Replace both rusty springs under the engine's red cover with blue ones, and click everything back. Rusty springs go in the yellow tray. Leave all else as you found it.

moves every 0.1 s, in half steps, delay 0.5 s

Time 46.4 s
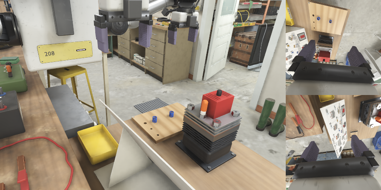C527 R488529368500600500586500552094e409497358 L539544457500600500585500552094e544503539

hold
R500496500 L500496500
R500488500e500488500 L500488500e500488500
R500476500e500474500 L500476500e500476500
R500464500e500462500 L500464500e500464500
R500454500e500458500 L500454500e498456499
R500446500e501454503 L500446500e498450499
R500450500e501454503 L500450500e498452499
R500456500e500456500 L500456500e500456500
R500456500e500456500 L500456500e500456500
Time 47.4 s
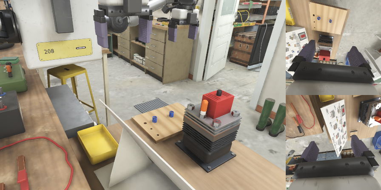C527 R488525368500600500586500552094e409495358 L539541458500600500585500552094e544501539

R500458500e500456500 L500458500e500456500
R500456500e500456500 L500458500e500458500
R500458500e500458500 L500458500e500458500
R500458500e500458500 L500458500e500458500
R500458500e500458500 L500458500e500458500
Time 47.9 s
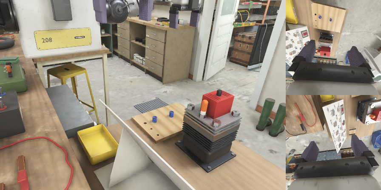C527 R488513368500600500586500552094e409483358 L539528458500600500585500552094e544489539

R500458500e500458500 L500458500e500458500
R500460500e500460500 L500460500e500460500
R500462500e500462500 L500462500e500460500
R500462500e500460500 L500460500e500460500
R500460500e500460500 L500460500e500460500
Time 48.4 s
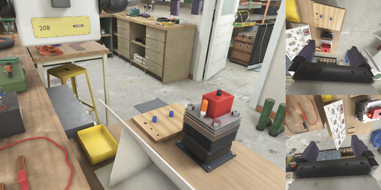C527 R488502368500600500586500552094e409472359 L539518458500600500585500552094e544478539

R500462500e500460500 L500462500e502462501
R500462500e501462498 L500464500e502462501
R500468500e499462497 L500468500e503464499
R500478500e499472497 L500478500e503474499
hold
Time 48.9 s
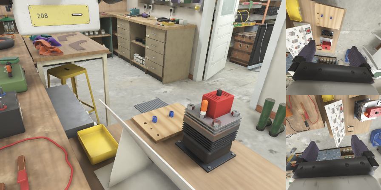C527 R488492368500600500586500552094e409462359 L539507458500600500585500552094e544467539

hold
hold
hold
hold
hold
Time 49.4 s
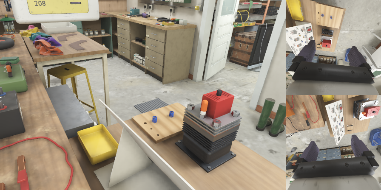C527 R488484368500600500586500552094e409452358 L539500457500600500585500552094e544458539

L503500499
L512504498497498501500
L520510498494494504500
L529518497493490506500
L537526494491488507500
L545536491490488509500
L551546487489486511500e514564504
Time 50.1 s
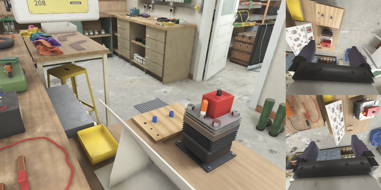C527 R488484368500600500586500552094e409452358 L539500457500600500585500552094e545459539

L553556481491486511500e518574494
L553566472491488511500e522584483
L550576464492490510500
L543582453494492508500e524584458
L536588444497494507500e524586443
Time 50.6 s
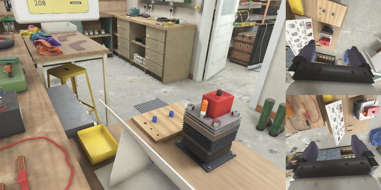C527 R488484368500600500586500552094e409452358 L548506456494599492580510559094e547472541

L527590431500498506500e523582429
L517588423502502505500e521568424
L509582417504506502500e519554413
L504576413506508496500e516542409
L499568413508510492500e512536403
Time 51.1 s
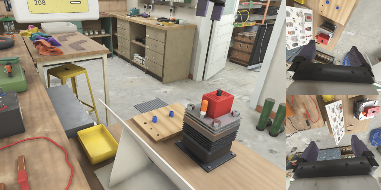C527 R488484368500600500586500552094e409452358 L561525447485598484573521565094e553494532

L496556416509512489500e510522404
L494546420508512486500e506512407
L495534429508512486500e504500417
L496526438508512486500e500498426
L498516447506510485500e499494435
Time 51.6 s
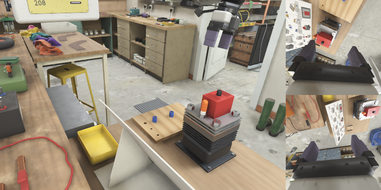C527 R488484368500600500586500552094e409452358 L565546427483598488575521563094e558507510

L498512458505508487500e498492447
L500508470504506491500e498492462
L501504481503504493500e498494478
hold
hold
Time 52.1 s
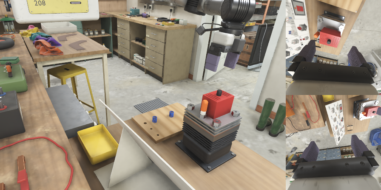C527 R488484368500600500586500552094e409452358 L564555410492600497582508557094e559509493

hold
L501518498500500500460
L500538496498500499460
L500554496500502500460
L502556496
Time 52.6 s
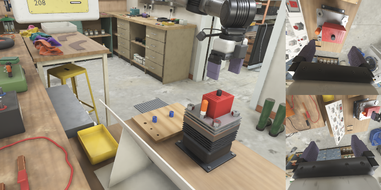C527 R488484368500600500586500552094e409452358 L564557403500600500585500553094e559507484

L502552496500502500460
L499546497498500499460
L500536500498500499460
L500526500500500500464
L500512500
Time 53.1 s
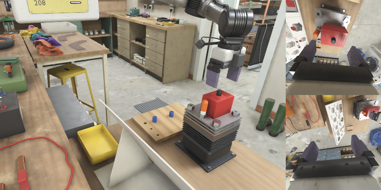C527 R488484368500600500586500552094e409452358 L564566402500600500585500552082e557511483

hold
hold
hold
L500500500500500500472
hold
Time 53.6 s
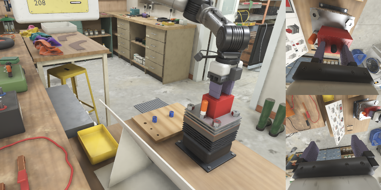C527 R488484368500600500586500552094e409452358 L564575402500600500585500552037e556515482

hold
hold
L500498500
L500490500
L500476500
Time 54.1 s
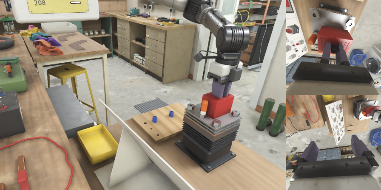C527 R488484368500600500586500552094e409452358 L564575402500600500585500552016e556515482

L500460500
L500444500
L503430499e508468506
L502426501500498500500e508466506
L501440509500492500500e508472512
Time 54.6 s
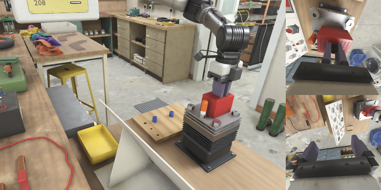C527 R488484368500600500586500552094e409452358 L564574402500600500585500552015e556514482

L496460520499482502500
L494480534500472500500
L493488543500464500500
L493498547500460500500
L493502549500460500500
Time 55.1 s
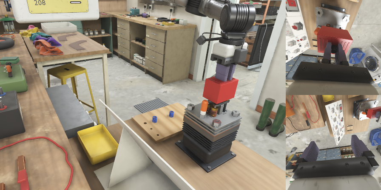C527 R488484368500600500586500552094e409452358 L564557402500600500584500554015e559507484

L493506549500460500500
L493506547499460502500
L493510547501460503500
L493514549502458501500
L493518549500458500500
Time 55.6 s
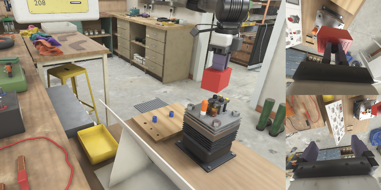C527 R488484368500600500586500552094e409452358 L563555412500600499567500574015e559506492

L493520547500460500500
L495524548500460500500
L493528547500460500500
L493534549500460500500
L493536549500460500500
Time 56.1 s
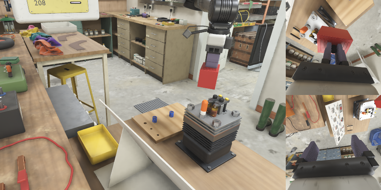C527 R488484368500600500586500552094e409452358 L560557424500600500536500593015e559505504

L493542549500460500500
L493550549500460500500
L493562549501458503500
L493572547499460502500
L494588545500462500500
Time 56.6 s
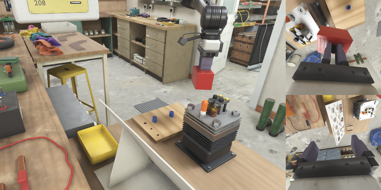C527 R488484368500600500586500552094e409452358 L559565436500600499501501600015e558503516

L494600541500466500500
L493610532500472500500e498528490
L495608522500480500500
L497598512
L500584506500496500500
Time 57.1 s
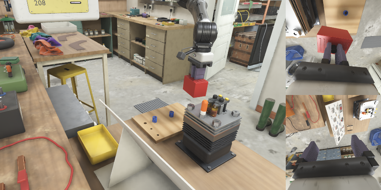C527 R488484368500600500586500552094e409452358 L557583450500600499462500593015e555504525

L499556502
L500530500
L500512500
hold
L502500501
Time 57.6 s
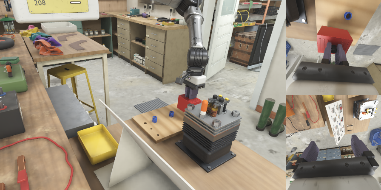C527 R488484368500600500586500552094e409452358 L555607455499600500449500586015e554512521

hold
L502502501500500500510
L500502500501500498506
hold
L499502502500500500500
L499498502
L499480502
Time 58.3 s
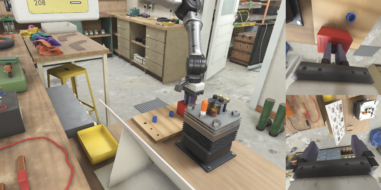C527 R488484368500600500586500552094e409452358 L555613455500600499448500586015e554516519

L501458498
L504448491500508500500
L503450482500518500500
L502452468500528500500
L504454460500536500500
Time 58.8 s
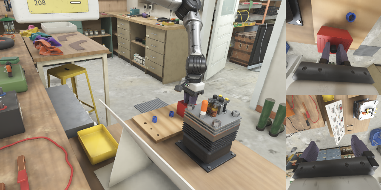C527 R488484368500600500586500552094e409452358 L555612455500600500448500585021e554515519

L506456455500540500500
L506460455500540500500
L505462457500540500500
L505464457500540500500
L505466457500540500500e508494471
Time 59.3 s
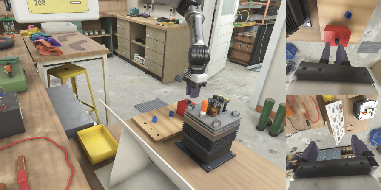C527 R488484368500600500586500552094e409452358 L556601451500600500461500592021e555511520

L505466457500538500500
L507468457500538500500
L505468457500540500500
L505470457500540500500
L505470457500540500500
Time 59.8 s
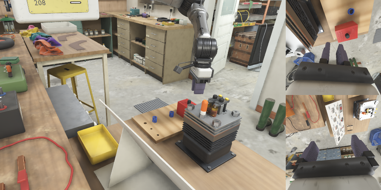C527 R488484368500600500586500552094e409452358 L558590438500600499499501600021e556511513

L507470457500540500500
L505470457500540500500
L505472457500540500500
L506474455500540500500
L507476457501540498500
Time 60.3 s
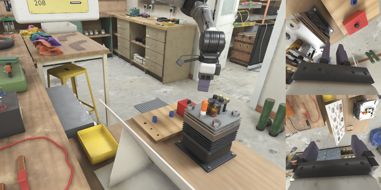C527 R488484368500600500586500552094e409452358 L559582427500600500534501594021e558511505

L505476457500540500500
L504480458500538500500
L504482458500538500500
L504494465500532500500
L504502474498524499500e499496471
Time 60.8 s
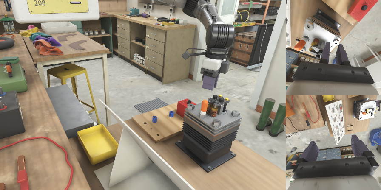C527 R488484368500600500586500552094e409452358 L561575417500600500562501578021e558511498

L501514487
L502516496500504500500
L500514500
hold
hold
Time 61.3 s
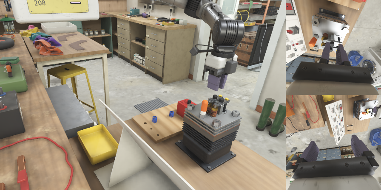C527 R488484368500600500586500552094e409452358 L562571407499600500583501555021e558511488

hold
hold
hold
hold
L498512504
L498526506
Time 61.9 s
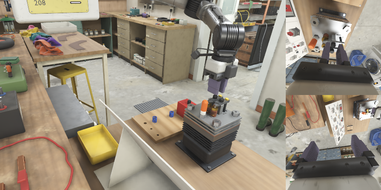C527 R488484368500600500586500552094e409452358 L562574406500600500585501552021e558511486

L498530506501500498500
L497524501
L500512500
L500506500
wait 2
L500500500500500500479
hold
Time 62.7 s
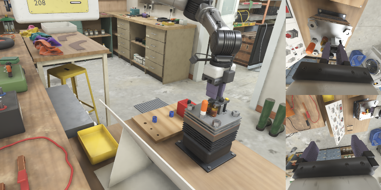C527 R488484368500600500586500552094e409452358 L562579407500600500585500552021e557513486

hold
hold
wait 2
L500498500
L500488500
L500478500
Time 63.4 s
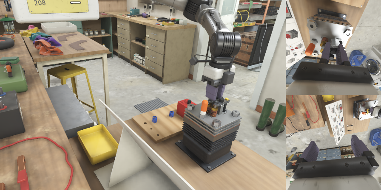C527 R488484368500600500586500552094e409452358 L562580407500600500585500552021e557514486

L495466502
L484468506
L455492514
L426516521
L407538531
L402552533
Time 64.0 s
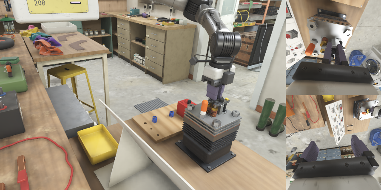C527 R488484368500600500586500552094e409452358 L562577407500600500585500552014e558512487

L403562531499500502500
L407568531
L412574528e487536495
L418582526
L425588523
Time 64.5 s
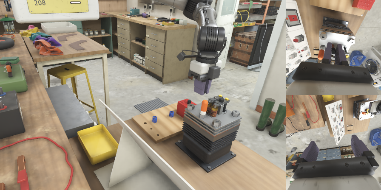C527 R488484368500600500586500552094e409452358 L549578411501600500585499552014e557514490

L432596522
L445604518
L458606513
L475598509e470548483
L487584505e476536484
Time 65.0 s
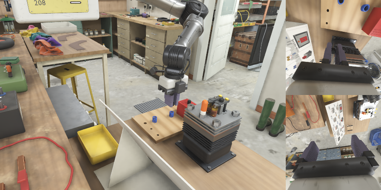C527 R488484368500600500586500552094e409452358 L525596418500600500585500552014e554523490

L497556501
L500532500
L500514500
hold
hold
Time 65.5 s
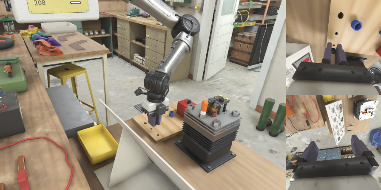C527 R488484368500600500586500552094e409452358 L512624422500600500585500552014e545539485

L500500500500500500510
L500500500500500500507
hold
hold
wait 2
L500496500
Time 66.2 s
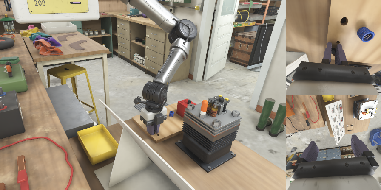C527 R488484368500600500586500552094e409452358 L512630422500600500585500552014e544541484

L500478500
L503454499
L508426497
L513408495
L524398488
L537402483
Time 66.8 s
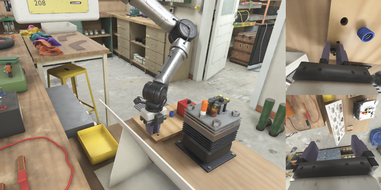C527 R488484368500600500586500552094e409452358 L512630422500600500585500552021e544541484

L550404478e528442505
L559410473
L567416469
L571424469
L577428467
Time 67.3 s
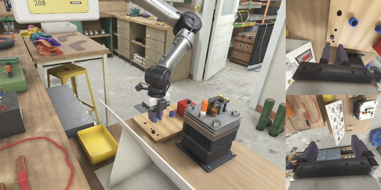C527 R488484368500600500586500552094e409452358 L514611421500600499585500552021e550533488

L580434464
L586440460
L589446459
L591454458
L591464458
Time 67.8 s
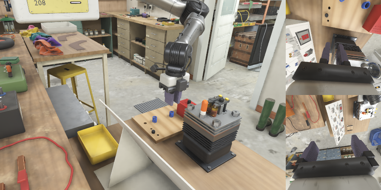C527 R488484368500600500586500552094e409452358 L530589415500600500585500552021e555520489

L585484462e498486462
L570504468
L545526480
L519544491
L504542500
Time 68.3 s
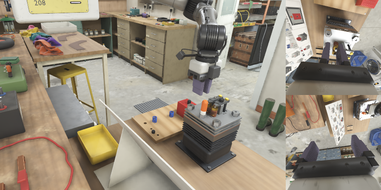C527 R488484368500600500586500552094e409452358 L552574405500600500585501552021e557513485

L500528500
L500512500
hold
hold
hold
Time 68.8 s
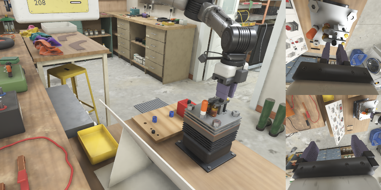C527 R488484368500600500586500552094e409452358 L567577398499600500585501552021e556514477

L502500501500500500479
hold
L500500500
hold
hold
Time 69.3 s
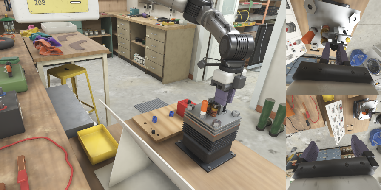C527 R488484368500600500586500552094e409452358 L567580398500600500585500552021e556515477

hold
L500498500
L500490500
L500478500
L496462505
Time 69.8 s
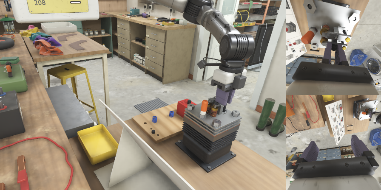C527 R488484368500600500586500552094e409452358 L567580398500600500585500552014e556515477

L490460513
L470478535
L451498560
L440526577
L436546580e505502567
L438564576
L442574571
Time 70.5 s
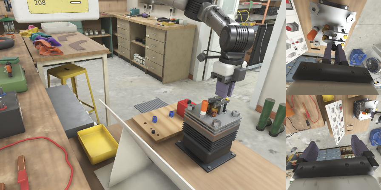C527 R488484368500600500586500552094e409452358 L565573400500600499585500552014e557512479

L450586564
L455594555
L464602546
L469606537
L475612529
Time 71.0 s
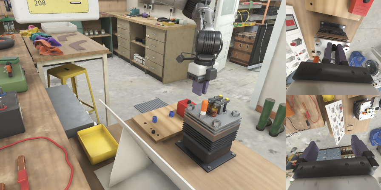C527 R488484368500600500586500552094e409452358 L550583419500600500585500552014e558513495

L483610519e482546482
L491600511
L498582504
L499556502
L500532500
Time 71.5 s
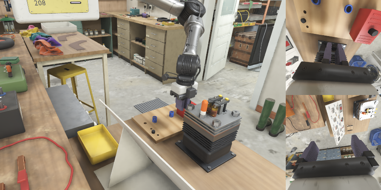C527 R488484368500600500586500552094e409452358 L540608431500600500585500552014e555521501

L500514500
hold
hold
L501500498500500500540
L501498498500500500540
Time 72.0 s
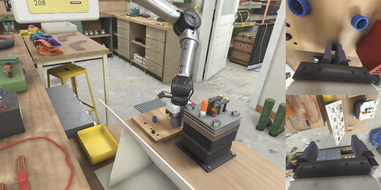C527 R488484368500600500586500552094e409452358 L538629433500600500585500552014e550532497

L501498498500500500540
L500498500500500500540
L500500500500500500540
L500496500500500500540
L500480500500500500536
L500458500
L503430499
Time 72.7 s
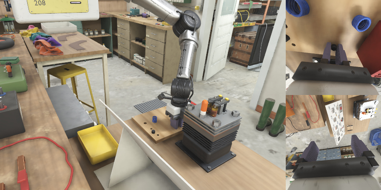C527 R488484368500600500586500552094e409452358 L539630433500600500585500552026e550533496

L504412495
L511400489
L517396481e521446511
L524398473
L529402467
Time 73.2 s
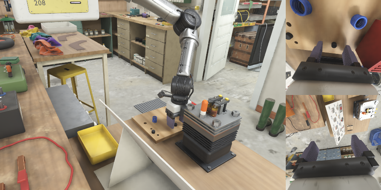C527 R488484368500600500586500552094e409452358 L538626433500600500585500552063e551531497

L537408459
L542412452
L548418446
L551424441
L554438438
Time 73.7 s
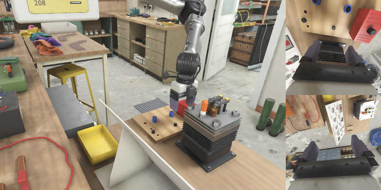C527 R488484368500600500586500552094e409452358 L543599428500600500585500552076e556517501

L553454440
L542480452
L528506470
L512532488e496508483
L503546497e496512490
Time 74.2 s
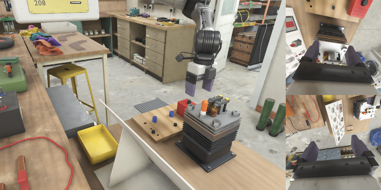C527 R488484368500600500586500552094e409452358 L553579417500600500585500552076e558512496

L500542500
L500528500
L500512500
L500504500
hold
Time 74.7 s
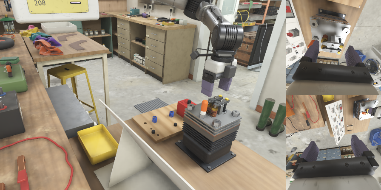C527 R488484368500600500586500552094e409452358 L562577407500600500585500552076e557513486

hold
L500500500500500500460
L500500500500500500460
L500500500500500500460
hold
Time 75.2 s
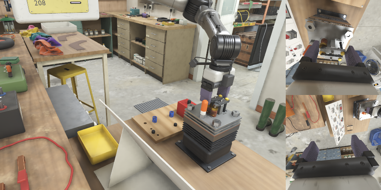C527 R488484368500600500586500552094e409452358 L562582407500600500585500552076e557514486

hold
L500500500500500500460
L500500500500500500490
L500500500500500500490
L500494500500500500490
L500480500
L499468502
L500460504
L492470520
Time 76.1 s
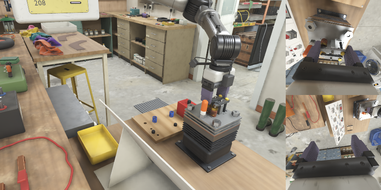C527 R488484368500600500586500552094e409452358 L562582407500600500585500552068e557515486

L482488542
L472510568
L463526584
L459538593
L458544595
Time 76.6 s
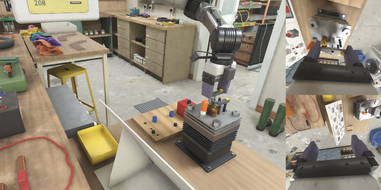C527 R488484368500600500586500552094e409452358 L562576408500600500585500552068e558512487

L462548592e495486569
L462550590
L463554589
L461558588
L463562584
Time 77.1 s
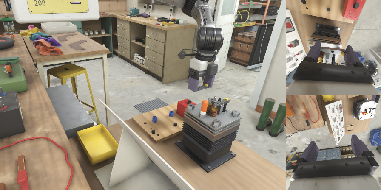C527 R488484368500600500586500552094e409452358 L553580427500600500585500552068e558511503

L465566579
L468572578
L470576572
L473582565
L478590554
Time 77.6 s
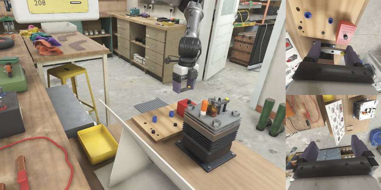C527 R488484368500600500586500552094e409452358 L543594449500600500585500552068e556508519

L483588536
L490578520
L498558506e497532477
L502538501
L503518499
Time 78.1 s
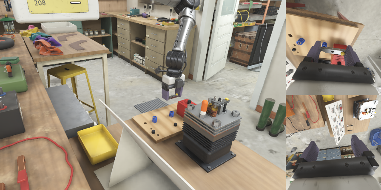C527 R488484368500600500586500552094e409452358 L535614467500600500585500552068e553512525

hold
hold
hold
L500500500500500500510
L500500500500500500508
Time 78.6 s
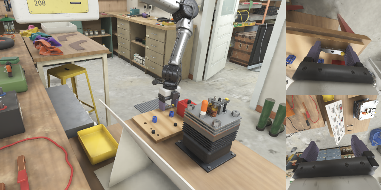C527 R488484368500600500586500552094e409452358 L534630471500600500585500552068e551521521

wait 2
L500496500
L500476500
L501452498
L506432490
L512424477
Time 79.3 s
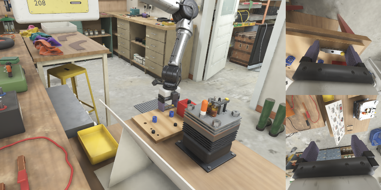C527 R488484368500600500586500552094e409452358 L534630471500600500585500552076e551521521

L522418453
L528420432
L535424417
L539430412
L540434408
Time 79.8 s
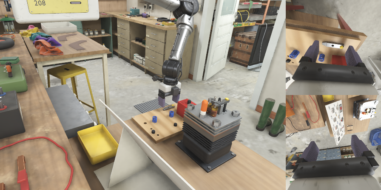C527 R488484368500600500586500552094e409452358 L534622471500600500585500552076e552516523

L543438407
L541440407e513496443
L544442406e511500437
L544444404e509502432
L543446403
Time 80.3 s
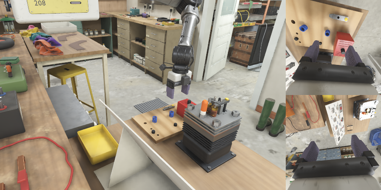C527 R488484368500600500586500552094e409452358 L542602454500600500585500552076e555511521

L543448403
L543450401
L543456401
L542462405
L533480425
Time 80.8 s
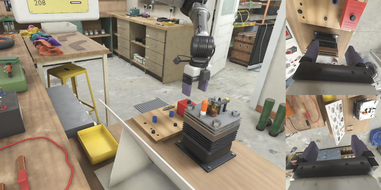C527 R488484368500600500586500552094e409452358 L553587430500600500585500552076e558511506

L524498447
L513526475e493506471
L503544493
L499544502
L499532502
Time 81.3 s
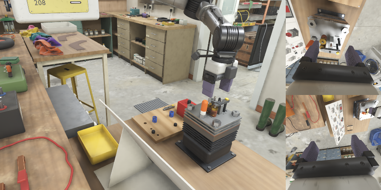C527 R488484368500600500586500552094e409452358 L565574403499600500585501552076e557512481

hold
L502506501
hold
hold
L500500500500500500460
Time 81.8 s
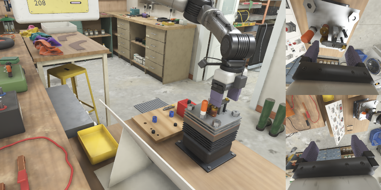C527 R488484368500600500586500552094e409452358 L567580398500600500585500552076e556515477

L500498500500500500460
L500500500500500500460
hold
L500500500500500500460
L500500500500500500490
L498498499500500500490
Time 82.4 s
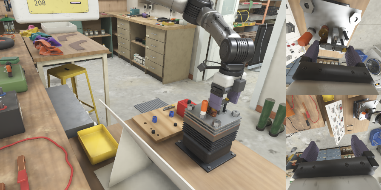C527 R488484368500600500586500552094e409452358 L567582398500600500585500552076e555515477

L500486500500500500490
L500470500
L496452505
L488446512
L467462532
L447488554
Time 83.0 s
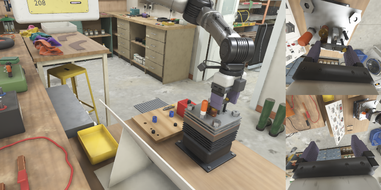C527 R488484368500600500586500552094e409452358 L567582398500600500585500552068e555515477

L432518569e508496564
L427534576e505498565
L425548575
L426554573
L429558572
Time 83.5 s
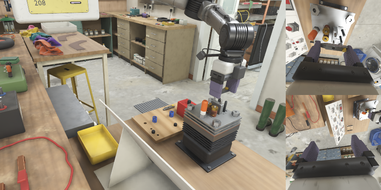C527 R488484368500600500586500552094e409452358 L565572401500600500585500552068e557511482

L431560571
L432564569
L434568566
L436570564
L436572564
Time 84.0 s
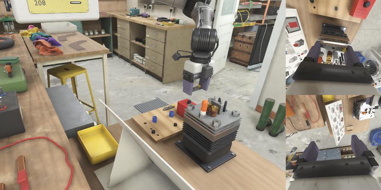C527 R488484368500600500586500552094e409452358 L544582421500600500585500552068e558513499

L440576562e488530514
L441580558e485534509
L447584554e482540506
L451588549e480546502
L466584536
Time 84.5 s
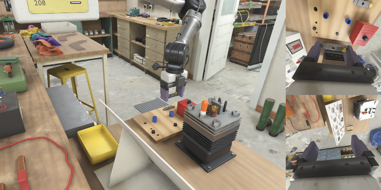C527 R488484368500600500586500552094e409452358 L529597436500600500585500552068e556518506

L479574519
L492552508
L499530502
L502512501
hold
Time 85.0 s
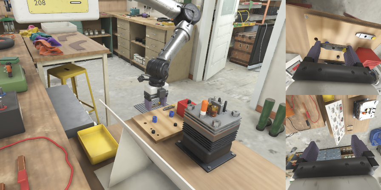C527 R488484368500600500586500552094e409452358 L514618451500600500585500552068e551528509

hold
L500500500
hold
hold
hold
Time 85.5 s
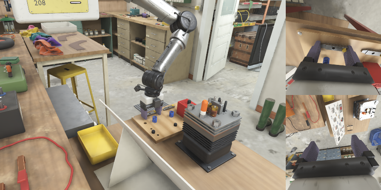C527 R488484368500600500586500552094e409452358 L512630453500600500585500552068e548534507

L500500500500500500510
L500500500500500500508
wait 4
L500496500
L500484500
L500476500
L500476500
L501482498
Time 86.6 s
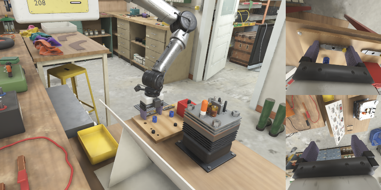C527 R488484368500600500586500552094e409452358 L512630453500600500585500552076e548534507

hold
hold
hold
L503480497500498500460
L509458489500496500460
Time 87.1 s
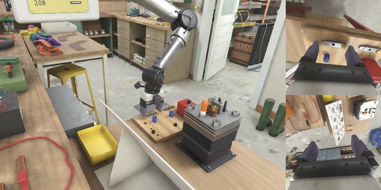C527 R488484368500600500586500552094e409452358 L512626453500600500585500552076e549532508

L525434471500490500460
L536424454500484500500
L545420443500478500460
L547422439500478500467
L550424438500476500500
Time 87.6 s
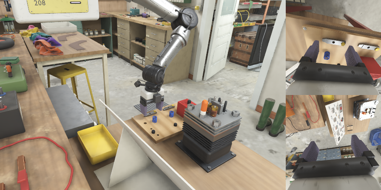C527 R488484368500600500586500552094e409452358 L513621452500600500585500553076e550530509

L551426435500476500500e515468474
L554428434500476500500
L554430434500476500500
L554432434500474500500
L554432432500474500500
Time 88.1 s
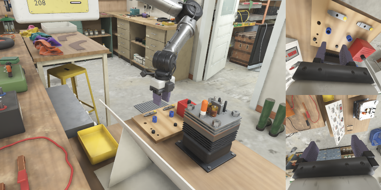C527 R488484368500600500586500552094e409452358 L522603441500600500575500566036e553523508

L556434428500474500500
L558438429500474500500
L556446428500474500500
L554454432501474498500
L542476446501480498500
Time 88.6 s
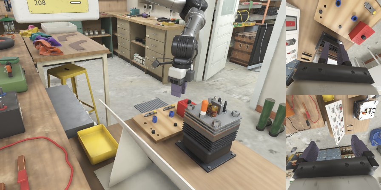C527 R488484368500600500586500552094e409452358 L538583422500600500557500582025e557516499

L530498465498486499500e498498469
L513516484
L506518496
L500514500
hold
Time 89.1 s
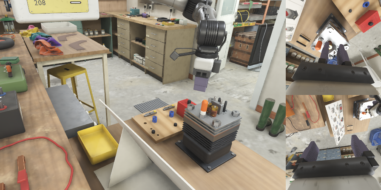C527 R488484368500600500586500552094e409452358 L551571406500600500539500592025e557514488

hold
hold
hold
hold
hold
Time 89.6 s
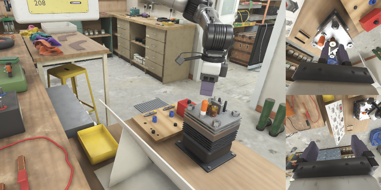C527 R488484368500600500586500552094e409452358 L553574403500600499535501594025e557515484

L500516500
L500532500502500501500
L497546501
L500546500
L500538500
L500526500
L500514500
hold
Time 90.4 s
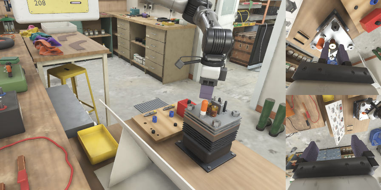C527 R488484368500600500586500552094e409452358 L553578403500600500535500594025e556516484

hold
hold
L500498500501500498475
hold
L500500500500500500500
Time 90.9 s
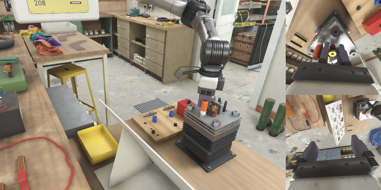C527 R488484368500600500586500552094e409452358 L553585403499600500535500594025e555520483

hold
hold
hold
L500496500
L500486500
L500470500
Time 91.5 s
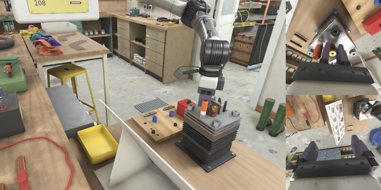C527 R488484368500600500586500552094e409452358 L553585403500600500535500594021e555520482

L500448500
L497448501500498500500
L495450502
L481464514500490500500e507480514
L464486528500480500500
L446516542500470500500
L435544551500464500500
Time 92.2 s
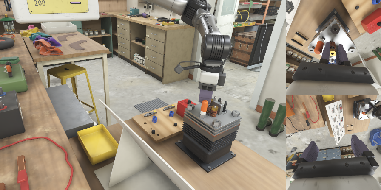C527 R488484368500600500586500552094e409452358 L553580403500600500535500594021e556518483

L433564552499464502500
L436578549499466502500
L444586542500470500500
L450596536500472500500e485540509
L460602529500478500500
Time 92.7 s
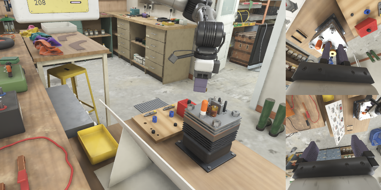C527 R488484368500600500586500552094e409452358 L547574408500600500523500597021e557515488

L470606524500482500500
L478608517500488500500
L485610511500492500500
L491602507
L497584503e478534484
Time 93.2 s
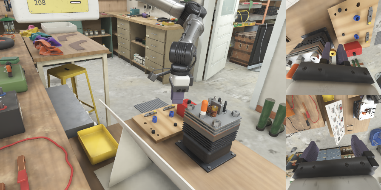C527 R488484368500600500586500552094e409452358 L531594419500600500494500600021e554524494

L501562503
L503538499
L500520500
hold
hold
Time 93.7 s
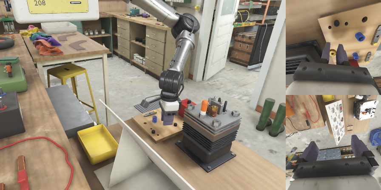C527 R488484368500600500586500552094e409452358 L526621424500600500484500599021e547537493

L500500500
hold
hold
hold
L500500500500500500510
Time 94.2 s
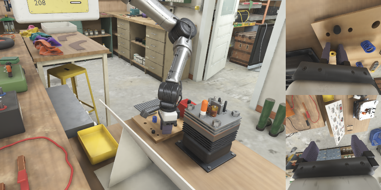C527 R488484368500600500586500552094e409452358 L526630424500600500484500599021e545541490

L500500500500500500505
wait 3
L500484500
L500464500
L503434497
L504412495
L509398493500504500500
L515394489500508500500e528446510
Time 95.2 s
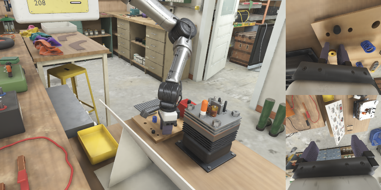C527 R488484368500600500586500552094e409452358 L526630424500600500484500599026e545541491

L521396485500512500500
L529398477500516500500
L536402472500520500500
L542406466502524501500
L552414459502528501500
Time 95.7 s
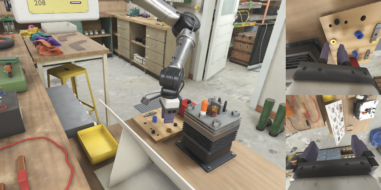C527 R488484368500600500586500552094e409452358 L527613423500600500485500599026e550533494

L559422453500532500500
L562436450500534500500
L564452451500536500500e506472464
L557476457500532500500
L544498466500524500500
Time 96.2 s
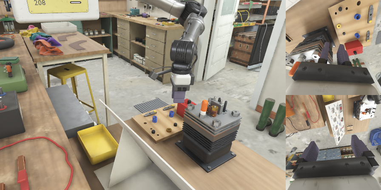C527 R488484368500600500586500552094e409452358 L534587417500600500500500600026e555521494

L523526481500514500500
L508546490
L501560498
L500560500
L499548502
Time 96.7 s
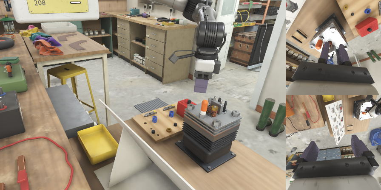C527 R488484368500600500586500552094e409452358 L551573405500600500531500595026e557514485

L499530502
L502514501
hold
hold
hold
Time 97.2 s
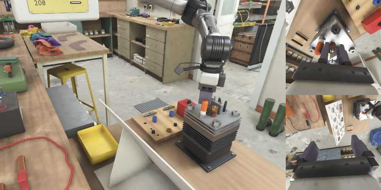C527 R488484368500600500586500552094e409452358 L553585403500600500535500594026e555520482

L500500500500500500474
hold
hold
hold
hold
hold
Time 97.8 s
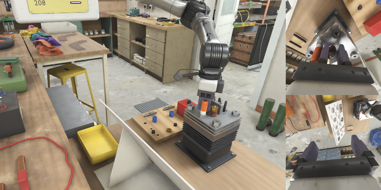C527 R488484368500600500586500552094e409452358 L553587403500600500535500594026e554521482

L499494502
L500482500
L500462500
L501440498
L498432499
L487444499
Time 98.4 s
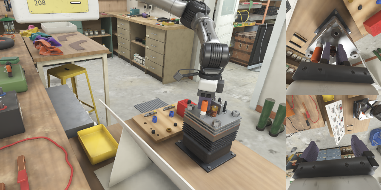C527 R488484368500600500586500552094e409452358 L553587403500600500535500594020e554521482

L466466499e505482498
L434486498
L406498496
L389510495
L383516495
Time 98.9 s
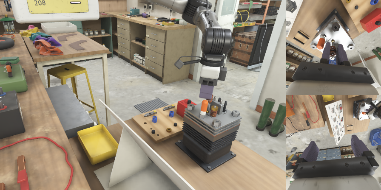C527 R488484368500600500586500552094e409452358 L553575403500600500535500594020e556517484

L385520495
L385524495
L385528495
L387532496e469536450
L389536497e465538449
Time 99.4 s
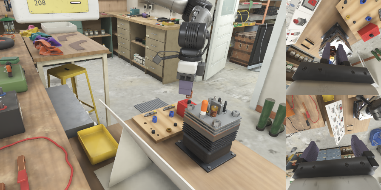C527 R488484368500600500586500552094e409452358 L532573402500600500535500594020e555517481

L393540497e459544448
L393548497e452550450
L396552496
L400558495
L406566496
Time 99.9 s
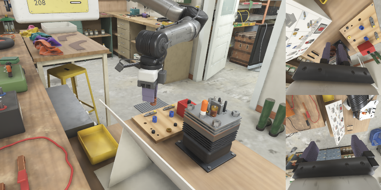C527 R488484368500600500586500552094e409452358 L503580400500600500535500594020e549526470

L415576497
L427584498
L449588498e451542488
L468580500e463530495
L487556499
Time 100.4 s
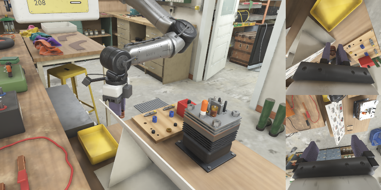C527 R488484368500600500586500552094e409452358 L474595399500600500535500594020e533542455

L497530501
L503512499
hold
L500500500
hold
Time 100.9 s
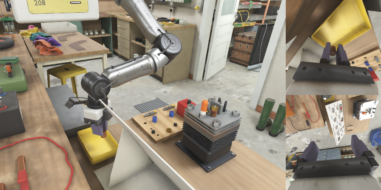C527 R488484368500600500586500552094e409452358 L462614398500600500535500594020e523551452

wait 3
L500518500
L503536499
L502550501
L500550500
L500542500
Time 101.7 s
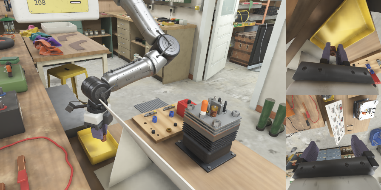C527 R488484368500600500586500552094e409452358 L463617398500600500535500594020e521552452

L500528500
L500512500
L500504500
hold
hold
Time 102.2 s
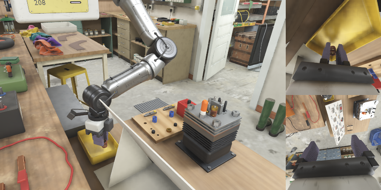C527 R488484368500600500586500552094e409452358 L463626398500600500535500594020e518555453

L500502500500500500515
hold
hold
hold
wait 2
L500490500
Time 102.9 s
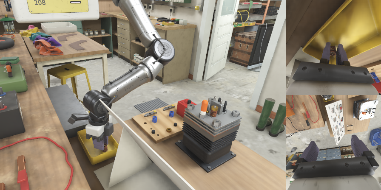C527 R488484368500600500586500552094e409452358 L463629398500600500535500594020e517557454

L500472500e514486493
L508458506
L524454516
L546458534500498500500
L567466552500494500500
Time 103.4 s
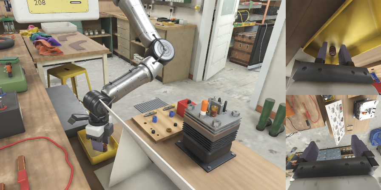C527 R488484368500600500586500552094e409452358 L463629398500600500535500594035e517557454

L582472562500494500500
L585480566502494501500e571464575
L585484566502494501500e566460575
L587486567500492500500e560458579
L587488567500494500500
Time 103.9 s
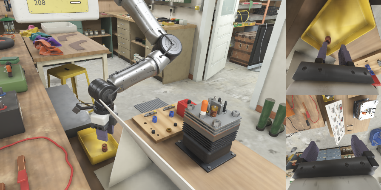C527 R488484368500600500586500552094e409452358 L471618404500600499533500594035e527551460

L587492567500494500500
L587494567500494500500
L589496567500494500500
L586500568502494501500e530448578
L587502567500494500500e524446573
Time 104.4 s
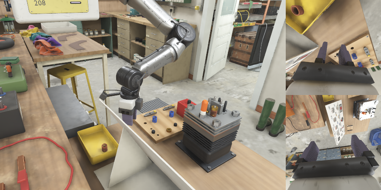C527 R488484368500600500586500552094e409452358 L493614422500600500528500596035e543541481

L588504565501494498500e519448569
L587508567501494498500
L576514558500494500500
L558518544
L535522525500498500500
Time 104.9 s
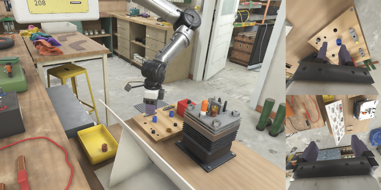C527 R488484368500600500586500552094e409452358 L513613438499600500523500597035e550532498

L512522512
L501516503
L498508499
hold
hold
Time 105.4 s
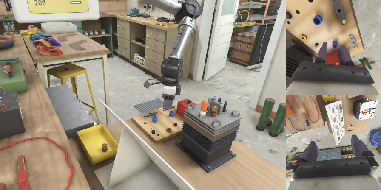C527 R488484368500600500586500552094e409452358 L531616452500600500519500598035e553521513

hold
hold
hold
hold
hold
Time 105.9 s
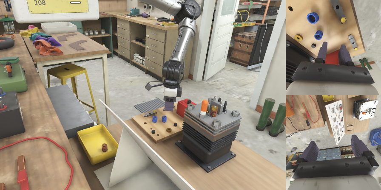C527 R488484368500600500586500552094e409452358 L532619453500600500519500598035e553522513

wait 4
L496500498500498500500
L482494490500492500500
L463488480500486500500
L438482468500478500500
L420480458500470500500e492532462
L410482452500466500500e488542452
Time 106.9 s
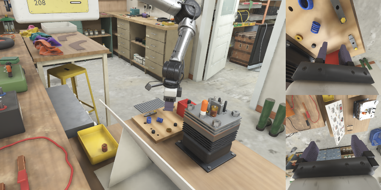C527 R488484368500600500586500552094e409452358 L532619453500600500519500598035e553522513

L413490453500466500500e482548449
L432506465500474500500e480546459
L453520478500482500500e482536471
L478524491
L493520497
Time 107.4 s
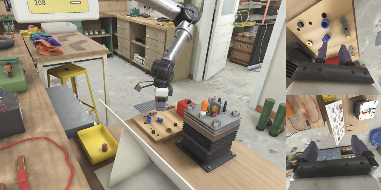C527 R488484368500600500586500552094e409452358 L516615444500600500497500600035e551529506

L500512500
hold
hold
hold
hold
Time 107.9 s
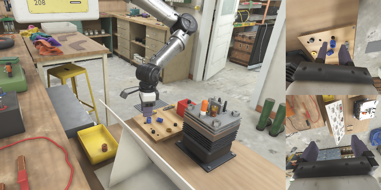C527 R488484368500600500586500552094e409452358 L505618438500600500483500599035e547537499

hold
hold
L498516499
L496532500
L496538500
L497530501
L500516500
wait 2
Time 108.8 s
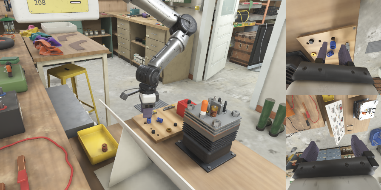C527 R488484368500600500586500552094e409452358 L505620438500600500484500599035e547538499

hold
L502500501500500500465
hold
hold
hold
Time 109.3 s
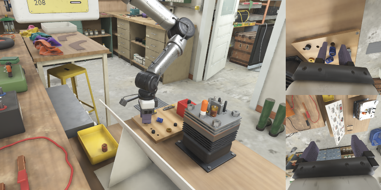C527 R488484368500600500586500552094e409452358 L505626438500600500484500599035e545541498

hold
hold
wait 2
L500490500
L501474498
L508450492500502500500
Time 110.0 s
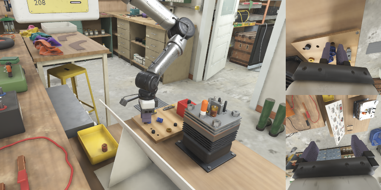C527 R488484368500600500586500552094e409452358 L505626439500600500484500599020e545541498

L520428484500506500500
L535414473500510500500e530450495
L548414464500514500500
L557418457500518500500
L560424454502520501500
L563428453502520501500
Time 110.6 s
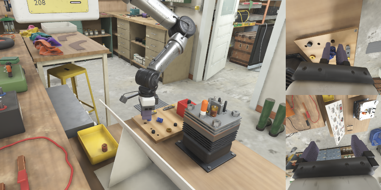C527 R488484368500600500586500552094e409452358 L505621438500600500484500599020e546539499

L566430450500520500500
L569434449500520500500
L570436447500522500500
L572440446500524500500e512464472
L573442444500524500500
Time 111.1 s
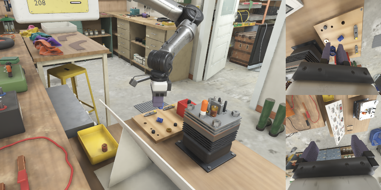C527 R488484368500600500586500552094e409452358 L517600429500600500497500600020e553526498

L575448445500522500500
L572454446498522499500
L563470453498520499500
L545488465501514498500
L526506480501508498500
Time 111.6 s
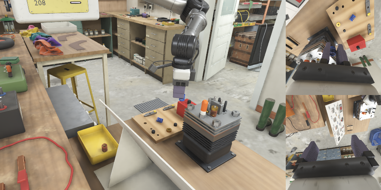C527 R488484368500600500586500552094e409452358 L537582415500600500519500598020e557515491

L510514491
L503514499
L500508500
hold
hold
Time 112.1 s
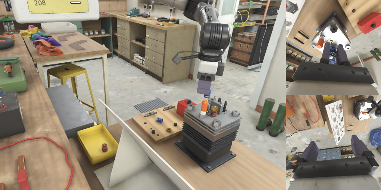C527 R488484368500600500586500552094e409452358 L552574404500600500533500594020e557513484

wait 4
L500510500
L500520500
L497534501
L497540501
L500538500
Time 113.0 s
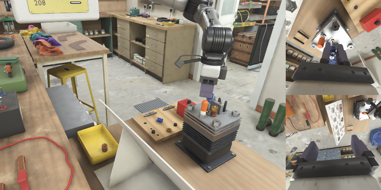C527 R488484368500600500586500552094e409452358 L553576403500600500535500594020e557514483

L500532500
L500524500
L500518500
L502510501
hold
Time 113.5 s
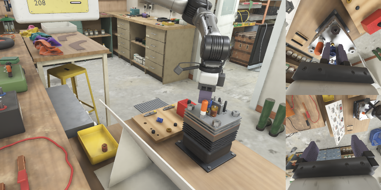C527 R488484368500600500586500552094e409452358 L553583403500600500535500594020e556517483

L500502500
hold
L500502500500502500510
L500502500500502500506
hold
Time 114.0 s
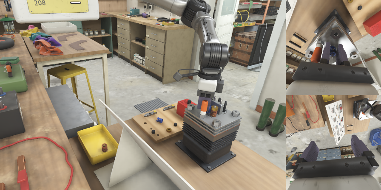C527 R488484368500600500586500552094e409452358 L553588403500600500535500594020e555519482

hold
L500496500
L500476500e506484502
L500452500e509474504
L503432499e511468509
L497430501e510472508
L486450512501502503500e507482514
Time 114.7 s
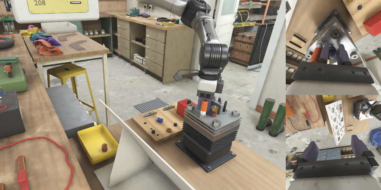C527 R488484368500600500586500552094e409452358 L553588403500600500536500593026e555519482

L470482526501504503500e505490524
L449520544500508500500
L436546556500512500500
L432568560500514500500
L434578559500512500500
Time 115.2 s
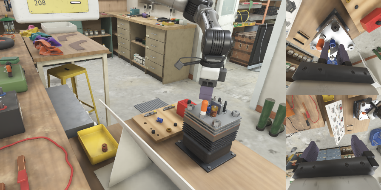C527 R488484368500600500586500552094e409452358 L553576403501600500536500593026e557514483

L439588553500510500500
L446594547500510500500
L456602538500508500500e486540503
L465604531500506500500
L477598519500504500500
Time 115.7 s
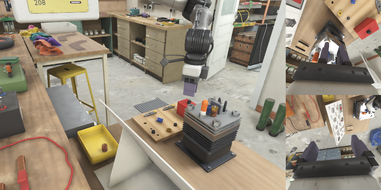C527 R488484368500600500586500552094e409452358 L539583415500600500544500590026e557517493

L487582510
L497558503500502500500
L502534501
hold
L500504500
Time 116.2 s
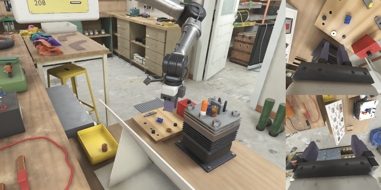C527 R488484368500600500586500552094e409452358 L527608425500600500550500587026e552528494

hold
hold
hold
hold
hold
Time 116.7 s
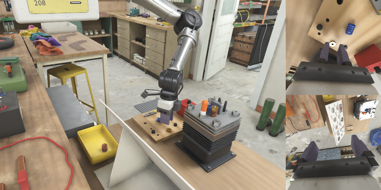C527 R488484368500600500586500552094e409452358 L526619426500600500551500586026e550532493

L500516500500500500507
L500532500
L500544500
L501546498
L503538499
L500524500e495506491
L500510500
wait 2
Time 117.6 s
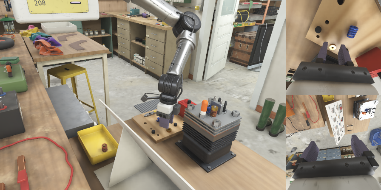C527 R488484368500600500586500552094e409452358 L526625426500600500551500586033e549535491

hold
L500500500499500502467
hold
L502500501500500500500
hold
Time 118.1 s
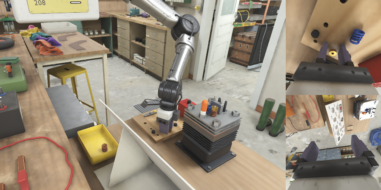C527 R488484368500600500586500552094e409452358 L526630426500600500551500586033e547537489

hold
hold
hold
hold
L500488500
L500468500
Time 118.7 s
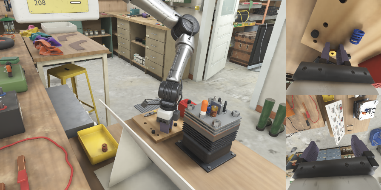C527 R488484368500600500586500552094e409452358 L526630426500600500551500586021e547537490

L503440499
L506412496
L511392489500498500500
L518384484502496501500e528444512
L527386477502494501500e524444504
L535390469500492500500e520450500
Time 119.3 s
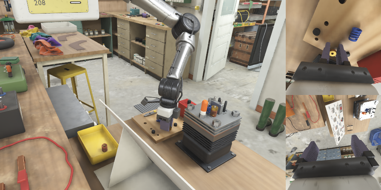C527 R488484368500600500586500552094e409452358 L526624426500600500551500586021e549534491

L544396462500492500500e516456494
L549402455500492500500e512462486
L558410448500490500500e510464476
L566422441500488500500
L568442440500486500500
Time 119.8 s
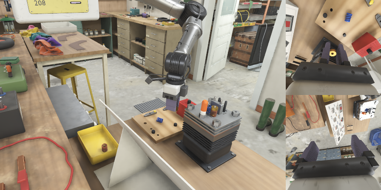C527 R488484368500600500586500552094e409452358 L531598422500600500548500588021e554523494

L562466446500488500500
L547496461500492500500
L524526480
L508540492501498498500
L500536500
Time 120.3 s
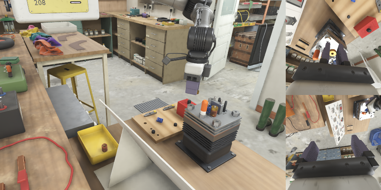C527 R488484368500600500586500552094e409452358 L547574408500600500539500592021e558513488

L500520500
hold
L500502500
hold
hold
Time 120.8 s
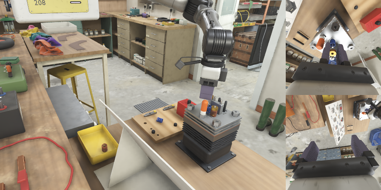C527 R488484368500600500586500552094e409452358 L553578403500600500535500594021e556515483

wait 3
L500508500
L500516500
L500522500
L500522500
L499522502
L497520503
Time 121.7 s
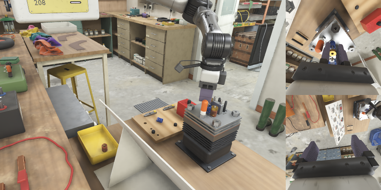C527 R488484368500600500586500552094e409452358 L553580403500600500535500594021e556516483

L497518503
L496524505499500502500
L495524507
L496520505
L497510503
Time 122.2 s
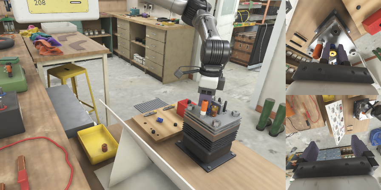C527 R488484368500600500586500552094e409452358 L554585403500600500535500594021e555518482

L499500502
L500498500
hold
hold
L500498500500500500510
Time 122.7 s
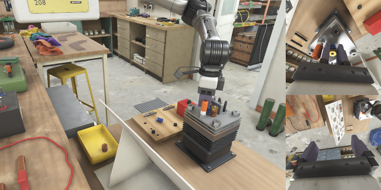C527 R488484368500600500586500552094e409452358 L553585403501600499535501594021e555518483

L500498500500500500505
hold
hold
L500496500
L500478500e506484500
L500458500
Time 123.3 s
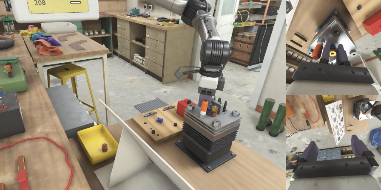C527 R488484368500600500586500552094e409452358 L553585403500600499535501594021e555518483

L503442499
L501442498500504500500
L502458496502516501500
L503476493502526501500
L506488490500534500500
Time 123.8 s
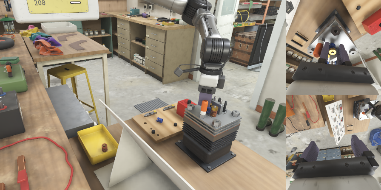C527 R488484368500600500586500552094e409452358 L553582403500600499535501594026e556517483

L506492490500538500500
L506494490500538500500
L506494490500538500500
L506496490500538500500
L506496490500540500500
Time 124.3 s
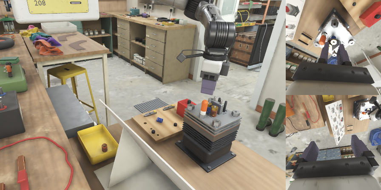C527 R488484368500600500586500552094e409452358 L554572402499600500547500589026e557512483

L505498489500540500500e500490485
L507498488501538498500
L507498488500538500500
L506498490500538500500
L506498490500538500500
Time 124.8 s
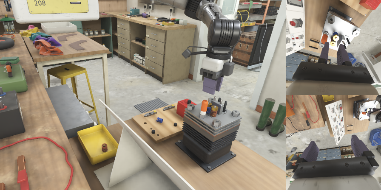C527 R488484368500600500586500552094e409452358 L556570399499600500574500568026e557512481

L506500490498538499500
L506502490500540500500
L506502490500540500500
L505502487500538500500
L506504490500536500500
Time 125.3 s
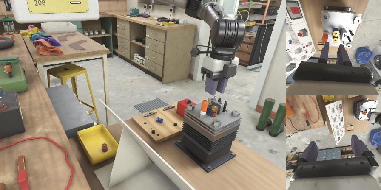C527 R488484368500600500586500552094e409452358 L557570397500600500592500539026e557510477

L506508492500532500500
L503512493500528500500
L502518494500516500500
L501518498
L500512500
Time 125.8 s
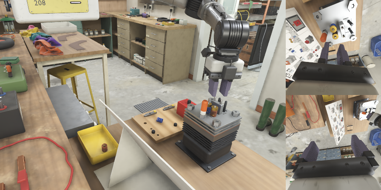C527 R488484368500600500586500552094e409452358 L559570394500600500600500505026e556510475

hold
hold
hold
hold
hold
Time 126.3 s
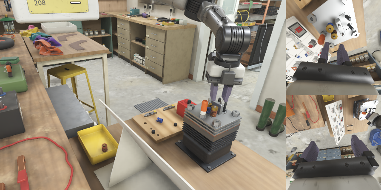C527 R488484368500600500586500552094e409452358 L560574392500600500599500489026e555512472

hold
L501516503
L499532502
L499546502
L498546499e493514495
L500538500e494510493
L500526500
L500514500
hold
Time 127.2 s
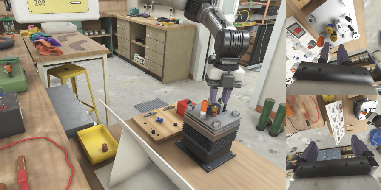C527 R488484368500600500586500552094e409452358 L560577393500600500599500489026e555513472

hold
hold
L500498500500500500474
hold
hold
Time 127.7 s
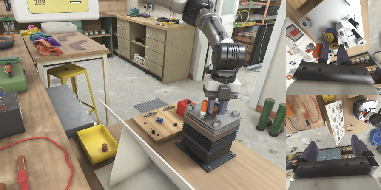C527 R488484368500600500586500552094e409452358 L560585393500600500599500489026e553516471

L500500500
hold
hold
L500494500
L500486500
L500470500
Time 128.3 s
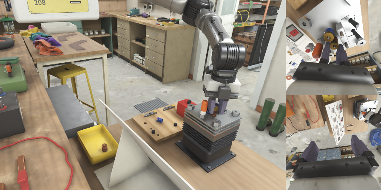C527 R488484368500600500586500552094e409452358 L560585393500600500599500489021e554516471

L500450500500500500500
L500444500
L496448505
L480454518
L459470541
L438492561
L427514571e511496557
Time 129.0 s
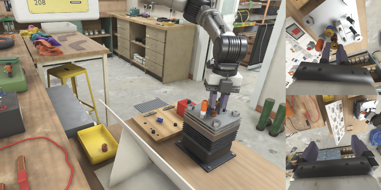C527 R488484368500600500586500552094e409452358 L560579393500600500599500489021e554514472

L424536572
L430552568
L438570561
L446584551
L456594542
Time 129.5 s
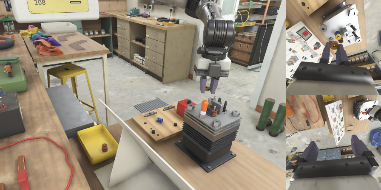C527 R488484368500600500586500552094e409452358 L550571402500600500599499489021e557510480

L464600535
L471604527
L479608519e482546490
L488608514e479546483
L494604508e478546480
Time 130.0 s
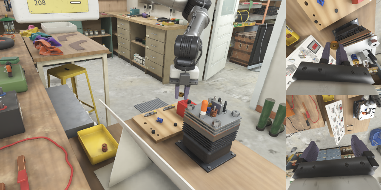C527 R488484368500600500586500552094e409452358 L534587417500600500599500489021e557515491

L496594505
L497576501
L500556500
L503536499
L500518500
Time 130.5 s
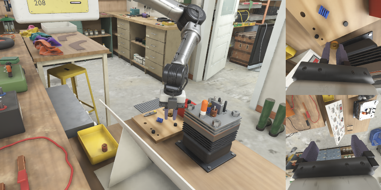C527 R488484368500600500586500552094e409452358 L528614423500600500599500489021e553527490

L500506500
hold
hold
L500500500
hold
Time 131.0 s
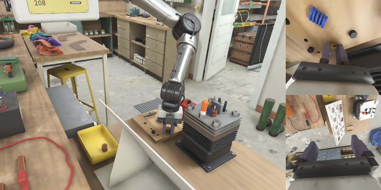C527 R488484368500600500586500552094e409452358 L528630423500600500599500489021e548536486

hold
hold
L500500500500500500510
L500500500500500500505
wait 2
L500492500
L500472500
L500444500
L503416499
L506398496
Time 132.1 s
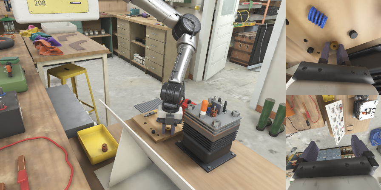C527 R488484368500600500586500552094e409452358 L528630423500600500599500489031e548536486

L511390489
L515386485
L520388478e522444505
L529392471
L540398460
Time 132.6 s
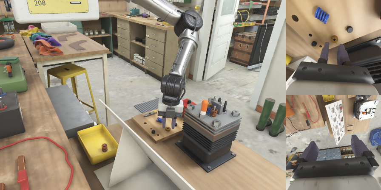C527 R488484368500600500586500552094e409452358 L528617423500600500599500489026e552528490

L548408453
L556418443
L564432434
L574450427
L574470427
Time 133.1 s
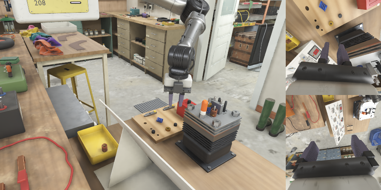C527 R488484368500600500586500552094e409452358 L533592418500600500599500489026e556518492

L570496432e489496437
L555520445
L533542468
L513558490
L502566501
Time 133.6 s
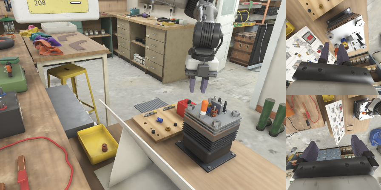C527 R488484368500600500586500552094e409452358 L548572404500600500599500489026e558511484

L500562500
L501544498
L500526500
hold
hold
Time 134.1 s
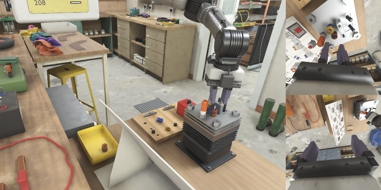C527 R488484368500600500586500552094e409452358 L560579393499600500599501489026e554515472

L500500500
hold
L500500500500500500474
hold
hold
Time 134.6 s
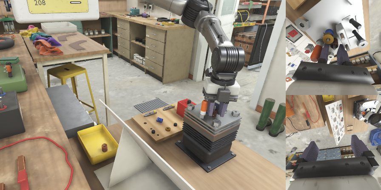C527 R488484368500600500586500552094e409452358 L560587393500600500599500489026e553518471

hold
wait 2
L500494500
L500480500
L500460500
L502436501
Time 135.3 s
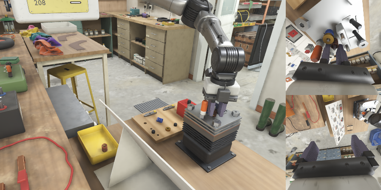C527 R488484368500600500586500552094e409452358 L560587393500600500599500489020e553518471

L500424500e514462512
L496424500e513460510
L477438503500504500500
L445462507500508500500
L415490512500512500500
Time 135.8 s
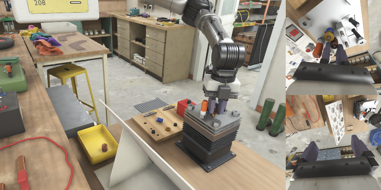C527 R488484368500600500586500552094e409452358 L560582393500600500599500489020e554515472

L396514515502514501500
L391528517502516501500
L392538516500516500500
L392540516499516502500
L392544516499516502500e486528477
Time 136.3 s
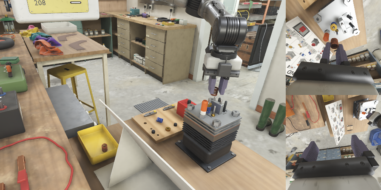C527 R488484368500600500586500552094e409452358 L555567393500600499599500487020e557509474

L394546514500516500500
L396548515500516500500
L396550515502514501500
L396552515502514501500
L399552514500516500500
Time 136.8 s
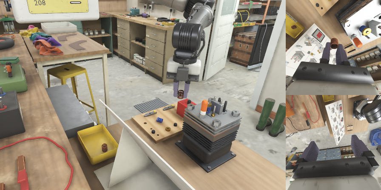C527 R488484368500600500586500552094e409452358 L525575397500600500596500472020e554516472

L398554516499516502500
L398556516499514502500
L399556514500514500500e450548458
L401558513500514500500e446546458
L403560514500514500500
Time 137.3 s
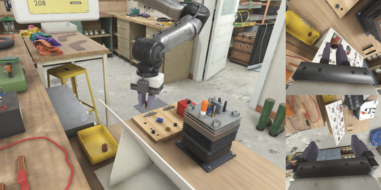C527 R488484368500600500586500552094e409452358 L501586400500600500592500461020e549524464

L407562515500514500500
L414562514500514500500
L433554509500510500500
L464540504
L488526502
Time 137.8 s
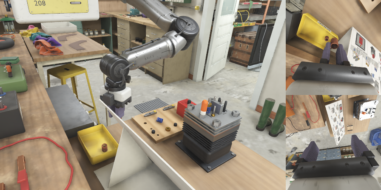C527 R488484368500600500586500552094e409452358 L475601404500600500586500449020e537537454

L499512502
hold
hold
hold
hold
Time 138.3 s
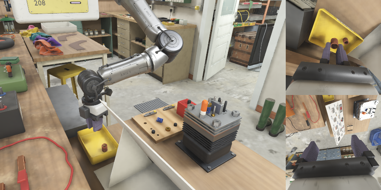C527 R488484368500600500586500552094e409452358 L456616406500600500581500441020e523548448

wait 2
L500520500
L500542500499502502500
L497554501
L498550499
L499538497
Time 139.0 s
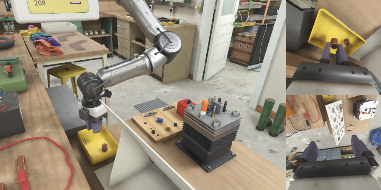C527 R488484368500600500586500552094e409452358 L456616407500600500581500441020e522549448

L500526500
L502512501
hold
L500502500
hold
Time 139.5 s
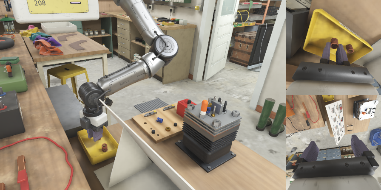C527 R488484368500600500586500552094e409452358 L456627406500600500580500440020e520552450

L500502500500500500515
hold
hold
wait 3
L500496500
L500480500e508488492
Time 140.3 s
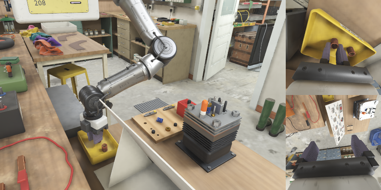C527 R488484368500600500586500552094e409452358 L456629406500600500580500440022e518553450

L504464502500498500500
L513460505498490499500
L523468512497482501500
L535476519494472504500
L546478524491464505500
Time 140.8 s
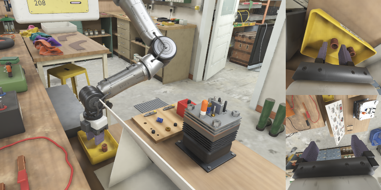C527 R488484368500600500586500552094e409452358 L456629406499600500580500440035e518553450

L551482528491460505500
L549484527492460503500
L550488525490462502500
L550488525490462502500
L552490526490460502500e532488559
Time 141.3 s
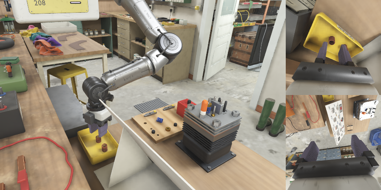C527 R488484368500600500586500552094e409452358 L461620409498600497588500453035e527550457

L552490526491460501500
L553490524489460500500
L552492526490462498500
L552492526492460499500
L553492524492460499500
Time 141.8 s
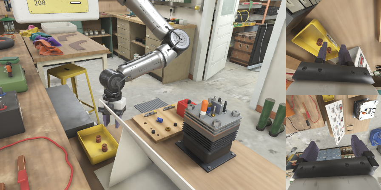C527 R488484368500600500586500552094e409452358 L473617415498599488599500483035e535549471

L555492525490460498500
L554494527491462496500
L553496529491462496500e513484547
L554496527492462494500e513482542
L554496527492460494500
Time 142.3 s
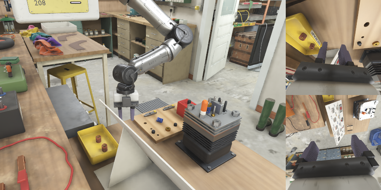C527 R488484368500600500586500552094e409452358 L488614423504598480598500522035e541545489

L552496526492460494500
L553498529492460494500
L555500529492462492500
L555502529494460493500
L554506527494462493500
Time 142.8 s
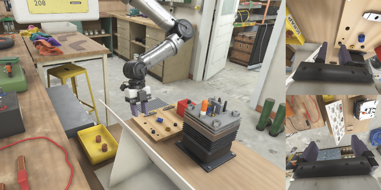C527 R488484368500600500586500552094e409452358 L500613429514596476586500551035e544542499

L545510523496468494500
L534516518498476495500
L518520510498486495500
L507520503499494497500e498504495
L500512500
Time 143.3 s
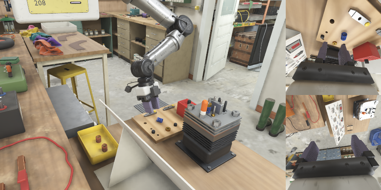C527 R488484368500600500586500552094e409452358 L514612437528593477563500577035e545539509

hold
hold
hold
hold
hold
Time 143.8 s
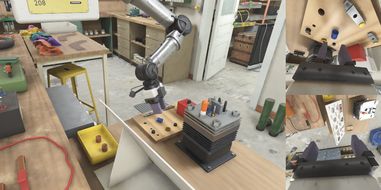C527 R488484368500600500586500552094e409452358 L521617440536591481548500588035e544539511

hold
L499518502
L499536502
L497548501
L500546500
L500538500
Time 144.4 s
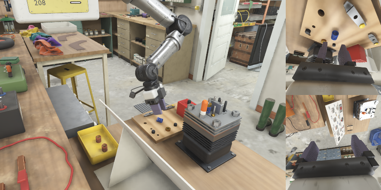C527 R488484368500600500586500552094e409452358 L521617440536591480548500588035e544539511

L499524502
L499512502
hold
hold
L501500498500500500465
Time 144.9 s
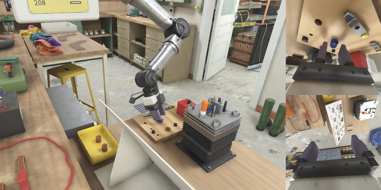C527 R488484368500600500586500552094e409452358 L521626440536591481548500588035e541544510

hold
hold
L500500500
hold
hold
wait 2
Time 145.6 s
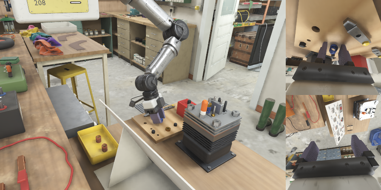C527 R488484368500600500586500552094e409452358 L521628441536591480548500588035e541545510

L500498500
L500488500502500501500
L500476500503500503500
L501478503507500514500
L500490504512500522500
L498496504517500531500
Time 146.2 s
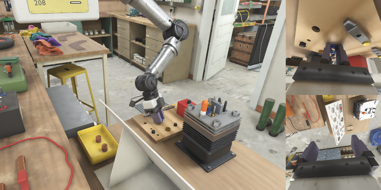C527 R488484368500600500586500552094e409452358 L521628441536591480548500588020e541545510

L497498503518500534500
L498498504520500536500e519476486
L500498506520500534500
L500498506520500534500
L495498507520500536500
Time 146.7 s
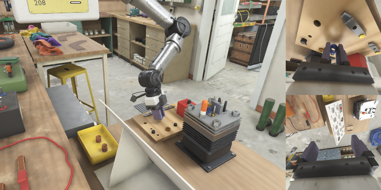C527 R488484368500600500586500552094e409452358 L521625441525596486548500588020e543541510

L496498505520500536500
L498496506520500536500
L498496504520500534500
L498498506520500534500
L495498507522500535500
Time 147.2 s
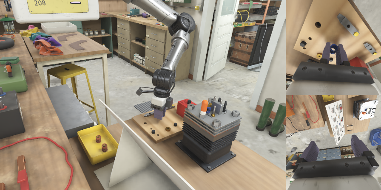C527 R488484368500600500586500552094e409452358 L520624442495600503548500588020e547537507

L498496506520500534500
L498496504520500534500
L498500504518500534500
L498506504515500526500
L498512504510500517500
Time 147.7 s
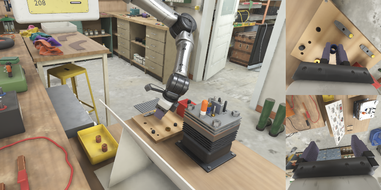C527 R488484368500600500586500552094e409452358 L520624444464591520548500588020e547537503

L499518502505500509500
L499520502
L500514500
hold
hold
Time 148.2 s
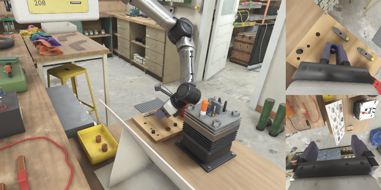C527 R488484368500600500586500552094e409452358 L519624445441574532548500588020e545541497

L500500500500500500500
hold
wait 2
L500500500500500500514
hold
hold
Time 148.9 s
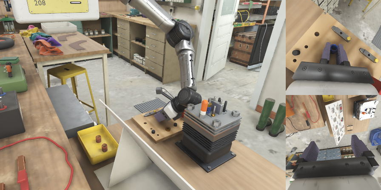C527 R488484368500600500586500552094e409452358 L519627445439571534548500588020e543544494

hold
hold
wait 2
L500492500
L502482501
L502482501499500497500
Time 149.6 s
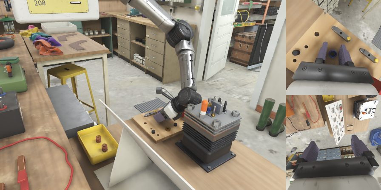C527 R488484368500600500586500552094e409452358 L519627445439571534548500588034e543544494

hold
L498498499500500500500
hold
hold
L502484501
L500466500
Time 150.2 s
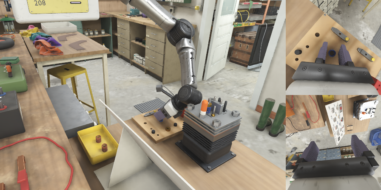C527 R488484368500600500586500552094e409452358 L519624445439572533548500588034e544542495

L502462501499504497500
L502472501496510494500
L503486499494520489500
L503494497491528485500
L504498495487532484500
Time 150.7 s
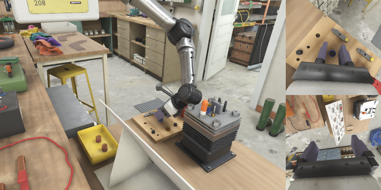C527 R488484368500600500586500552094e409452358 L519621445439572533548500588034e545541497

L503498497486532486500
L503498497485534485500
L503498497485534485500
L503500497484532487500
L503500497483532489500
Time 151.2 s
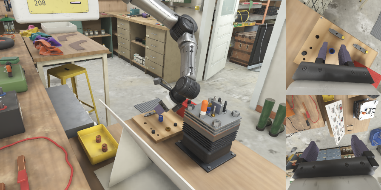C527 R488484368500600500586500552094e409452358 L520617445451579538561500579034e547538497

L504500495481532488500
L505500493480532490500
L503500493480532492500
L503498493482532492500
L502500494482534492500
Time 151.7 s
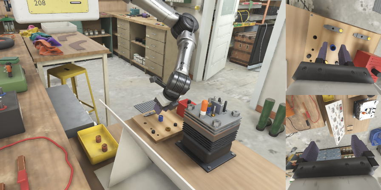C527 R488484368500600500586500552094e409452358 L521616444475590537583500556034e548536497

L502500494479534493500e507486509
L500500494478532495500
L501498492479532498500
L499500493479532498500
L500502494478532500500
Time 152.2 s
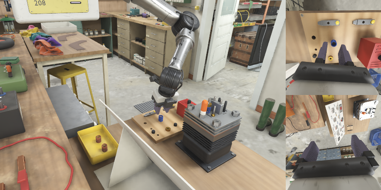C527 R488484368500600500586500552094e409452358 L522616442492596525596500529034e549534499

L500504496480528500500
L500504496485524500500
L500508496491516501500
L499514497
L500514500
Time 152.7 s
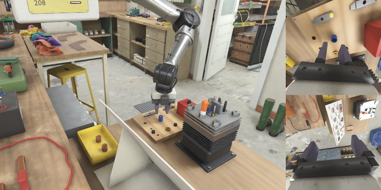C527 R488484368500600500586500552094e409452358 L522616441500600510600500504034e550532502

hold
hold
hold
hold
hold
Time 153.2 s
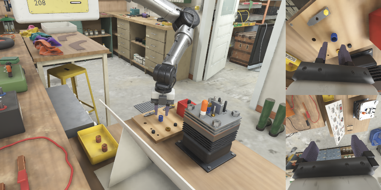C527 R488484368500600500586500552094e409452358 L522619440500600500599500489034e550531504

hold
L501518498
L499534497
L498538499
L497526501
L502514501498500499500
hold
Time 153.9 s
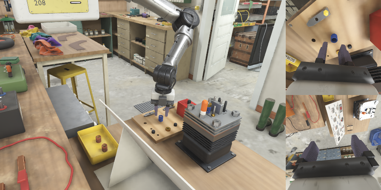C527 R488484368500600500586500552094e409452358 L522619440500600500599500489034e550531504

hold
hold
L500500500500500500466
hold
hold
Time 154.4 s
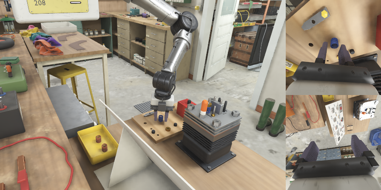C527 R488484368500600500586500552094e409452358 L522626440500600500599500489034e548535503

hold
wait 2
L500490500
L500472500
L505444493
L513418484
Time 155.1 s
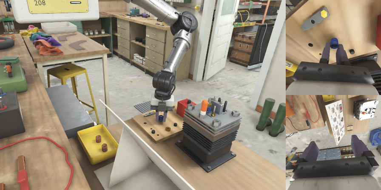C527 R488484368500600500586500552094e409452358 L522626440500600500599500489020e548535503

L524404469
L534404460e522454490
L540408450
L545412443
L548418438
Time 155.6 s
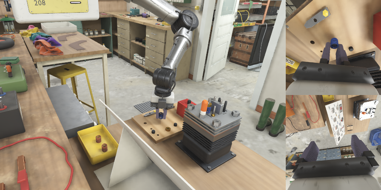C527 R488484368500600500586500552094e409452358 L522621439500600500599500489020e550532504

L552422433
L554428432
L558432429
L557438426
L561442421
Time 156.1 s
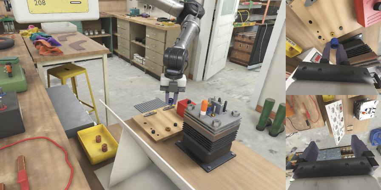C527 R488484368500600500586500552094e409452358 L531597429500600500599500489020e555522502

L561452421e498484432
L564464420e495484429
L553484431
L537510453
L519526475
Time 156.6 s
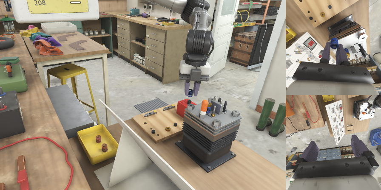C527 R488484368500600500586500552094e409452358 L545578411500600500599500489020e556517491

L508530492
L503520499
L500510500
hold
hold
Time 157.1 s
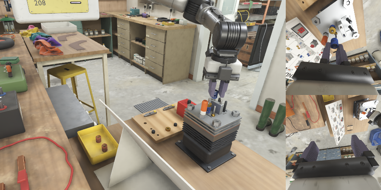C527 R488484368500600500586500552094e409452358 L559572393500600500599500489020e555516474

hold
hold
hold
hold
L500510500
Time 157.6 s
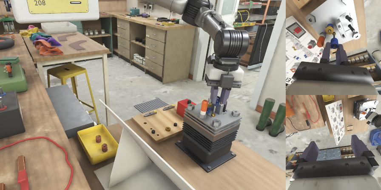C527 R488484368500600500586500552094e409452358 L560576393500600500599500489020e554517473

L500520500502500501500
L500534500
L500538500
L500538500
L500530500
L500524500
L500520500
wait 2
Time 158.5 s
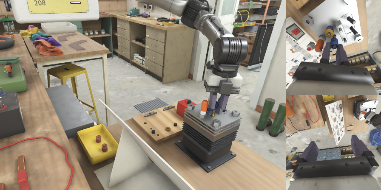C527 R488484368500600500586500552094e409452358 L560582393500600501599501489020e553519472

hold
L500500500500500500510
L500500500500500500506
hold
hold
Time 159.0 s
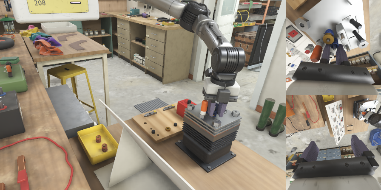C527 R488484368500600500586500552094e409452358 L560588393500600501599500489020e552522471

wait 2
L500488500
L500466500
L502444501
L500430500
L492436508
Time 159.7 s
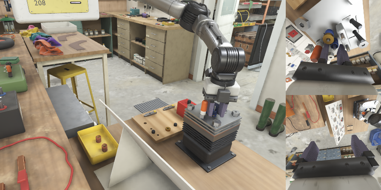C527 R488484368500600500586500552094e409452358 L560588393500600500599500489026e552522471

L478452521
L456478542e515484543
L437500563
L426522573
L424542574
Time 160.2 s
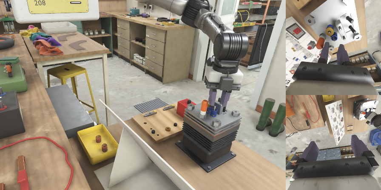C527 R488484368500600500586500552094e409452358 L560576393500600500599500489026e553518473

L428560570
L435572562
L445584555
L455596546
L466604536e485538509
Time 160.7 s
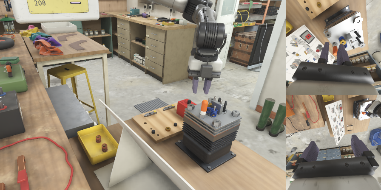C527 R488484368500600500586500552094e409452358 L546574406500600500599500489026e556516484

L475608524e483540499
L483602515e480542492
L490590509e480540490
L496568505
L500544500498500499500
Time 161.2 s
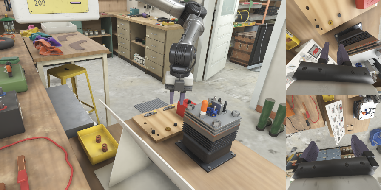C527 R488484368500600500586500552094e409452358 L531598421500600501599500489026e554525494

L501522498
hold
hold
hold
hold
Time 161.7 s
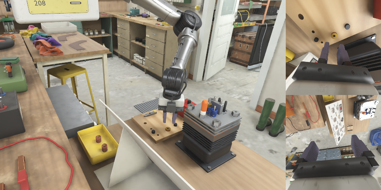C527 R488484368500600500586500552094e409452358 L528617423500600501599500489026e550533492

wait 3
L500516500500500500507
L500534500
L498546499
L498546499
L500536500
L501524503
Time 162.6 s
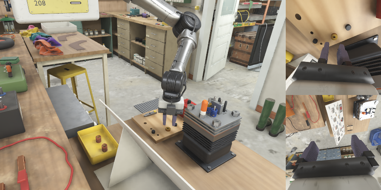C527 R488484368500600500586500552094e409452358 L528619423500600500599500489026e549534492

L500512500
hold
hold
L500500500500500500467
hold
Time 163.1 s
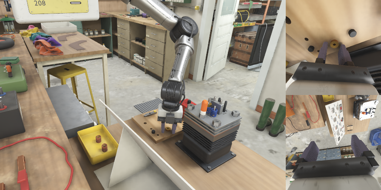C527 R488484368500600500586500552094e409452358 L528629423500600500599500489033e546539490

hold
hold
hold
hold
L500496500
L500478500
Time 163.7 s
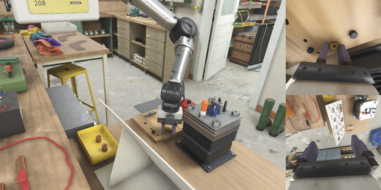C527 R488484368500600500586500552094e409452358 L528630423500600500599500489022e546540489

L501456498
L503428497
L503406497
L507390494e529446514
L513386490e528444512
L519384480e524446504
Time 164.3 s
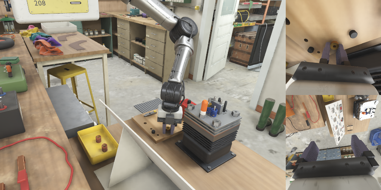C527 R488484368500600500586500552094e409452358 L528629423500600500599500489021e546539490

L526390474
L534394464
L546402458
L555412447
L563426437
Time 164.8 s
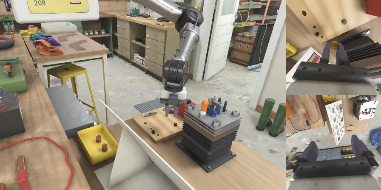C527 R488484368500600500586500552094e409452358 L530605421500600500599500489021e552528494

L571446428
L577464424
L573490429
L565514438e489500439
L540538462
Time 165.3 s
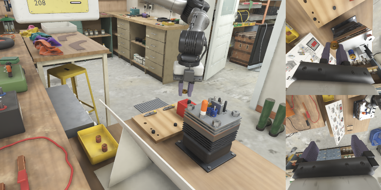C527 R488484368500600500586500552094e409452358 L539579412500600500599500489021e556517491

L518546484
L503544499
L499530502
L500514500
L500506500
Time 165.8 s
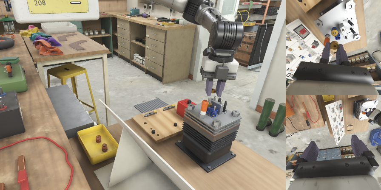C527 R488484368500600500586500552094e409452358 L558572395499600500599501489021e555515476

hold
hold
hold
hold
hold
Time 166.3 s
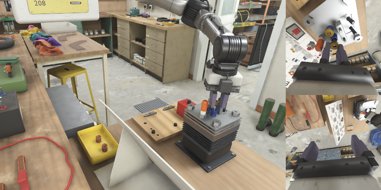C527 R488484368500600500586500552094e409452358 L560580393500600500599500489021e553519473

L500508500
L500516500
L500522500
L500520500
L499520502
L497520503
L497520503
L496524505
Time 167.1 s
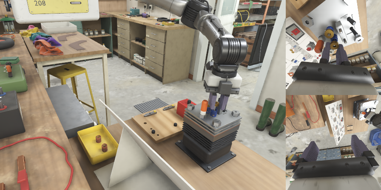C527 R488484368500600500586500552094e409452358 L560582393500600500599500489021e553520473

L495526507
L495522507
L498512504
L499500502
L500498500
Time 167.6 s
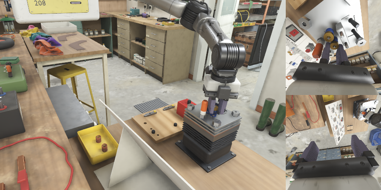C527 R488484368500600500586500552094e409452358 L560585393500600500599500489021e552521472

hold
hold
hold
L500500500500500500510
L500500500500500500506
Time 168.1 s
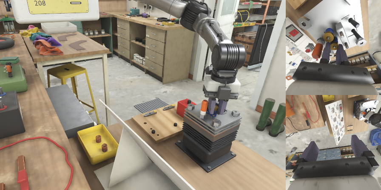C527 R488484368500600500586500552094e409452358 L560585393500600500599500489020e552521472

hold
hold
L500498500
L500490500
L500480500
L500482500
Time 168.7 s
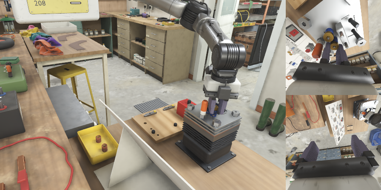C527 R488484368500600500586500552094e409452358 L560585393500600500599500489025e552521472

hold
hold
hold
L500500500500500500487
hold
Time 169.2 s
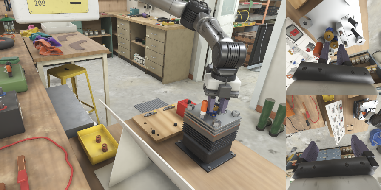C527 R488484368500600500586500552094e409452358 L560583393500600500599500489026e553520472

hold
hold
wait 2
L500502500
L500508500
L499516502
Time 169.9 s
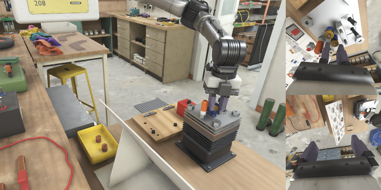C527 R488484368500600500586500552094e409452358 L560582393500600500599500489018e553520473

L497520503
L496526505
L493532506
L492536508
L492536508
L493532506
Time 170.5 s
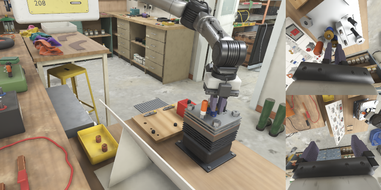C527 R488484368500600500586500552094e409452358 L560583393500600500599500489013e553520473

L497516503
L500498500
L500492500
hold
L501496498500500500500
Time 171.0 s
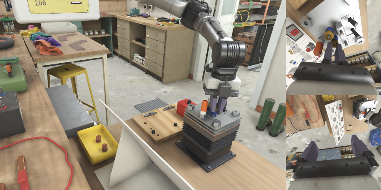C527 R489484368500600500586500552094e409452358 L560583393500600500599500489013e553521473

hold
hold
L500482500500500500513
L500466500e507478503
L503460499
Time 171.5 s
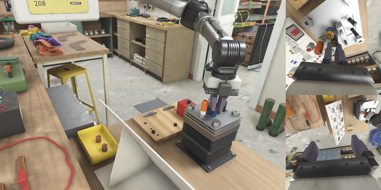C527 R488484368500600500586500552094e409452358 L560582393500600500599500489013e553520473

L502468501
hold
L498494499
hold
hold
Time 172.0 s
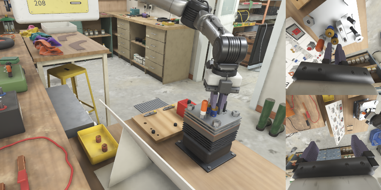C527 R488484368500600500586500552094e409452358 L559579393500600500599500489017e553519473

L495486507500498500540
L489474517500494500540
L470480540500488500540
L452502564500480500540
L436524582500474500540
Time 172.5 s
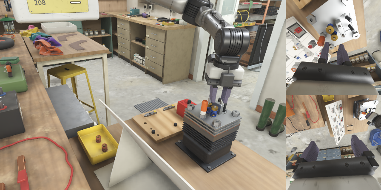C527 R488484368500600500586500552094e409452358 L560575393500600500599500489026e554516473

L433538587500472500538
L433546587500474500500
L434550585499474502500e501506565
L436554586501474503500
L438558582502474501500
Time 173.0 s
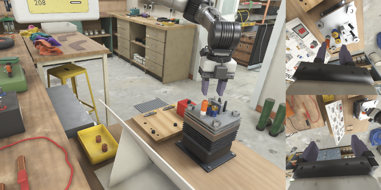C527 R488484368500600500586500552094e409452358 L554572400500600500600500497042e556515481

L438560580500476500500
L436562580500476500500
L441564579500476500500
L442568576500476500500
L444574572499478502500
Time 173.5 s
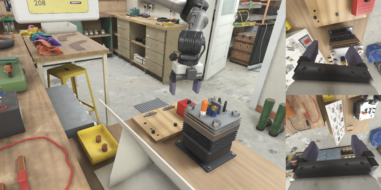C527 R488484368500600500586500552094e409452358 L537583421500600500598500521080e556518499

L446578566499478502500
L458576554500484500500
L471570538500488500500
L485552520
L494532508e494512493
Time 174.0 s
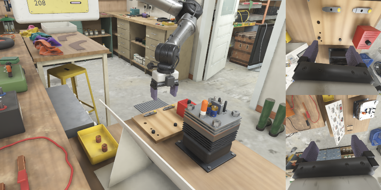C527 R488484368500600500586500552094e409452358 L521599442501600500591499541080e553523510

L500514500
hold
hold
hold
hold
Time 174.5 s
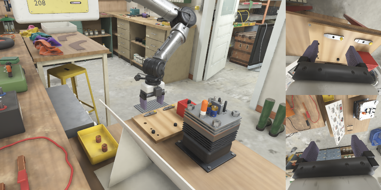C527 R488484368500600500586500552094e409452358 L512617454500600500585500553080e549531515

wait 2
L500516500
L500534500
L498546499
L498546499
L500536500
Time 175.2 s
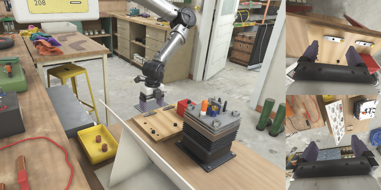C527 R488484368500600500586500552094e409452358 L512619454500600500585500553080e549531514

L500524500
hold
hold
L500500500
hold
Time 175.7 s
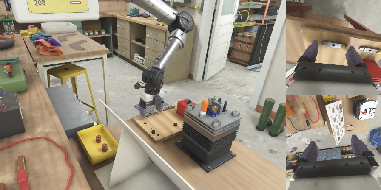C527 R488484368500600500586500552094e409452358 L511629454500600500585500553080e546536512

L500500500500500500460
L500500500500500500460
L500500500500500500460
hold
L500500500500500500460
L500500500500500500460
L500496500500500500490
L501482498500500500490
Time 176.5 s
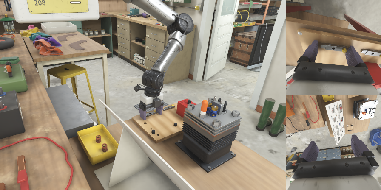C527 R488484368500600500586500552094e409452358 L512630454500600500585500553080e546537511

L507462494500500500490
L521438481
L537424463
L549416449
L557416441
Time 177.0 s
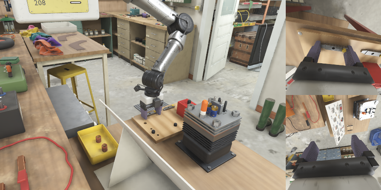C527 R488484368500600500586500552094e409452358 L511630454500600500585500553068e546537512

L560420440e523460477
L562424439
L564424436
L564426436
L564428434
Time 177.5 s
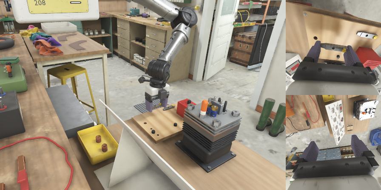C527 R488484368500600500586500552094e409452358 L518615447500600500585500553068e550529512

L567430433
L568432431
L568436431
L569438429
L572442426e504482439
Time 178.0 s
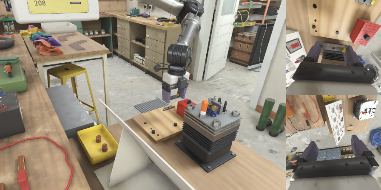C527 R488484368500600500586500552094e409452358 L534595432500600500585500553068e555521506

L572452426
L570466430
L553496446
L534522466
L515532485
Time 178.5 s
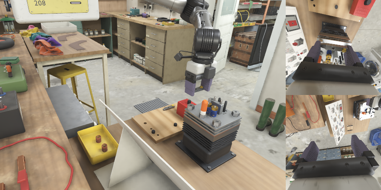C527 R488484368500600500586500552094e409452358 L553576412499600500585501553068e557516491

L506528496
hold
hold
hold
hold
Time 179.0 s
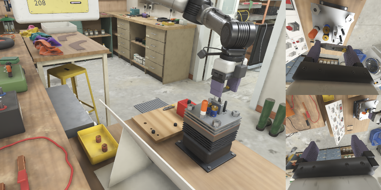C527 R488484368500600500586500552094e409452358 L567572399499600500585501553068e556516480

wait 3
L500510500
L498518499
L497522501
L500520500
L499520502
L498518499
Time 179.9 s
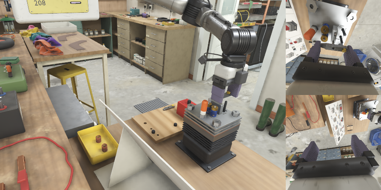C527 R488484368500600500586500552094e409452358 L567576399500600500585500553068e555517479

hold
L499504502
hold
hold
L500500500502500501510
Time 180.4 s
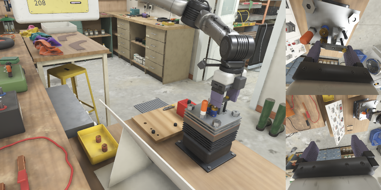C527 R488484368500600500586500552094e409452358 L567581399500600500585500553068e554520478

L500500500502500501508
hold
hold
hold
hold
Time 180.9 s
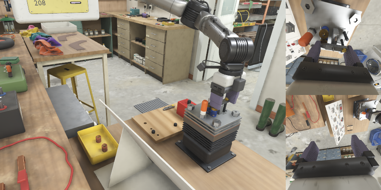C527 R488484368500600500586500552094e409452358 L567582399500600500585500553068e554520478

L500488500
L500466500
L498454504
L497458507
L488478528
L475502555e512488555
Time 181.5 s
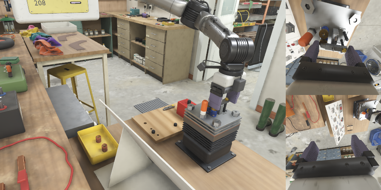C527 R488484368500600500586500552094e409452358 L567582399500600500585500553076e554520478

L464526580
L459540593500500500500
L457548599
L457552599
L457554597
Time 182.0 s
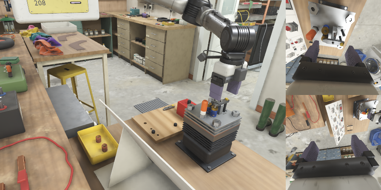C527 R488484368500600500586500552094e409452358 L566574401500600500585500553076e556517481

L458554595
L458554595
L458556595
L457558593
L457560593
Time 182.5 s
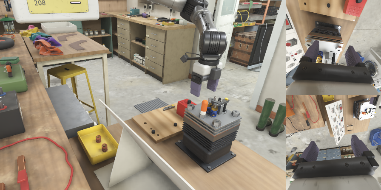C527 R488484368500600500586500552094e409452358 L556583424500600500585500553076e557516502

L460562592
L460566592
L464564582e492498525
L469560565
L482550542
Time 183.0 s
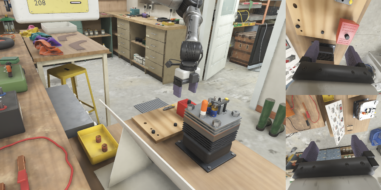C527 R488484368500600500586500552094e409452358 L545598448500600500585500553076e554514519

L492538520
L498522506
hold
hold
hold
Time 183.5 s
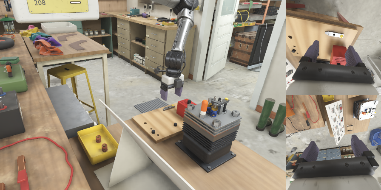C527 R488484368500600500586500552094e409452358 L535614469500600500585500553076e552513527

hold
hold
hold
hold
L500516500500500500504
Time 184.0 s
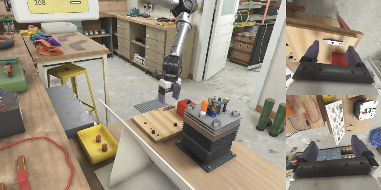C527 R488484368500600500586500552094e409452358 L534619471500600500585500553076e551516527

L500534500
L498546499
L498546499
L500536500
L500524500
L500512500
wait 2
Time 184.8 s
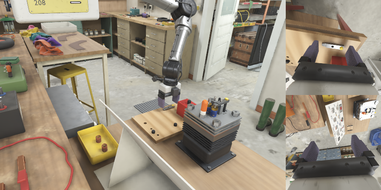C527 R488484368500600500586500552094e409452358 L534626471500600500585500553080e550520525

hold
L500500500500500500460
L500500500500500500460
L500500500500500500460
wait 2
L500500500500500500460
L500500500500500500490
L500500500500500500490
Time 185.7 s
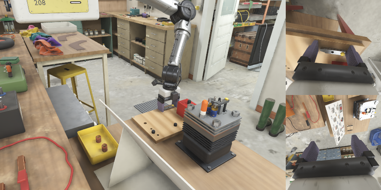C527 R488484368500600500586500552094e409452358 L534630471500600500585500553080e549523524

L500490500500500500490
L500472500
L505448493
L509424484
L513410469
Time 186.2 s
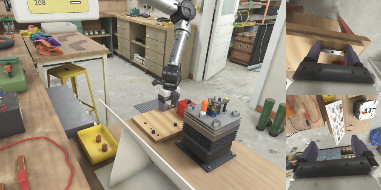C527 R488484368500600500586500552094e409452358 L534630471500600500585500553068e549523524

L518408456
L525414441
L528420432
L531426426
L535430421
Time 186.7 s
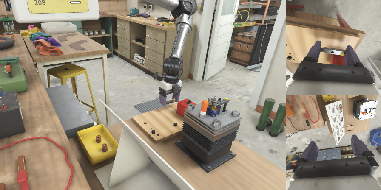C527 R488484368500600500586500552094e409452358 L535618469500600500585500553068e551518526

L536436418e514498456
L535440415
L536442413
L536446413
L537450411
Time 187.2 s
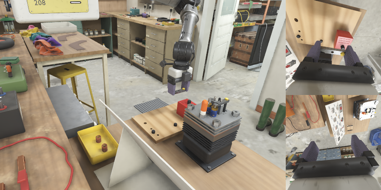C527 R488484368500600500586500552094e409452358 L541597453500600500585500553068e553511524

L538452410
L538458410
L540464410
L535476421
L525492439
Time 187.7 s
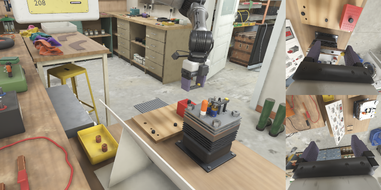C527 R488484368500600500586500552094e409452358 L552581430500600500585500553068e557513508

L515508465
L505516487
L503514499
L502508501
hold
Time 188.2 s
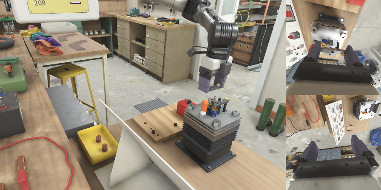C527 R488484368500600500586500552094e409452358 L561573410499600500585500553068e557515492

hold
hold
hold
hold
hold
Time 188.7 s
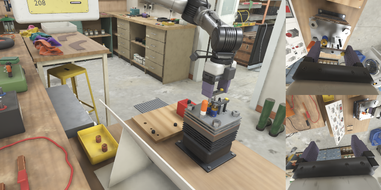C527 R488484368500600500586500552094e409452358 L562576407500600500585500553068e556517488

L500508500
L500516500
L497522501
L497522501
L500520500
L500518500
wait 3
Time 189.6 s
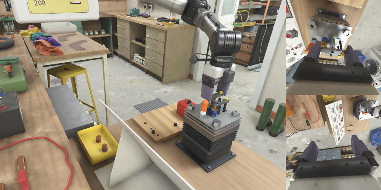C527 R488484368500600500586500552094e409452358 L562579407500600500585500553068e556518487

L500500500500500500510
L500500500500500500508
hold
hold
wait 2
L500490500
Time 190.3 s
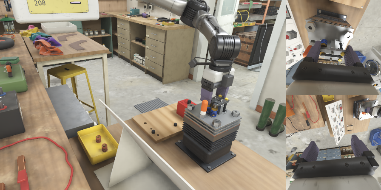C527 R488484368500600500586500552094e409452358 L562582407500600500585500553068e555520487

L500470500e507480503
L499454502
L498452504
L487470516
L469498533
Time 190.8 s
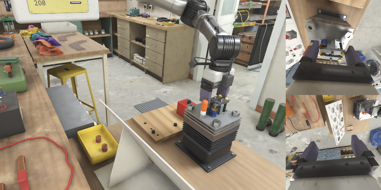C527 R488484368500600500586500552094e409452358 L562582407500600500585500553076e555520487

L455528551
L446550562
L445566564
L447576560
L452582554
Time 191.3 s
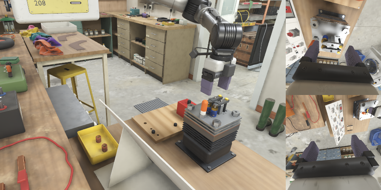C527 R488484368500600500586500552094e409452358 L561573408500600500585500553076e557515489

L456588549
L463592543
L470598535e485534505
L479594524e485534494
L488582514
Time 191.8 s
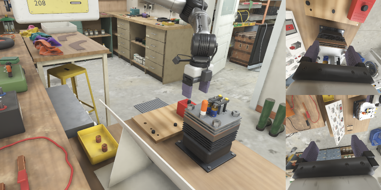C527 R488484368500600500586500552094e409452358 L548586423500600500585500553076e556518501

L493560506
L498540504
L500520500
hold
L501500498
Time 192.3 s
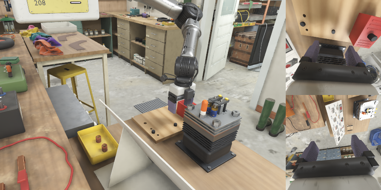C527 R488484368500600500586500552094e409452358 L539610433500600500585500553076e552526504

hold
hold
hold
hold
hold
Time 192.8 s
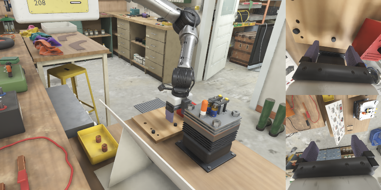C527 R488484368500600500586500552094e409452358 L538619433500600500585500553076e550531502

L500516500500500500460
L501534498500500500460
L500546500500500500460
L500544500
L500536500500500500460
L501524498500500500466
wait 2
L499500502
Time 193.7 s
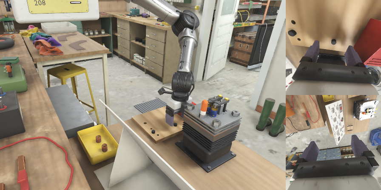C527 R488484368500600500586500552094e409452358 L539626433500600500585500553065e548535500

hold
hold
hold
L500500500500500500473
hold
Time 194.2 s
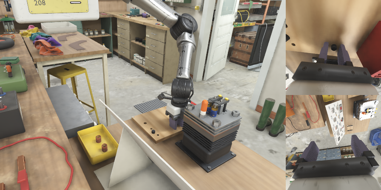C527 R488484368500600500586500552094e409452358 L539630433500600500585500553027e547537499

hold
hold
hold
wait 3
L500490500
L500470500
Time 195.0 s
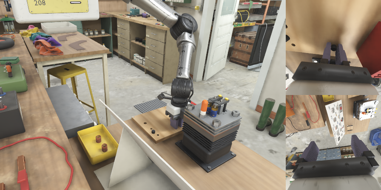C527 R488484368500600500586500552094e409452358 L538630433500600500585500553015e547537499

L503440497
L506412496
L511394489e528444516
L514390482500500500500
L522390472
L528394464
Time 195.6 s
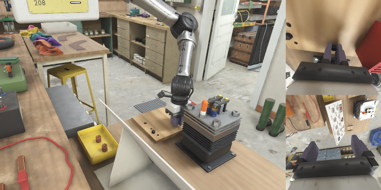C527 R488484368500600500586500552094e409452358 L538626433500600500585500553014e548536500

L536400454
L545408445
L550416436
L555426430
L560438423
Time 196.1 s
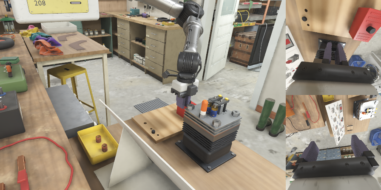C527 R488484368500600500586500552094e409452358 L542599429500600500585500553014e554524504

L566450419e500486422
L559470425
L549494440
L529514462
L513522484
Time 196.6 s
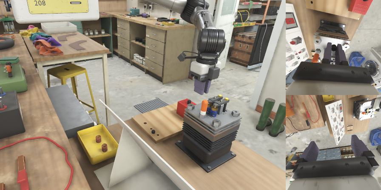C527 R488484368500600500586500552094e409452358 L555578414500600500585500553014e557517496

L503518497
L501512503
hold
hold
hold
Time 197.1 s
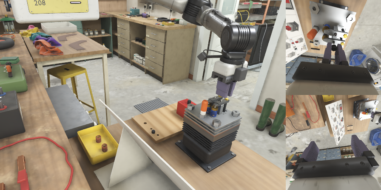C527 R488484368500600500586500552094e409452358 L567574398500600500585500553014e555517479

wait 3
L498510499
L497520501
L497526501
L498524504
L496526505
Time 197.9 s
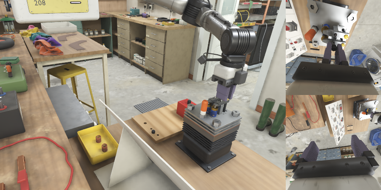C527 R488484368500600500586500552094e409452358 L567576399500600500585500553014e555517479

L493526506
L492526508
L493524506
L496514505
L497502501
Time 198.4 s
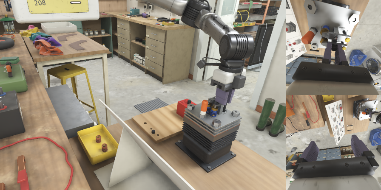C527 R488484368500600500586500552094e409452358 L567580399500600500585500553014e554519478

L497500501
hold
hold
L499498502500500500510
L499498502500500500507
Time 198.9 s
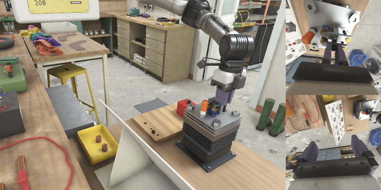C527 R488484368500600500586500552094e409452358 L567580399500600500585500553014e554519478

hold
hold
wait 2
L500488500
L498470499
L490456502
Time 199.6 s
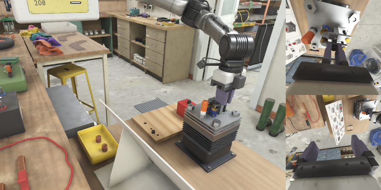C527 R488484368500600500586500552094e409452358 L567580399500600500585500553017e554519478

L476458510
L451476523
L423502533
L407524541e502506536
L404538542
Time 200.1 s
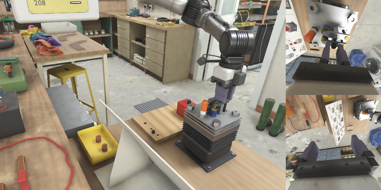C527 R488484368500600500586500552094e409452358 L566576399500600500585500553021e555518479

L409548542
L410556540
L412562539
L417566537
L423572535
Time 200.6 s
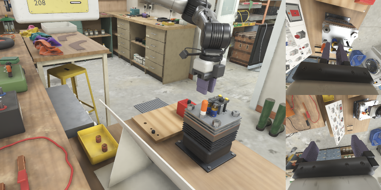C527 R488484368500600500586500552094e409452358 L550574406501600500585500553021e556517486

L425578534
L431584530
L440592525e476546494
L456590518
L473582513
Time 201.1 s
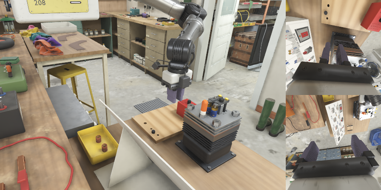C527 R488484368500600500586500552094e409452358 L528589416500600500585500553021e554524491

L488564508
L497542503
L500520500
hold
hold
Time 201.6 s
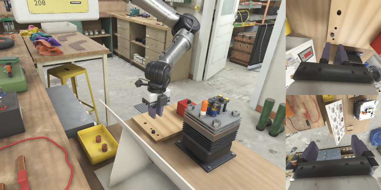C527 R488484368500600500586500552094e409452358 L513611422500600500585500553021e548536490

hold
hold
hold
hold
hold
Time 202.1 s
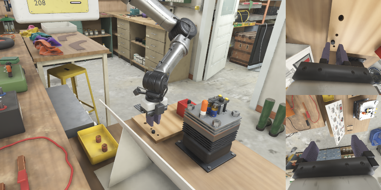C527 R488484368500600500586500552094e409452358 L512619423500600500585500553021e545541490

L501516498500500500506
L501534498
L498546499
L498544499
L500536500
L500524500
hold
L500504500
hold
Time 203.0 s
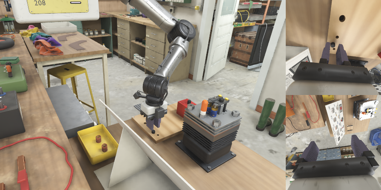C527 R488484368500600500586500552094e409452358 L512625422500600500585500553024e543543489

hold
L500500500500500500473
hold
hold
hold
hold
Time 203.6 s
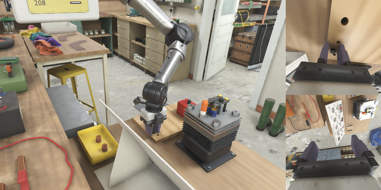C527 R488484368500600500586500552094e409452358 L512630422500600500585500553027e541546488

hold
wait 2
L500496500
L500478500
L503456499e518476503
L512424496e528460505
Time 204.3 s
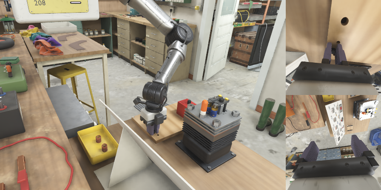C527 R488484368500600500586500552094e409452358 L512630422500600500585500553014e541546488

L523402492
L536392487
L547396485
L560400480
L570406477
L578414474
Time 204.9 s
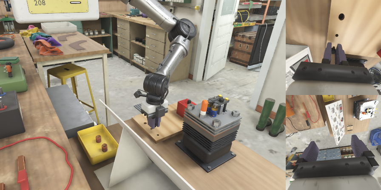C527 R488484368500600500586500552094e409452358 L513619422500600500585500553014e544541489

L582420474
L588426472
L593432469
L597440469e512464486
L597450469e510468480
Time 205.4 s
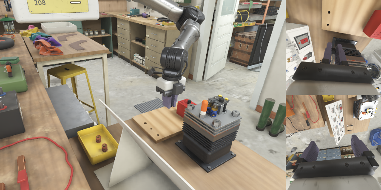C527 R488484368500600500586500552094e409452358 L528593417500600500585500553014e552528492

L582472474
L558494481
L530512491
L510518496
L501514498
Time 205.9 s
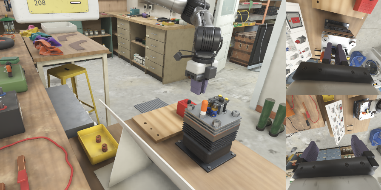C527 R488484368500600500586500552094e409452358 L551576410500600500585500553014e556518491

L500506500
hold
hold
hold
hold
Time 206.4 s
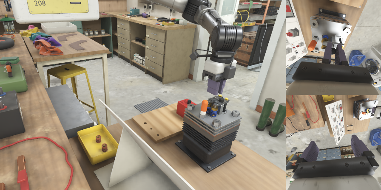C527 R488484368500600500586500552094e409452358 L562576407500600500585500553014e557516488

hold
L500508500
L500516500
L500520500
L500520500
L499518502
L497518503
L494524504502500501500
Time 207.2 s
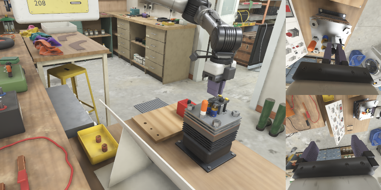C527 R488484368500600500586500552094e409452358 L562576407500600500585500553014e557517487

L493528506
L492530508
L493524506
L496514505
L499502502
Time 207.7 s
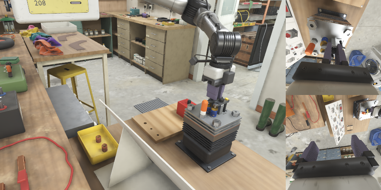C527 R488484368500600500586500552094e409452358 L562580407500600499585500553014e556518487

L499500502
hold
hold
hold
L499500502500500500510
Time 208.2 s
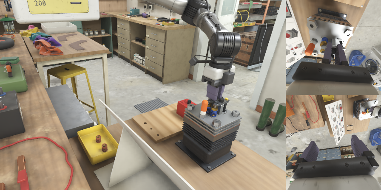C527 R488484368500600500586500552094e409452358 L562580407500600499585500553014e556518487

L499500502500500500507
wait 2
L500496500
L501478498
L500462500500498500500
L499460508500492500500
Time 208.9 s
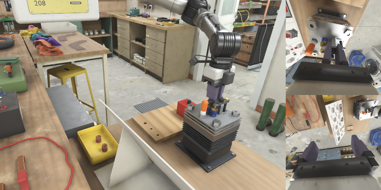C527 R488484368500600500586500552094e409452358 L562580407500600500585500553015e556518487

L499474519500482500500
L497490529500472500500
L495502537502466501500
L494510541500462500500
L494516541500460500500
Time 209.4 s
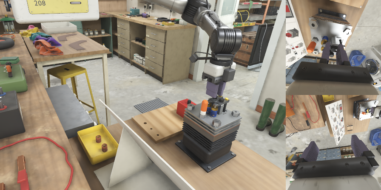C527 R488484368500600500586500552094e409452358 L562576407500600500585500553021e556517487

L493520543500460500500e502492538
L494520541500460500500
L494520541500462500500
L494522541500462500500
L496524542500460500500
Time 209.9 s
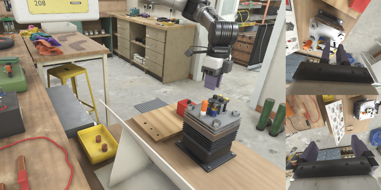C527 R488484368500600500586500552094e409452358 L561573414500600500569500572021e557515495

L494526541500460500500
L495528543500460500500
L493528543500462500500
L494528541500462500500
L494528541500460500500
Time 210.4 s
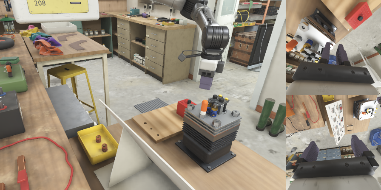C527 R488484368500600500586500552094e409452358 L559579426500600500537500593021e557514506

L494530541500460500500
L496532542500460500500
L494534541500462500500
L493534543500462500500
L493536543500462500500
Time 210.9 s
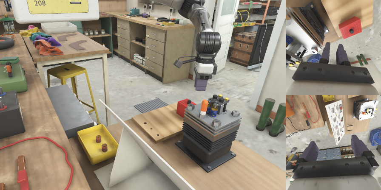C527 R488484368500600500586500552094e409452358 L557586435500600500506500600021e556514513

L496540542500460500500
L496542535500466500500
L495542528500472500500
L498534516
L498526506
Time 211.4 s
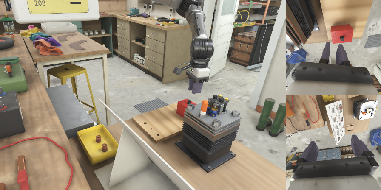C527 R488484368500600500586500552094e409452358 L555595447500600500468500595021e554513521

L500512500500500500500
L501504498
hold
hold
hold
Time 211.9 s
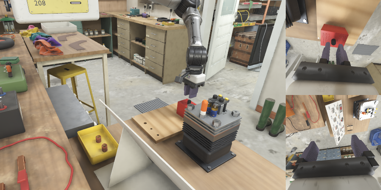C527 R488484368500600500586500552094e409452358 L554604454500600500447500585021e553514523

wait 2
L500508500500500500511
L500518500
L499528502
L499530502
L499528502
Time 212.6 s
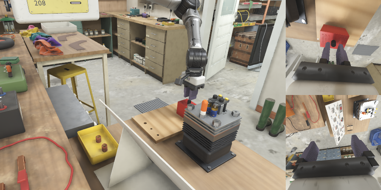C527 R488484368500600500586500552094e409452358 L555606454500600500447500585021e553515523

L500522500e500508489
L500512500
L503504499
hold
L500500500
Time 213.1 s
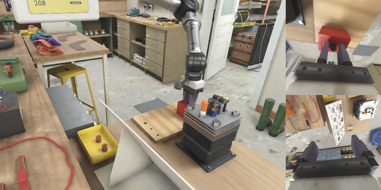C527 R488484368500600500586500552094e409452358 L554611454500600500447500585032e552518521

L500500500500500500468
hold
hold
hold
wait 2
L500496500
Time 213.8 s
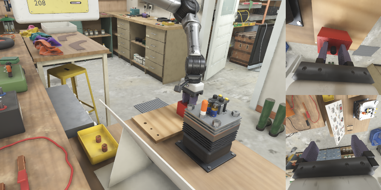C527 R488484368500600500586500552094e409452358 L555613454500600500447500585032e552519520

L500482500
L501460498
L502430496500502500500
L503406493500506500500
L504394484500514500500
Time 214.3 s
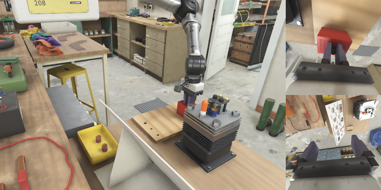C527 R488484368500600500586500552094e409452358 L555613454500600500447500585015e552519520

L504394474500522500500
L505402463499530502500
L507410457500536500500
L508424456500538500500
L508434454500540500500
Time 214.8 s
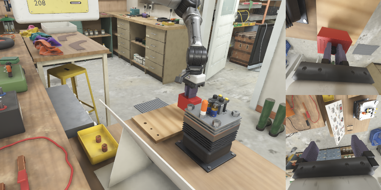C527 R488484368500600500586500552094e409452358 L555601454500600500449500586015e553512523

L508446456500538500500
L508450454500538500500
L508454456500538500500
L508458456500538500500e508500460
L508462456500538500500
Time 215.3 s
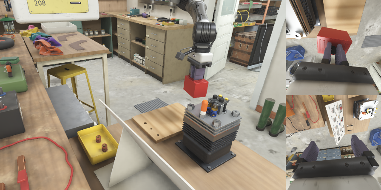C527 R488484368500600500586500552094e409452358 L556576445500600500473500596015e555506523

L508466456500538500500
L508470456500538500500
L508472456500540500500
L508474456500538500500
L508476454500538500500
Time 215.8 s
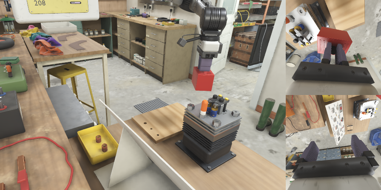C527 R488484368500600500586500552094e409452358 L558563432500600500511500599015e557507512

L506480455500538500500
L508482456498538499500
L508486456498538499500
L508490456500538500500
L508494456500538500500
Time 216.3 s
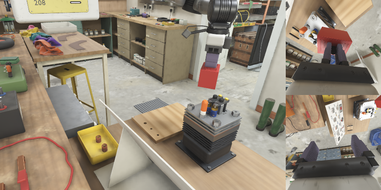C527 R488484368500600500586500552094e409452358 L560556422500600500541500591015e558508504

L507500457500538500500
L506510464500532500500
L505520472500524500500
L502524486500512500500
L500520496
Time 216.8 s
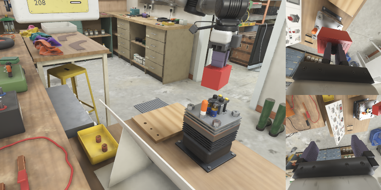C527 R488484368500600500586500552094e409452358 L563552410500600500571500570015e558510490

L500512500
hold
hold
hold
L500498500500502500500
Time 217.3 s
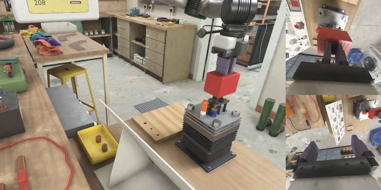C527 R488484368500600500586500552094e409452358 L564556403500600500584500554015e557512484

hold
hold
L500510500500498500500e501496503
L499522502
L499536502500498500500
L500546500
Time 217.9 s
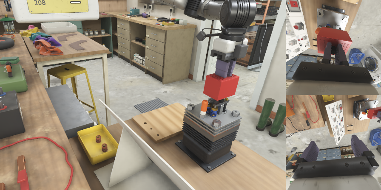C527 R488484368500600500586500552094e409452358 L564557403500600500585500553015e557512484

L500552500
L500548500
L502540501
L500532500
L500526500
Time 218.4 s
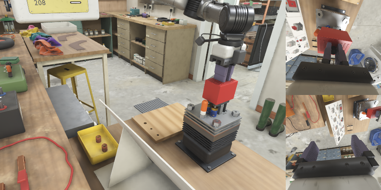C527 R488484368500600500586500552094e409452358 L564562403500600500584500554015e557513484

L497524501
L497522503
L496528505
L498530506500500500500
L500526506
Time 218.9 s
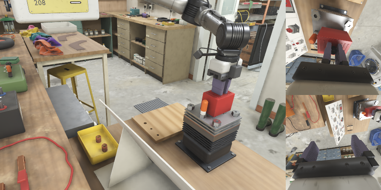C527 R488484368500600500586500552094e409452358 L564574403500600500584500554015e555518483

L499512502
L499500502
L500498500
hold
hold
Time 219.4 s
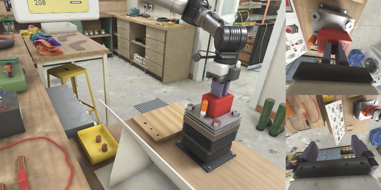C527 R488484368500600500586500552094e409452358 L564575403501600499584500554015e555518484

L500498500502500501540
L500496500500500500540
L500496500500500500540
L500496500500500500540
L500500500502500501540
L500498500500500500540
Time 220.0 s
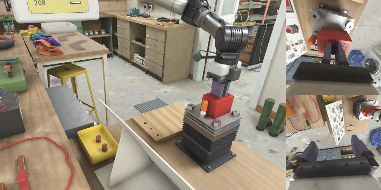C527 R488484368500600500586500552094e409452358 L564575403500600500584500554015e555519483

L500478500500500500540
L499452502500500500540
L494420504500500500534
L484404508e514458512
L465404516
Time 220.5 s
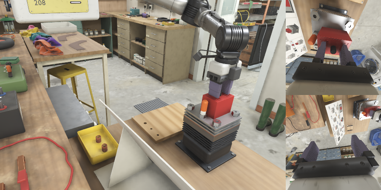C527 R488484368500600500586500552094e409452358 L564574403500600500584500554046e555518483

L450420522
L451444523
L462470519
L480488511
L492498503
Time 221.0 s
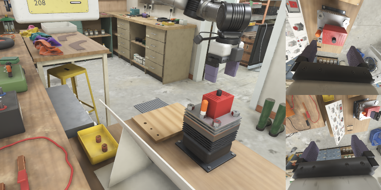C527 R488484368500600500586500552094e409452358 L561557404500600500584500554091e557513485

hold
hold
hold
hold
hold
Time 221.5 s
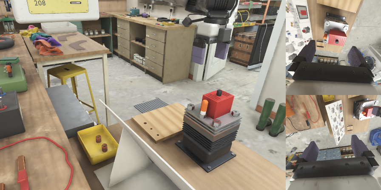C527 R488484368500600500586500552094e409452358 L552547408500600500584500554094e559508489

hold
hold
hold
hold
hold
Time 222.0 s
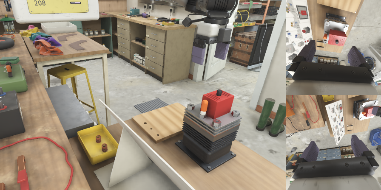C527 R488484368500600500586500552094e409452358 L552547408500600500584500554094e559508489

hold
hold
hold
hold
hold
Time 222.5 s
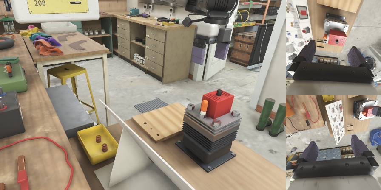C527 R488484368500600500586500552094e409452358 L552547408500600500584500554094e559508489

done
